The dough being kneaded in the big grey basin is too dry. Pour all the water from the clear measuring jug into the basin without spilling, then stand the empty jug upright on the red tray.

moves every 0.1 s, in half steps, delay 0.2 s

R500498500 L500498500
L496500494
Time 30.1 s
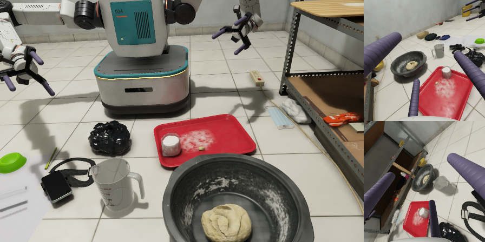C533 R379572427565514425424501435116e288536554 L541564496443507418418503557116e545468537

L490504487501500498500e486502476
L481510470504502495500e468504449
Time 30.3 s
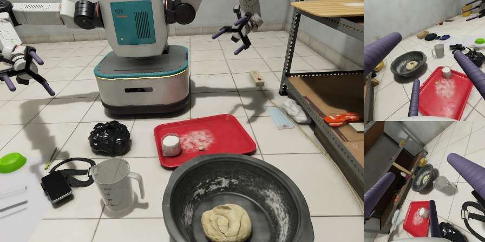C533 R380572427565514425424501435116e288536554 L541564496443507418418503557116e545468537

L469514447508502492500e453500439
L457518430510502491500e439496445
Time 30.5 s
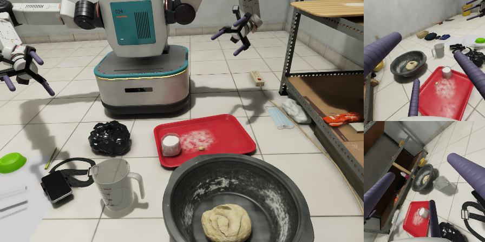C533 R379572427565514425424501435116e288536554 L540565493443508418418503557116e543468535

L448522420511502490500e430496447
L443526416511502490500e422498450
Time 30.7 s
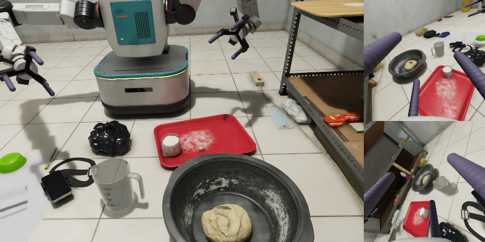C533 R379572427565514425424501435116e288536554 L536567486442513419419503559116e538468528

L444526414511502490500e419500455
L444526414511504490500e422498463
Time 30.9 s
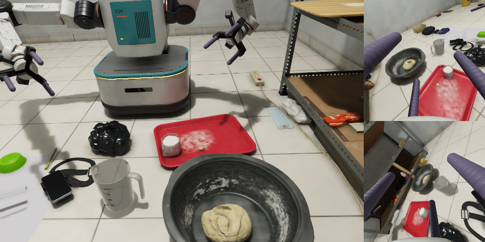C533 R379572427565514425424501435116e288536554 L529570477442519421420504560116e531468522

L442526415512504488500e425500471
L442526415512502488500e422504474
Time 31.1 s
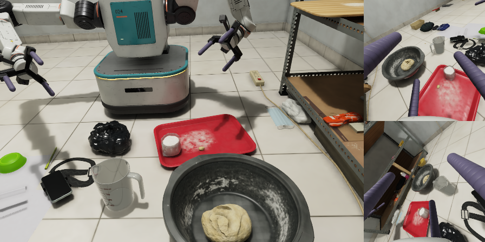C533 R379572427565514425424501435116e288536554 L523573467441524423421504561116e522468517

L441526417511502490500e416510471
L441526417511502490500e416516471
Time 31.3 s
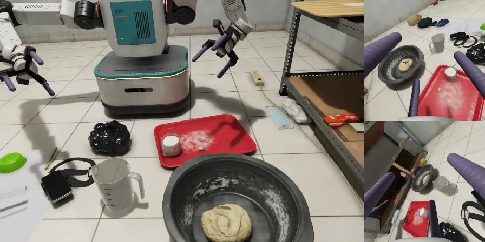C533 R379572427565514425424501435116e288536554 L516576458441531425422505563116e514468514

L441528417512502488489e416520471
L441528417512504488500e419524475
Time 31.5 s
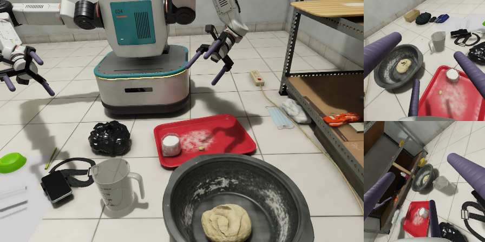C533 R379572427564514425424501435116e288536554 L510579448442536427423505564116e505470511

L441528417511504490475e440522482
L438528418511502490500e474512490
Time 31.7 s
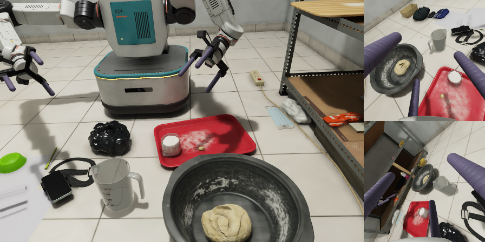C533 R379572427565514425424501435116e288536554 L503583439442542430425505566116e496472507

L438530418512502488480e485510489
L440530419512504488500e480518482
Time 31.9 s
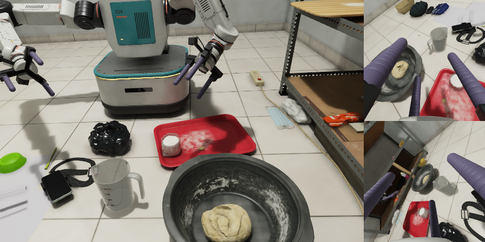C533 R379572427565514425424501435116e288536554 L496586430443548433426505567091e489474505

L441532421512504488476e481524478
L440532423512504488500e478530475
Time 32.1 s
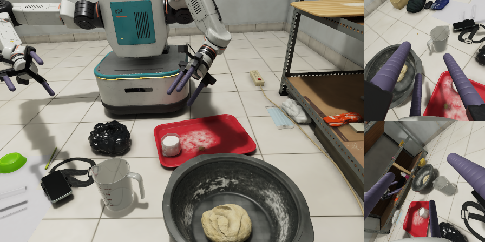C533 R379572427565514425424501435116e288536554 L489590421444553437427505568072e488475504

L438532422512504488474e481534470
L438536422513504486500e491538465
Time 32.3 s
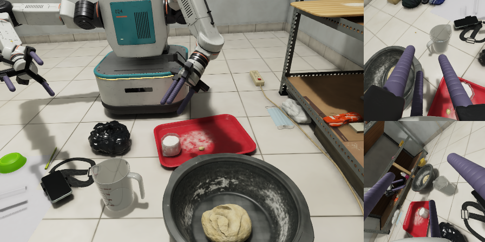C533 R379572427564514425424501435116e288536554 L482594412445559440429505570051e486478502

L440538423515504487479e492546464
L443540426515506485500e478558462
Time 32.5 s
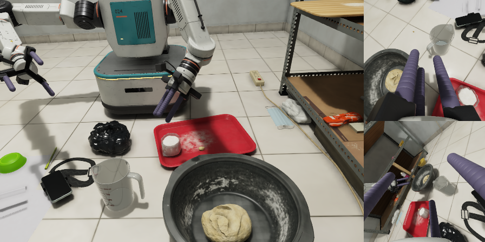C533 R379572427565514425424501435116e288536554 L475598403447564445431504572030e484482498

L444542429515506485500e459570460
L445546436515506485496
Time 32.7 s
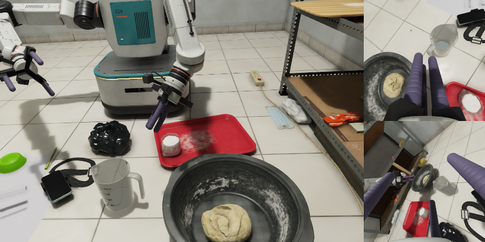C533 R379572427564514425424501435116e288536554 L468603395449570450432503574014e483487494

L448550444515506487500e471580461
L455550449512504488500e493578462
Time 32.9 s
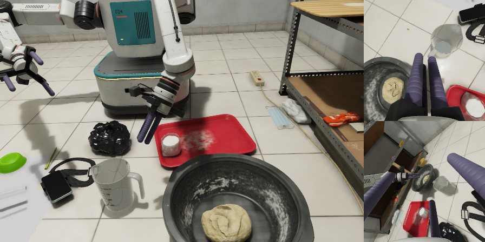C533 R379572427565514425424501435116e288536554 L461609388452576457435502576011e479494490

L461554459509502489500e505574465
L468554468506502492500e509570469
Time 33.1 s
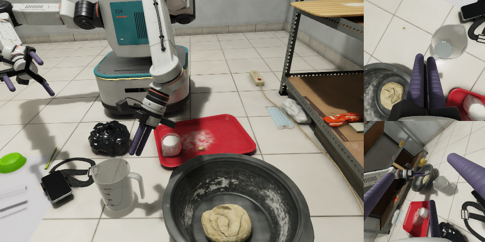C533 R379572427565514425424501435116e288536554 L456615382455581463437500578010e475503486

L482542481e509550480
L494526493501500498500e509528489
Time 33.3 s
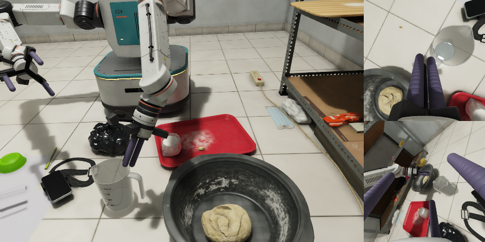C533 R379572427565514425424501435116e288536554 L452620379457584466438500578010e475511482

L500508500e505512494
hold
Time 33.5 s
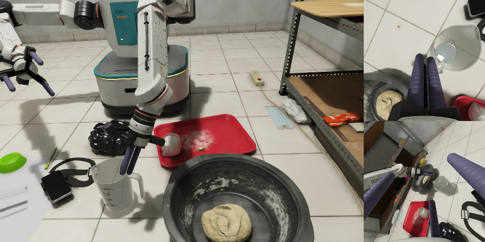C533 R379572427565514425424501435116e288536554 L449626377458585467438500578010e476517480

hold
hold
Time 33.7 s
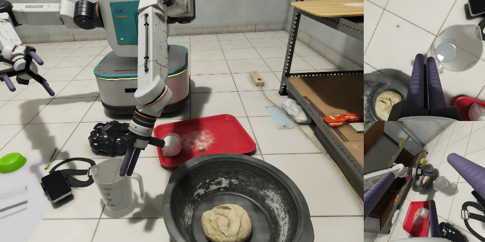C533 R379572427565514425424501435116e288536554 L449627376459585467438500579010e477518479

hold
L500498500
L502496501
L502496501
hold
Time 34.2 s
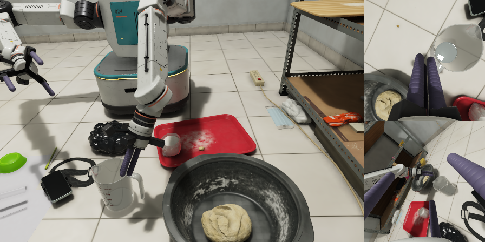C533 R379572427565514425424501435116e288536554 L449627376459585467438500578010e477518479

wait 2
L500506500
L499516497
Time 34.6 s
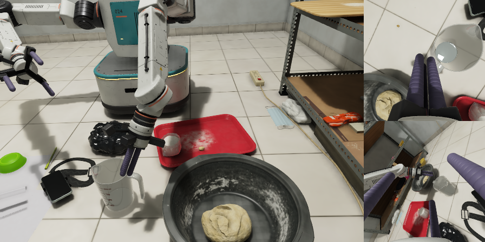C533 R379572427565514425424501435116e288536554 L449627376459585467438500578010e477517479

L500534496
L498548495
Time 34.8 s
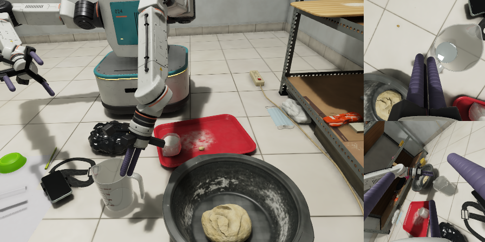C533 R379572427565514425424501435116e288536554 L449627376459585467438500578010e477518479

L496558494
L497558497
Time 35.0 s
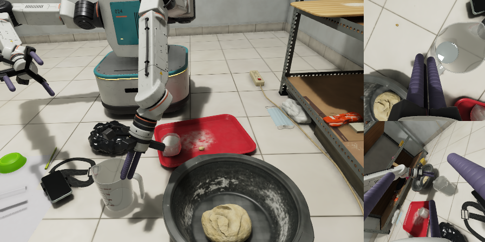C533 R379572427565514425424501435116e288536554 L449631376459585467438500578010e477521478

L506544507
L513526519
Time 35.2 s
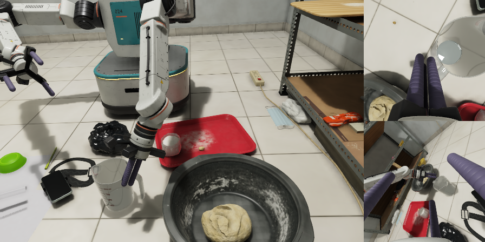C533 R379572427565514425424501435116e288536554 L449638375459585468438500579010e478527476

L527508534497498503500
L536502547496496505500e527454503
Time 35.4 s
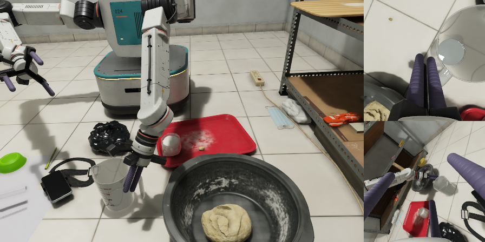C533 R379572426565514425424501435116e288536554 L449643376459585468438500579010e479531476

L536498558496494505500
L530496560498496505500
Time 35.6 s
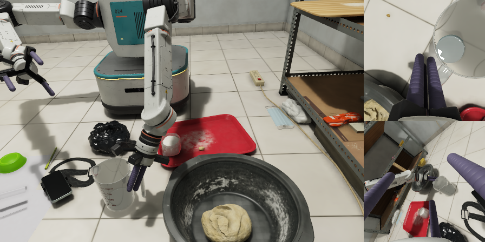C533 R379572427565514425424501435116e288536554 L452645379458584466438500578010e481527476

L521478547498498504500
L513458534
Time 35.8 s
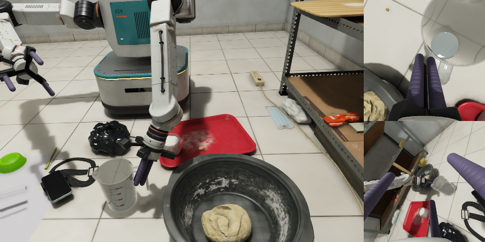C533 R379572427565514425424501435116e288536554 L456645385458583464436501577010e485521476

L513442530499500502500
L519440535499498502500e517440525
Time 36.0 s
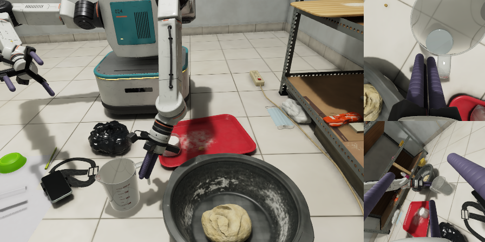C533 R379572427565514425424501435116e288536554 L459643391457582463435500576010e490515477

L531448553499498502500e533438528
L540464568498500504540e558444528
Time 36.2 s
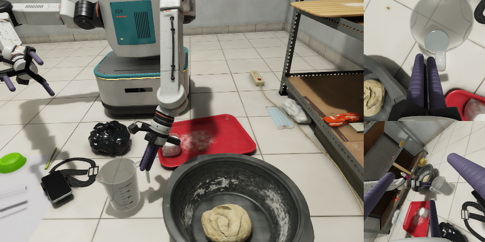C533 R379572427565514425424501435116e288536554 L460637394456582462435500576010e492508480

L537490565498500505540e567470517
L530514555498500504540e563494506
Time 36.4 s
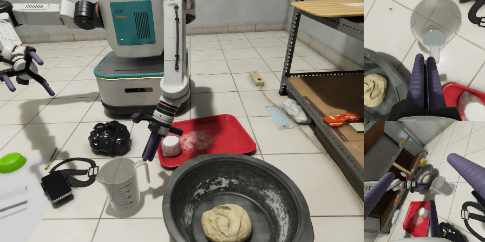C533 R379572427565514425424501435116e288536554 L463631400457581461434501575010e496501483

L519522535499500502540e542510499
L508520517499500502534e522516495
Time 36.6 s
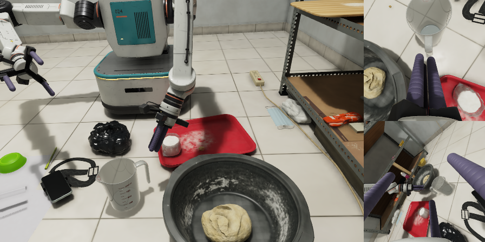C533 R380572427565514425424501435116e288536554 L467629407455580460434500575015e504496486

L504512506e507512494
Le502504496
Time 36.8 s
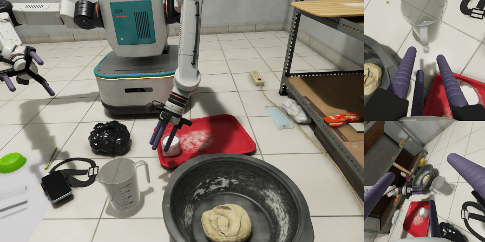C533 R379572427565514425424501435116e288536554 L470632411454579459434500575053e510497486

hold
hold
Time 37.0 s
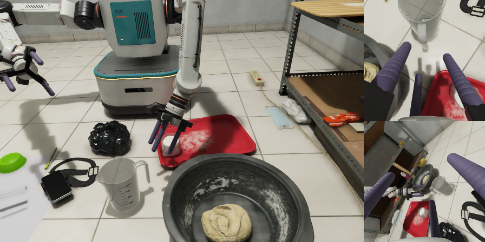C533 R379572427565514425424501435116e288536554 L470634412454579459434500575074e511498485

hold
hold
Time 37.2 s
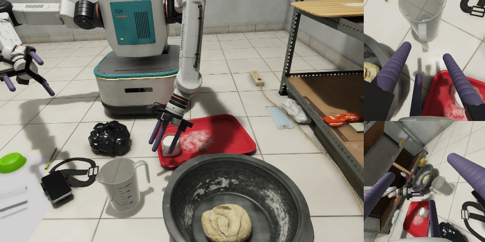C533 R379572427565514425424501435116e288536554 L470634412454579459434500575074e511498485

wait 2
L497498501
hold
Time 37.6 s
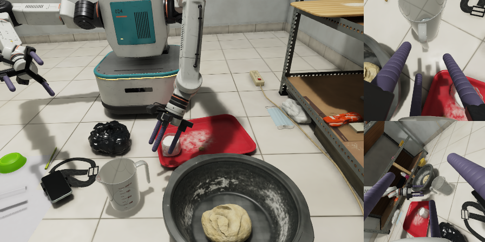C533 R379572427565514425424501435116e288536554 L470634412454579459434500575074e511498485

hold
hold
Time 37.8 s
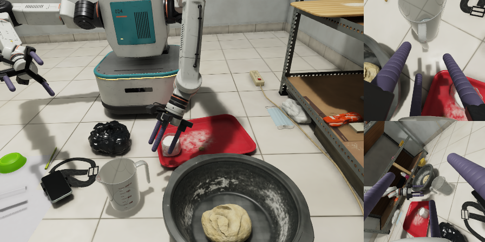C533 R379572427565514425424501435116e288536554 L470634412454579459434500575074e511498485

L495508496499498502493
L488522488
L479540478500494500500e478542475
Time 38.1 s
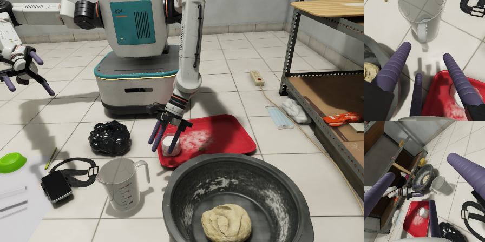C533 R379572427565514425424501435116e288536554 L470634412454579459434500575074e511498485

L470552465498492499500
L464560462500492500500
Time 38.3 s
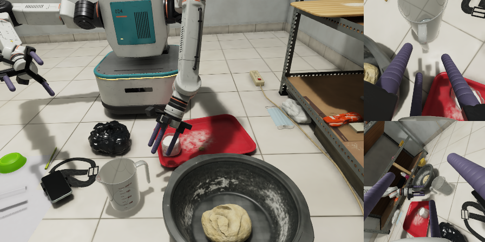C533 R379572427565514425424501435116e288536554 L469636410454579459433500574067e511501484

L466560463500494500500
L469554466
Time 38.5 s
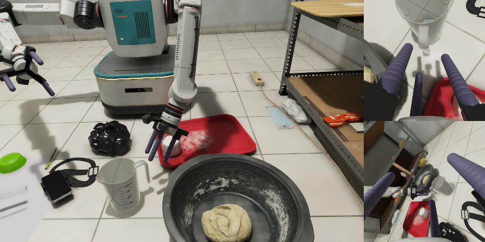C533 R379572427565514425424501435116e288536554 L465642407456579457431500572067e507506481

L474548471
L477538477e475550487
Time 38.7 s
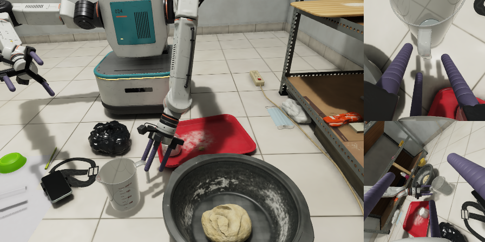C533 R379572427565514425424501435116e288536554 L461649402457579457429500571067e505514477

L482530481
L489520486
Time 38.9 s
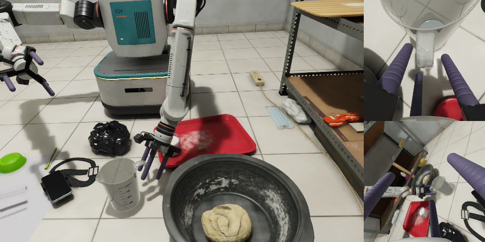C533 R379572427565514425424501435116e288536554 L458655399457579457429500570067e503521475

L494510493
hold
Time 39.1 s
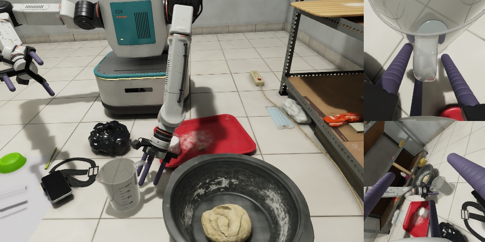C533 R379572427565514425424501435116e288536554 L456659397457579457429500570067e500525474

L498500499
hold
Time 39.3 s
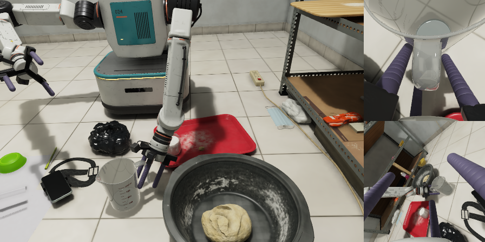C533 R379572427565514425424501435116e288536554 L456660396457579456429500570067e500527474

L500498500500498500460
L499498502500498500460
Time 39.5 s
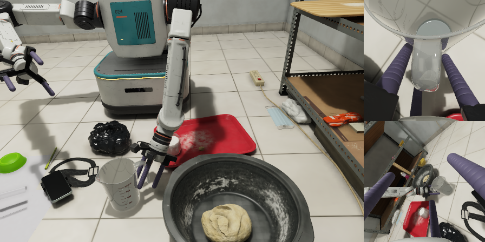C533 R379572427565514425424501435116e288536554 L455660396457579456429500570067e499527474

L499498502500500500460
L502498501500500500460
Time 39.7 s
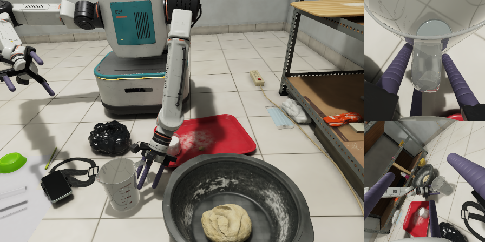C533 R379572427565514425424501435116e288536554 L455661396457579456428500570067e499527474

L502496501500500500460
hold
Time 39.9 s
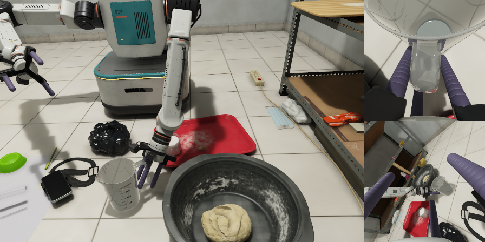C533 R379572427565514425424501435116e288536554 L455661396457579456428500570040e499527474

hold
L500490500
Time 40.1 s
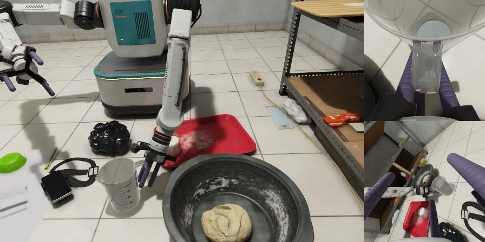C533 R379572427565514425424501435116e288536554 L455661396457579456428500570034e499527474

L500482500
L498466499
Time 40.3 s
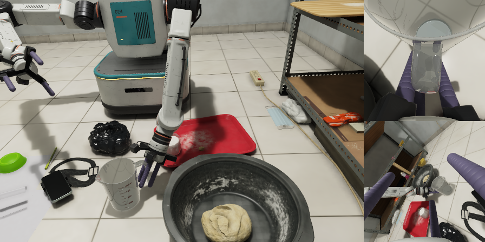C533 R379572427565514425424501435116e288536554 L455660396457579456428500570034e499527474

L500452500
L500436500e499452513
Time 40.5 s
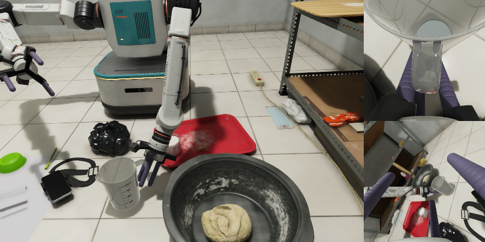C533 R379572427565514425424501435116e288536554 L455659396458579456428500570034e499525474

L499430502e495448515
L499434502e495452515
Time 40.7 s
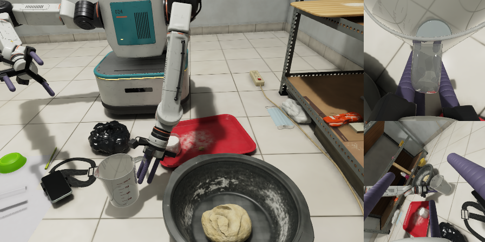C533 R379572427565514425424501435116e288536554 L455654396458579456428500570034e500521475

L500446500e494464513
L500462500e494478508
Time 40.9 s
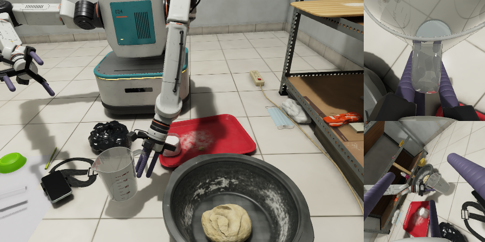C533 R379572427565514425424501435116e288536554 L455646396458579456428500570034e499515477

L502478501e496488505
Le500498500
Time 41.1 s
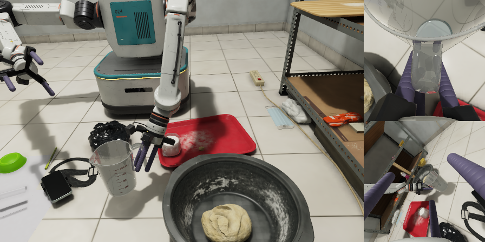C533 R379572427565514425424501435116e288536554 L455640396458579456428500570034e498510479

L500494500
hold
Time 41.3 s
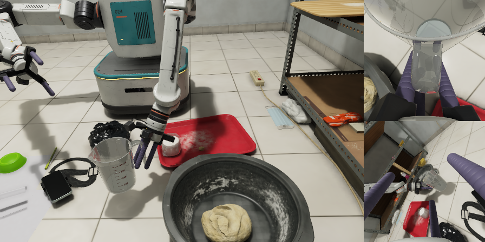C533 R379572427565514425424501435116e288536554 L455638396458579456428500570034e498508480

hold
L503484499498502504500
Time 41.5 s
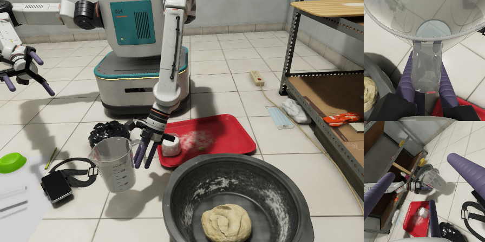C533 R379572427565514425424501435116e288536554 L455638396458579456428500570034e498508480

L510468498
L529452493499502502500
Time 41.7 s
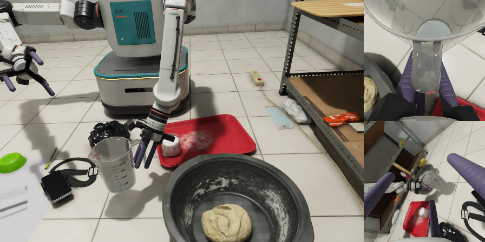C533 R379572427565514425424501435116e288536554 L455638396458579456428500570034e498508480

L552444492500504500500e497466516
L576444492500506500500
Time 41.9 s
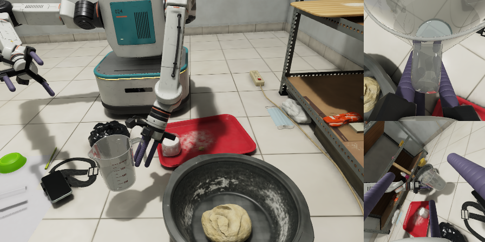C533 R379572427565514425424501435116e288536554 L456635396456579456429500570034e499506481

L592452491
L602464488500504500500
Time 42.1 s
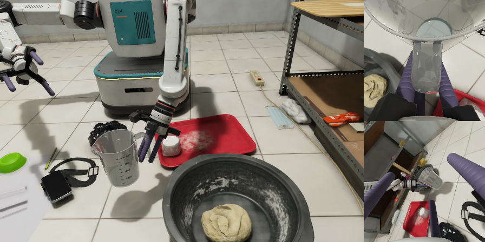C533 R379572427565514425424501435116e288536554 L460631395456579457430500571034e499501483

L602472488501504498500e531498503
L604478492502504496500e526504501
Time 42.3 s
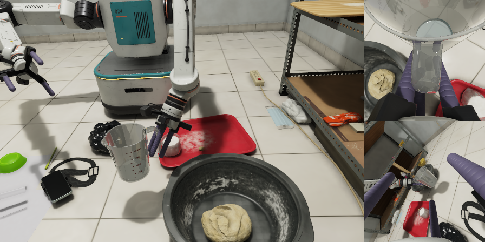C533 R379572427565514425424501435116e288536554 L472624394456579458431500573034e502498484

L607480491502504495500
L609484492504504491500
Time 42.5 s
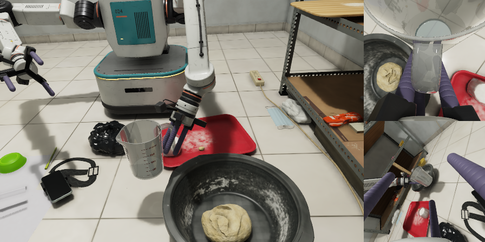C533 R379572427565514425424501435116e288536554 L483621393455580459433500574034e506498485

L608484493505504489500
L605482494506504487500
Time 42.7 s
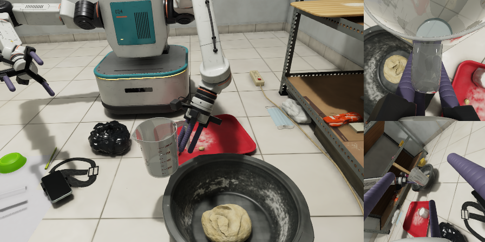C533 R379572427565514425424501435116e288536554 L495619392456581461434501575034e509498485

L608482493507502484500e506518492
L608480493506502481500e500520489
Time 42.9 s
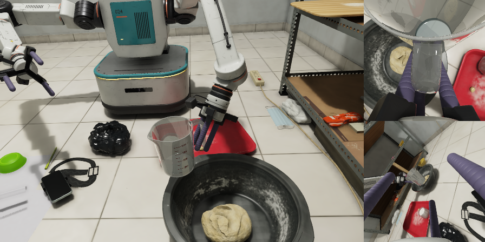C533 R379572427565514425424501435116e288536554 L508617391460584464436502577034e512499485

L608476493507504479500
L608478493510504478500
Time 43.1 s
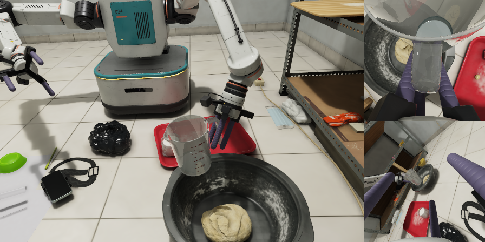C533 R379572427565514425424501435116e288536554 L520616390465588467437504577034e513501484

L609480492510504478500
L609480492508504477500
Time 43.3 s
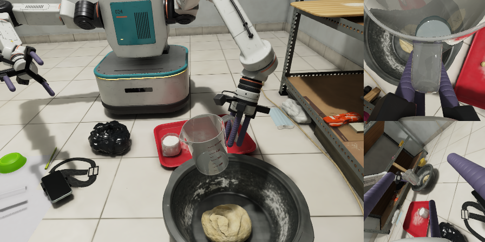C533 R379572427565514425424501435116e288536554 L532613390471591470439506579034e514503483

L606480493507504475500
L598482491509502471500
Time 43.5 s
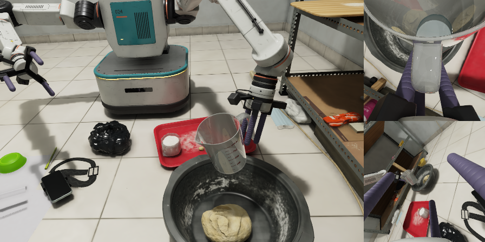C533 R379572427565514425424501435116e288536554 L544612389479595475441508580034e516506482

L585482492512502468500
L561482492512502468500
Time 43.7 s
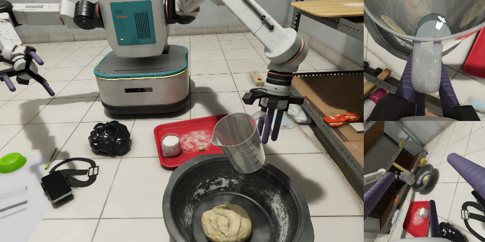C533 R379572427565514425424501435116e288536554 L556610388488597479443511581034e519510481

L536484492511502465500
L515484491511504465500
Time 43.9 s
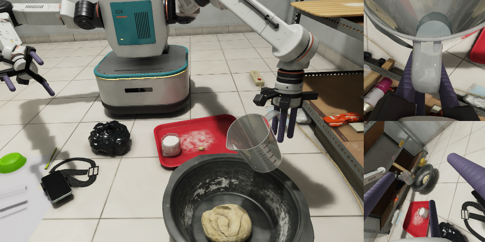C533 R379572427565514425424501435116e288536554 L566608387500599484445514583034e520516479

L502486490511506465500
L493490486510508467500
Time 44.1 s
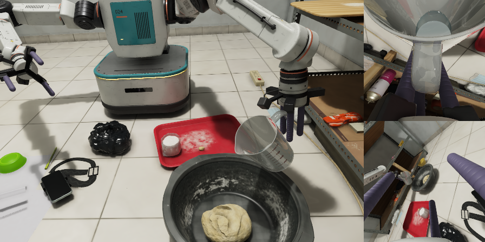C533 R380572427565514425424501435116e288536554 L570607386510599487447516583034e517519477

L487494481509510469500
L486498483508510473500
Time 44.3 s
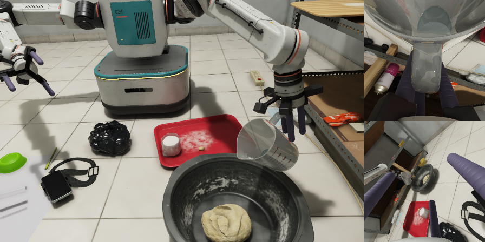C533 R379572427565514425424501435116e288536554 L572605385526596492452520586034e512522476

L485500485506510476500
L486500487504508480500
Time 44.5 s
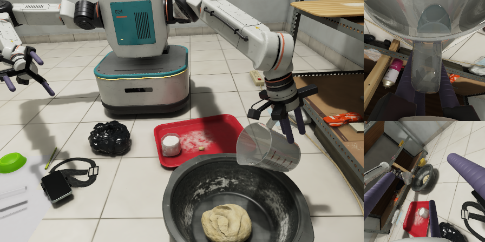C533 R379572427565514425424501435116e288536554 L571604383538592495458522588034e508526474

L488500488504506482500
L487500490505508483500
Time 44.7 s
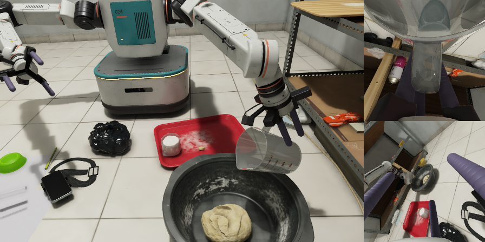C533 R379572426565514425424501435116e288536554 L569605381546589496464523590034e504529474

L486500492505508483500
L485500489503506484500
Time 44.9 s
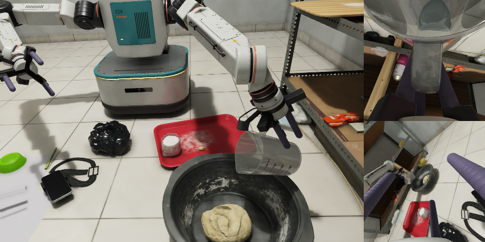C533 R379572427565514425424501435116e288536554 L568605380553585496468524591034e501532473

L484500491503506484500
L484498491504506482500
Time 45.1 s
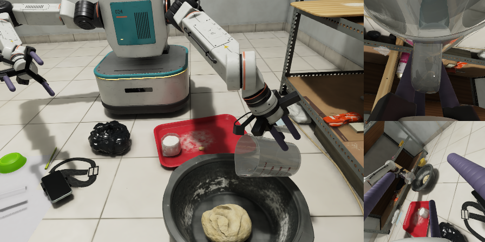C533 R379572427565514425424501435116e288536554 L566605378558581496472524593034e499535473

L483494490502508481500
L484492493501508483500
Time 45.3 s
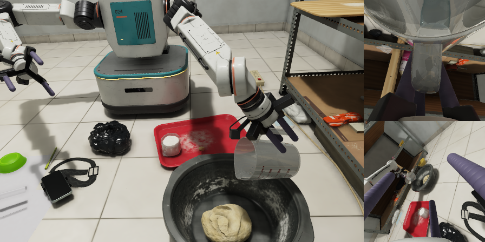C533 R379572427565514425424501435116e288536554 L564606377564577496476525594034e497537472

L481486494503506484500
L481484494504506482500
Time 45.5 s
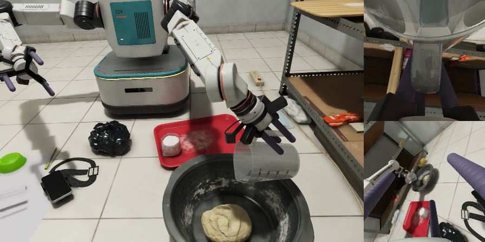C533 R379572426565514425424501435116e288536554 L563605376569572495481525595034e494540472

L479484493501506483500
L479480493501506483500
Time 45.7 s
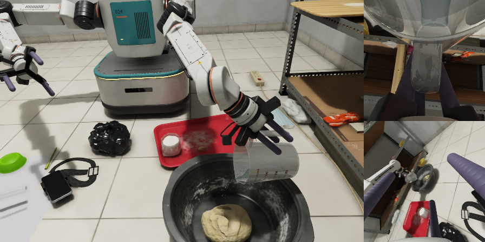C533 R379572427565514425424501435116e288536554 L561604375573568494485526595034e491541473

L476480494502508481500
L472480494502508477500
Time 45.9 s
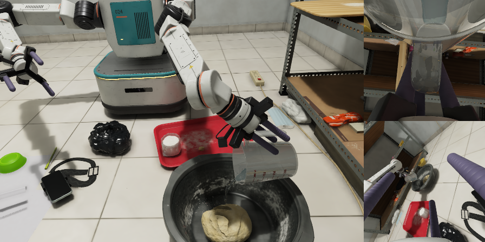C533 R379572427565514425424501435116e288536554 L558602374578562492489526596034e488543473

L468478492501510474500
L461478494501512472500
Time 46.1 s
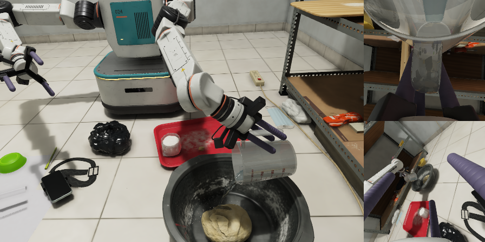C533 R379572427565514425424501435116e288536554 L556601373582557490494526596034e485544473

L459478495500510470500e454540515
L471486496500506480500e476532509
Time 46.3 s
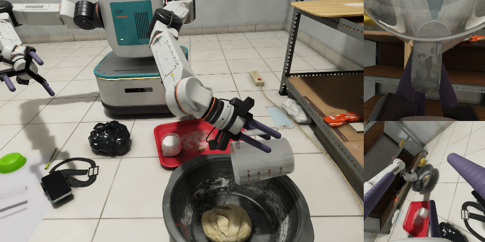C533 R379572427565514425424501435116e288536554 L552598372587548487500526597034e480546474

hold
R501496503
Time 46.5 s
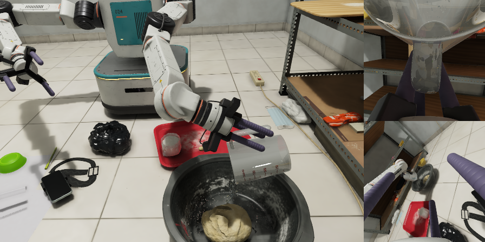C533 R379572427565514425424501435116e288536554 L547596371591538484507525596034e474549476

L501498503500500500500
hold
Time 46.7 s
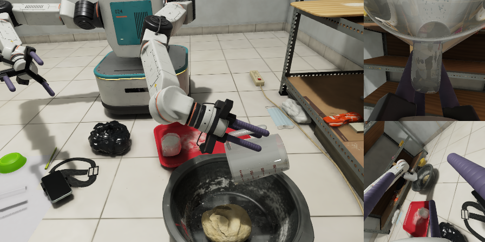C533 R379572427565514425424501435116e288536554 L546596371592535483508525597034e473550476

hold
hold
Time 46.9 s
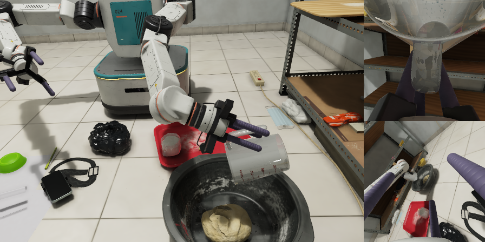C533 R379572427565514425424501435116e288536554 L546596371592535483508525597034e473550476

hold
hold
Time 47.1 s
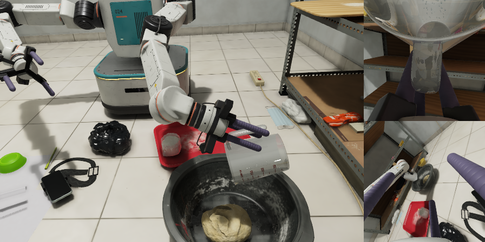C533 R379572427565514425424501435116e288536554 L546596371592535483508525597034e473550476

hold
L502496501
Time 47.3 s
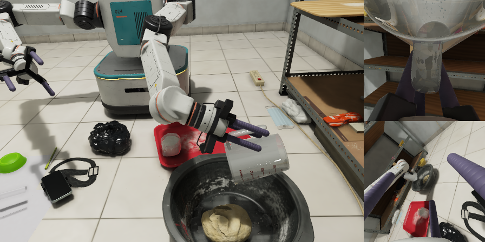C533 R379572427565514425424501435116e288536554 L546596371592535483508525597034e473550476

hold
hold
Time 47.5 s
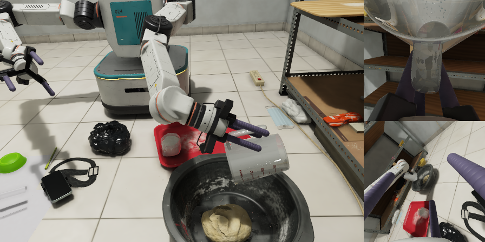C533 R379572427565514425424501435116e288536554 L546596371592535483508525597034e473550476

L499498502
hold
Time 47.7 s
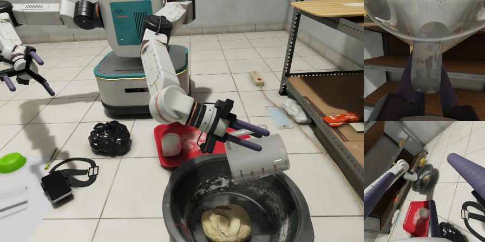C533 R379572427565514425424501435116e288536554 L546596371592535483508525597034e473550476

hold
hold
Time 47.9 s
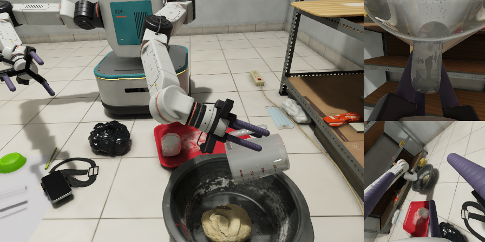C533 R379572427565514425424501435116e288536554 L546596371592535483508525597034e473550476

hold
hold
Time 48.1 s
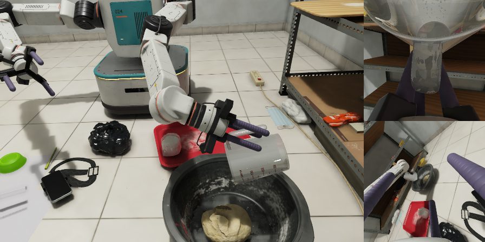C533 R379572427565514425424501435116e288536554 L546596371592535483508525597034e473550476

hold
hold
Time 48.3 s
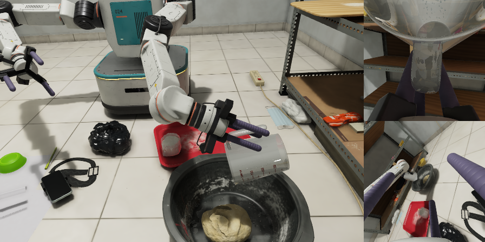C533 R379572427565514425424501435116e288536554 L546596371592535483508525597034e473550476

hold
hold
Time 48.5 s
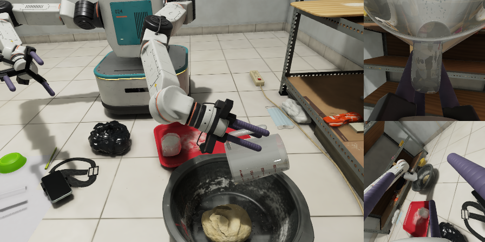C533 R379572427565514425424501435116e288536554 L546596371592535483508525597034e473550476

hold
hold
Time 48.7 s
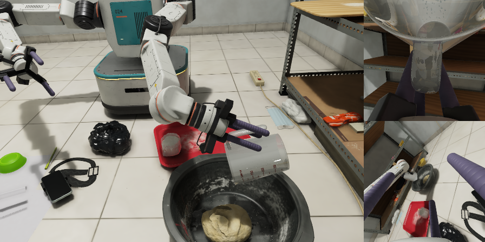C533 R379572427565514425424501435116e288536554 L546596371592535483508525597034e473550476

hold
hold
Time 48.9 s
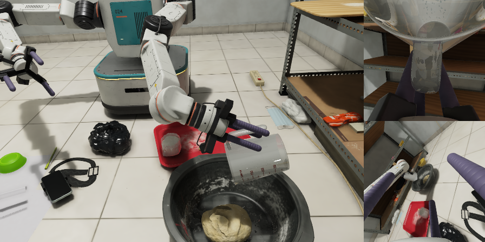C533 R379572427565514425424501435116e288536554 L546596371592535483508525597034e473550476

hold
hold
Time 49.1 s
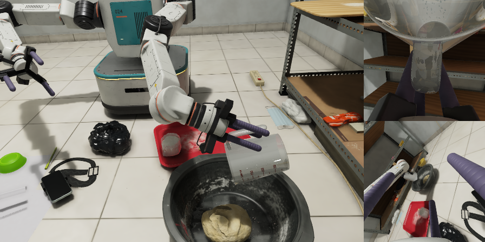C533 R379572427565514425424501435116e288536554 L546596371592535483508525597034e473550476

hold
hold
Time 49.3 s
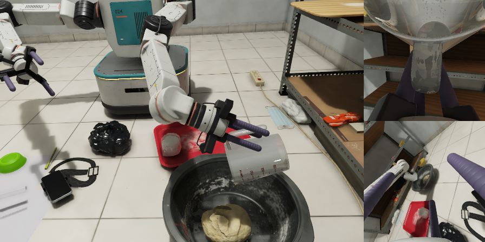C533 R379572427565514425424501435116e288536554 L546596371592535483508525597034e473550476

hold
hold
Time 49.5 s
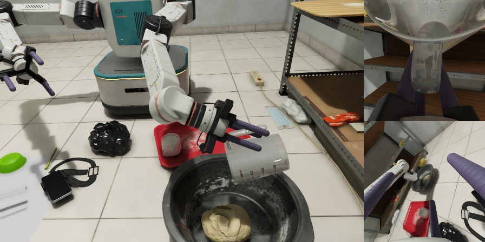C533 R379572427565514425424501435116e288536554 L546596371592535483508525597034e473550476

hold
hold
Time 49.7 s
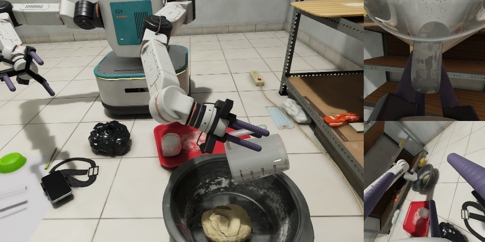C533 R379572427565514425424501435116e288536554 L546596371592535483508525597034e473550476

hold
hold
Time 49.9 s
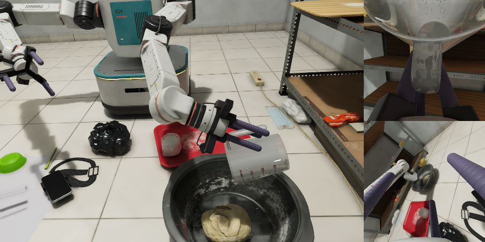C533 R379572427565514425424501435116e288536554 L546596371592535483508525597034e473550476

hold
hold
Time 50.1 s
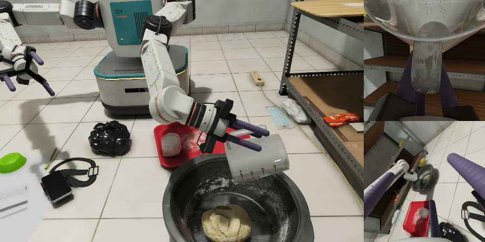C533 R379572427565514425424501435116e288536554 L546596371592535483508525597034e473550476

hold
hold
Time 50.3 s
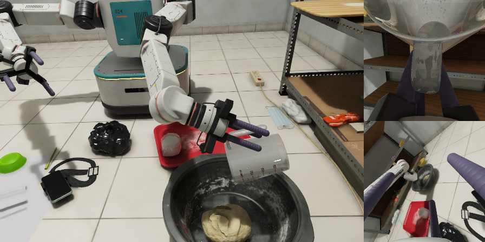C533 R379572427565514425424501435116e288536554 L546596371592535483508525597034e473550476

hold
hold
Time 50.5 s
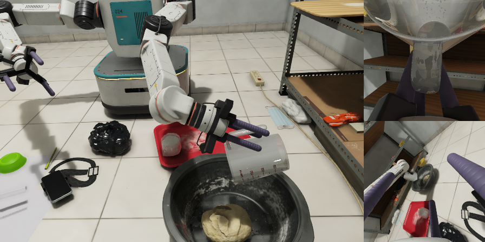C533 R379572427565514425424501435116e288536554 L546596371592535483508525597034e473550476

hold
hold
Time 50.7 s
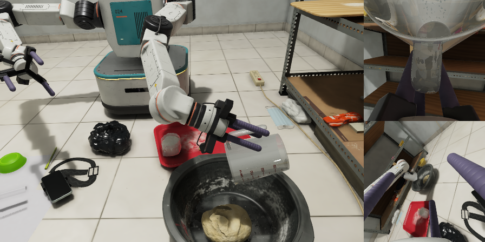C533 R379572427565514425424501435116e288536554 L546596371592535483508525597034e473550476

hold
hold
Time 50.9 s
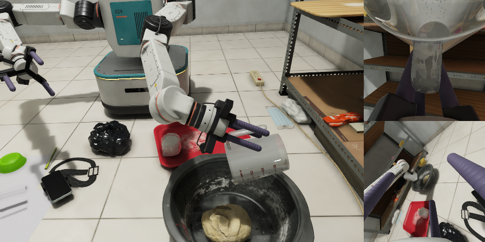C533 R379572427565514425424501435116e288536554 L546596371592535483508525597034e473550476

hold
hold
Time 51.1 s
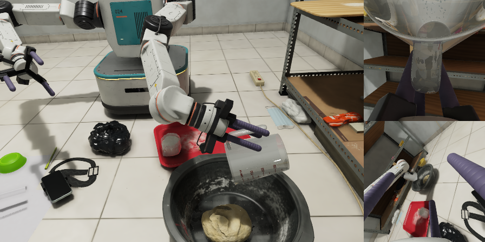C533 R379572427565514425424501435116e288536554 L546596371592535483508525597034e473550476

hold
hold
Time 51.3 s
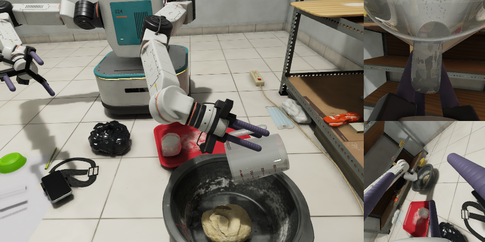C533 R379572427565514425424501435116e288536554 L546596371592535483508525597034e473550476

hold
hold
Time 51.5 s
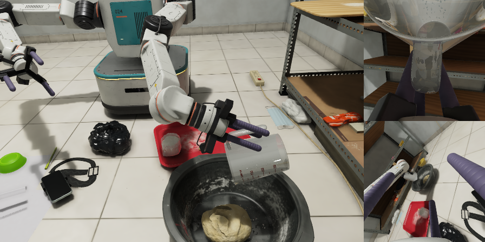C533 R379572427565514425424501435116e288536554 L546596371592535483508525597034e473550476

hold
L508500501500500504500
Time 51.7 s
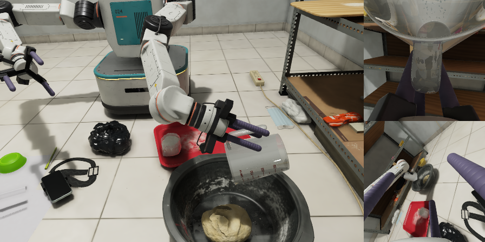C533 R379572427565514425424501435116e288536554 L546596371592535483508525597034e473550476

L517504501500500511500
L532506501499500522500
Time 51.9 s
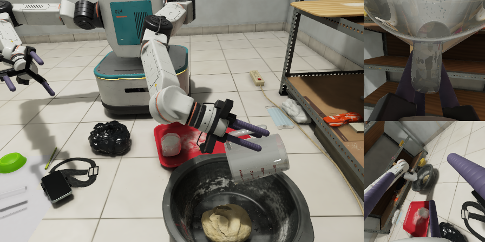C533 R379572427565514425424501435116e288536554 L546596371592535483508525597033e473550476

L541510501500500530500
L546510501500502535500
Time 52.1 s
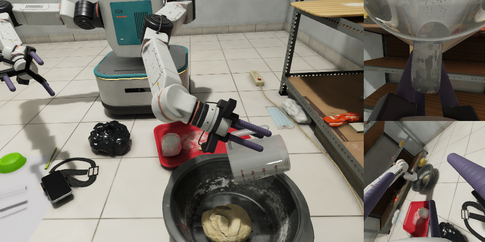C533 R379572427565514425424501435116e288536554 L548596371591539483507525597033e474549476

L542514503501502538500
L540514513501498538500
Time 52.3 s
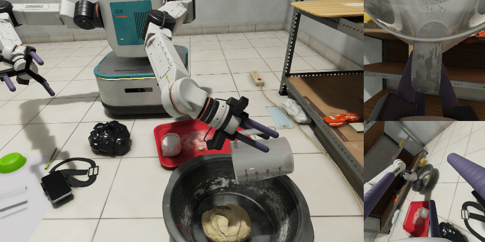C533 R380572427565514425424501435116e288536554 L552598371586549483504526597033e477545475

L538510523501496538500
L532502536499496537500
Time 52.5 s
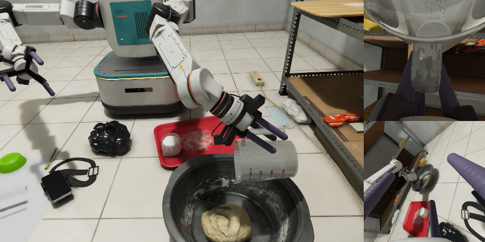C533 R379572427565514425424501435116e288536554 L557600371578560483501526597033e481539474

L527494547499494537500
L521494560499492537500
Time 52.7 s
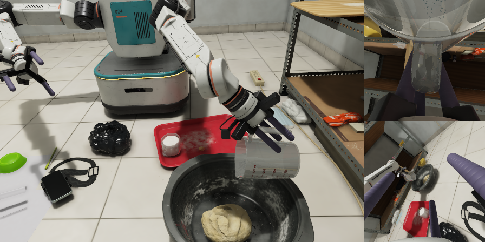C533 R379572427565514425424501435116e288536554 L561601373569571484496525597033e486533474

L519498570499490537500
L513500578499490537500
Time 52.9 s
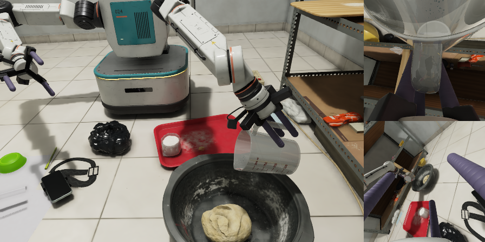C533 R379572427565514425424501435116e288536554 L564601378559580485491525596033e489525475

L507504587499490537500
L502506593497490536500
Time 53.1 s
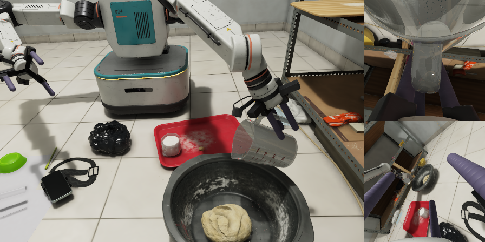C533 R380572427565514425424501435116e288536554 L567601386547587486484524596033e492515477

L499508596497490536500e545428537
L495510601497490536500
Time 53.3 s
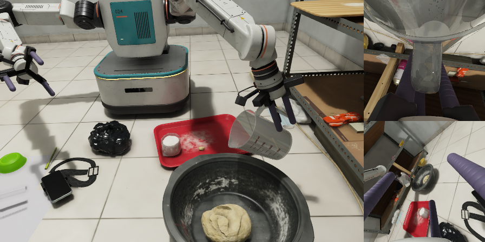C533 R380572427565514425424501435116e288536554 L567601393539591487479523595033e495506481

L491512603497488536500
L488514606495488535500
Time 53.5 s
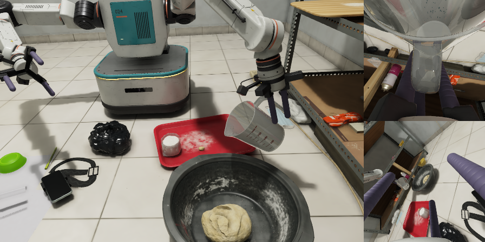C533 R380572427565514425424501435116e288536554 L567603406523596486471521593033e500497485

L484518605495488535500
L480520603494488537500
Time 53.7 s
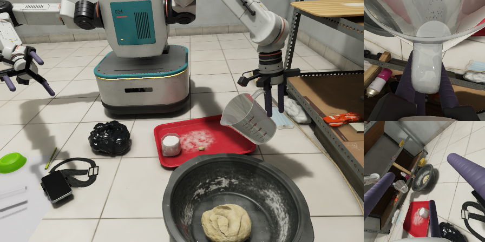C533 R380572427565514425424501435116e288536554 L566604417511598485464518592033e506489491

L479522602493490536500
L473524600491490535500e593474567
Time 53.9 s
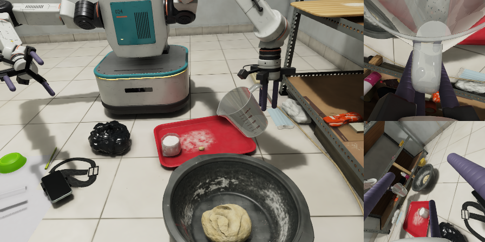C533 R380572427565514425424501435116e288536554 L564606429499598483458515589033e515482498

L468526595491490535500
L467528593492490533500
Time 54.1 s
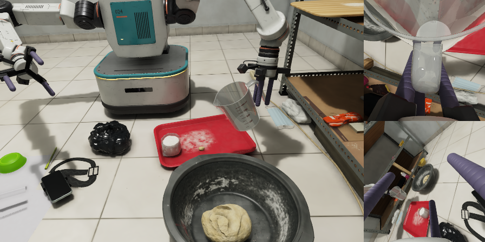C533 R380572427565514425424501435116e288536554 L561609440486597479453512587033e525478506

L465534589492490534500
L464544585491490531500
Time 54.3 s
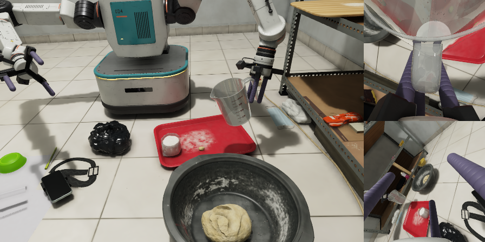C533 R380572427565514425424501435116e288536554 L558612450474593474448509585033e535476514

L465554579490492526500
L469568569493494521500
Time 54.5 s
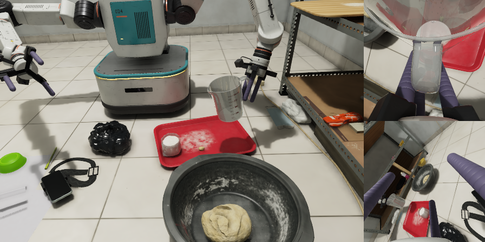C533 R380572427565514425424501435116e288536554 L554616461464588470444505582033e547477523

L477580557496494514500
L487592540497494507500
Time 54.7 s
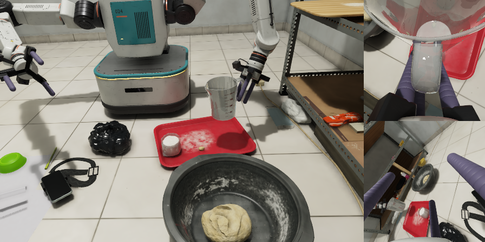C533 R380572427565514425424501435116e288536554 L550622469456583465441502580033e558481531

L494596524
L497594512
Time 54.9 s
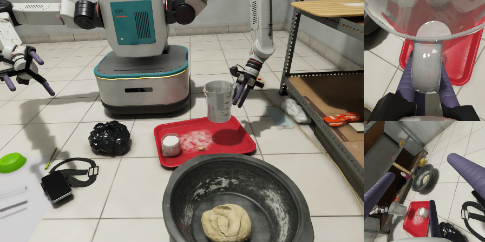C533 R380572427565514425424501435116e288536554 L547631476453580463439500579033e568489535

L500584504
L502562501
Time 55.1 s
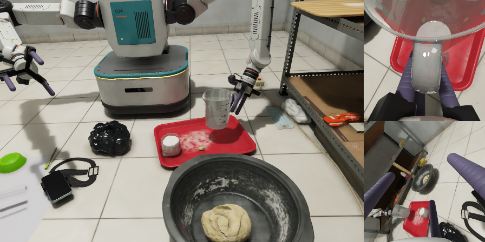C533 R380572427565514425424501435116e288536554 L546643478452579461438500578033e576500536

L503540499
L500522500
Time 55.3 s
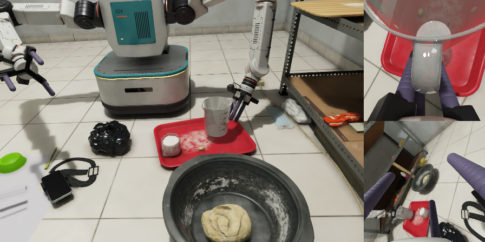C533 R380572427565514425424501435116e288536554 L546653479452579462438500578033e581510536

L500510500
hold
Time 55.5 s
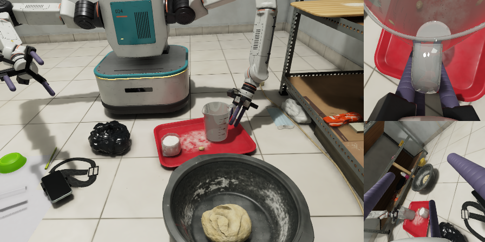C533 R380572427565514425424501435116e288536554 L546658479452579462438500578033e583515536

hold
hold
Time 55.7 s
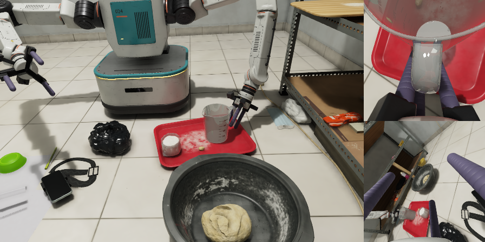C533 R380572427565514425424501435116e288536554 L546660479452579462438500578033e584517536

hold
hold
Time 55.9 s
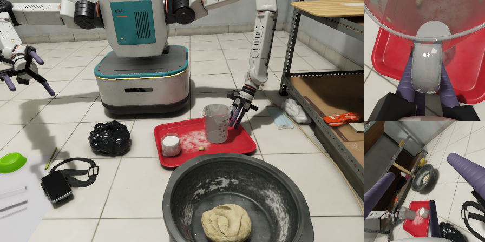C533 R380572427565514425424501435116e288536554 L546660479452579462438500578033e584517536

L500498500499500502500
hold
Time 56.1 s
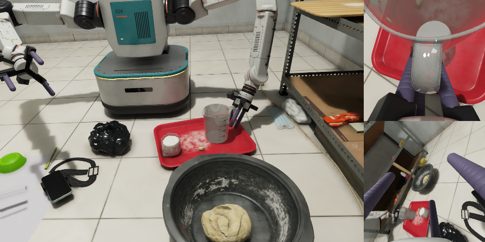C533 R380572427565514425424501435116e288536554 L546660479452579462438500578033e584517536

L500498500500500500536
hold
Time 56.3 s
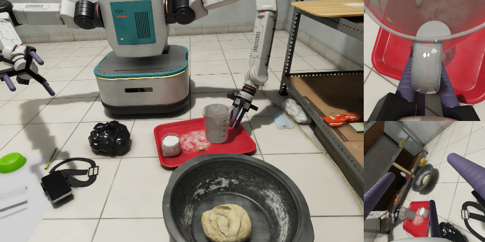C533 R380572427565514425424501435116e288536554 L546660479452579462438500578033e584517536

hold
hold
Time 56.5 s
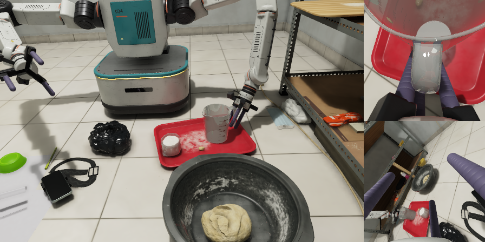C533 R380572427565514425424501435116e288536554 L546660479452579462438500578033e584517536

hold
hold
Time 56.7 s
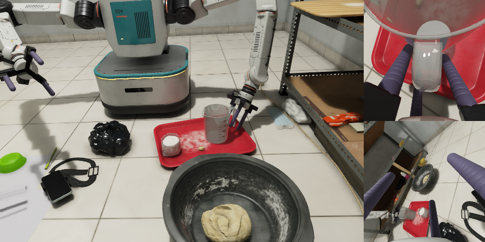C533 R380572427565514425424501435116e288536554 L546660479452579462438500578069e584517536

L501496503
L506486507
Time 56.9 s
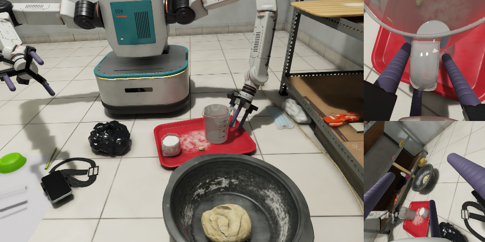C533 R380572427565514425424501435116e288536554 L546660479452579462438500578070e584517536

L515472511
L525454518
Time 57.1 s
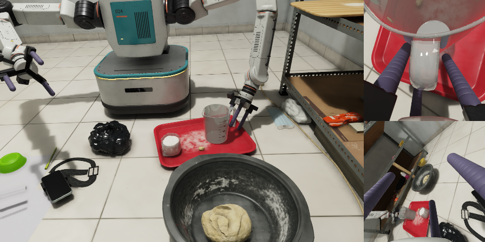C533 R380572427565514425424501435116e288536554 L546659479452579462438500578070e584517536

L533436528500500500503
L540418533
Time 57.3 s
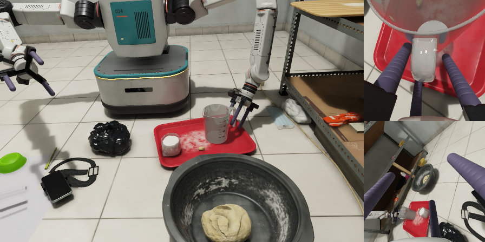C533 R380572427565514425424501435116e288536554 L548657480452579462437500578070e583514537

L538412532500500500540e450414500
L532416527e440420482
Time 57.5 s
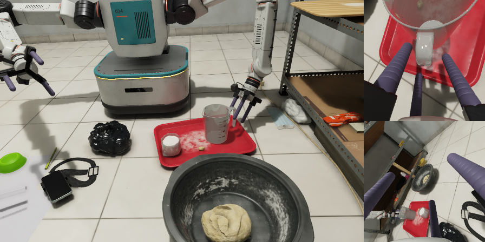C533 R380572427565514425424501435116e288536554 L551650483452579461437500578070e580506538

L524428520501500503525e442436472
L515450511e457460474
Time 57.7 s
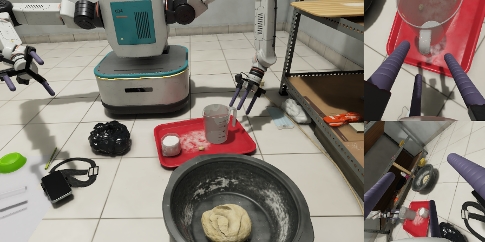C533 R380572427565514425424501435116e288536554 L556640487453579461437501578091e574496539

L508472508500502500500e473480482
L501488503
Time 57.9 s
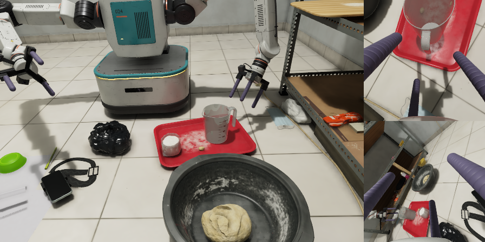C533 R380572427565514425424501435116e288536554 L559632489452579461437500578116e568488536

L500496500
hold
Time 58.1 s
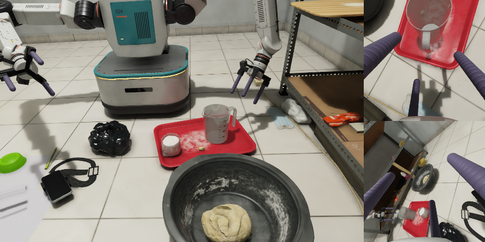C533 R380572427565514425424501435116e288536554 L560628490452579462437500578116e564485534

hold
hold
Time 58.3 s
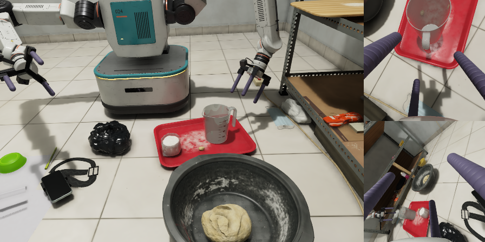C533 R380572427565514425424501435116e288536554 L560628490452579462438500578116e564485534

hold
hold
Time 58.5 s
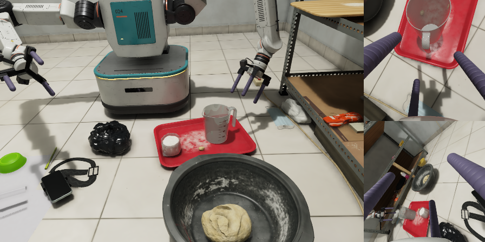C533 R380572427565514425424501435116e288536554 L560628490452579462438500578116e564485534

hold
hold
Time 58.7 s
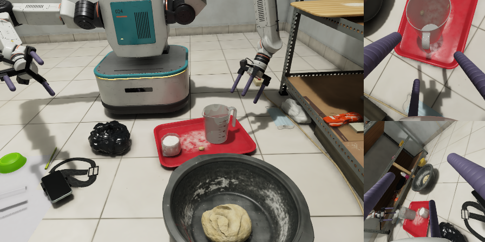C533 R380572427565514425424501435116e288536554 L560628490452579462438500578116e564485534

hold
hold
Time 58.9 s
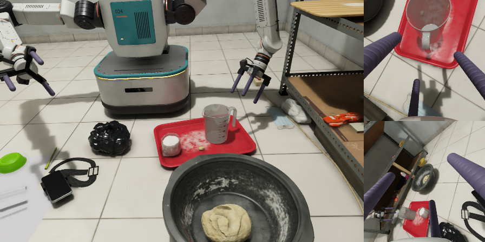C533 R380572427565514425424501435116e288536554 L560628490452579462438500578116e564485534

hold
hold
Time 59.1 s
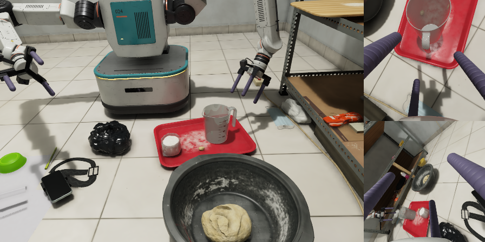C533 R380572427565514425424501435116e288536554 L560628490452579462438500578116e564485534

hold
hold
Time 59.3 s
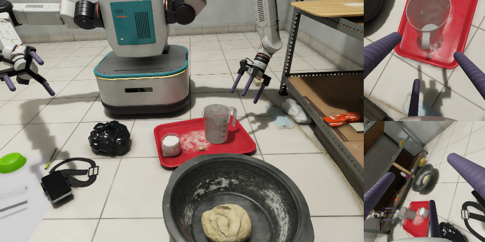C533 R380572427565514425424501435116e288536554 L560628490452579462438500578116e564485534

hold
hold
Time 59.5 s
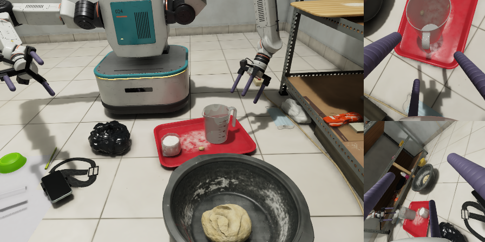C533 R380572427565514425424501435116e288536554 L560628490452579462438500578116e564485534

hold
hold
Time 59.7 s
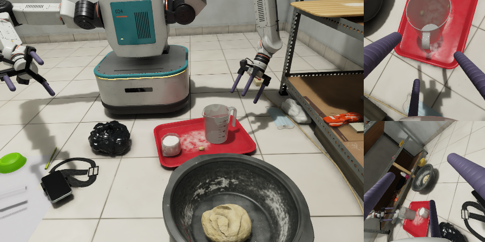C533 R380572427565514425424501435116e288536554 L560628490452579462438500578116e564485534

hold
hold
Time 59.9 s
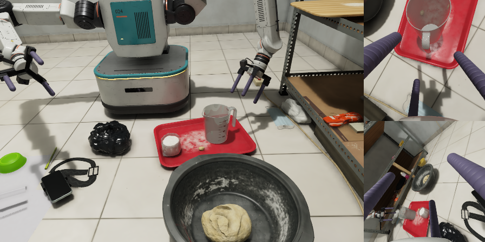C533 R380572427565514425424501435116e288536554 L560628490452579462438500578116e564485534

hold
hold
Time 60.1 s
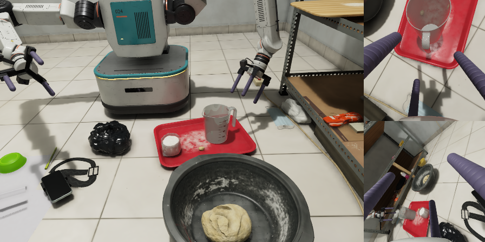C533 R380572427565514425424501435116e288536554 L560628490452579462438500578116e564485534

done
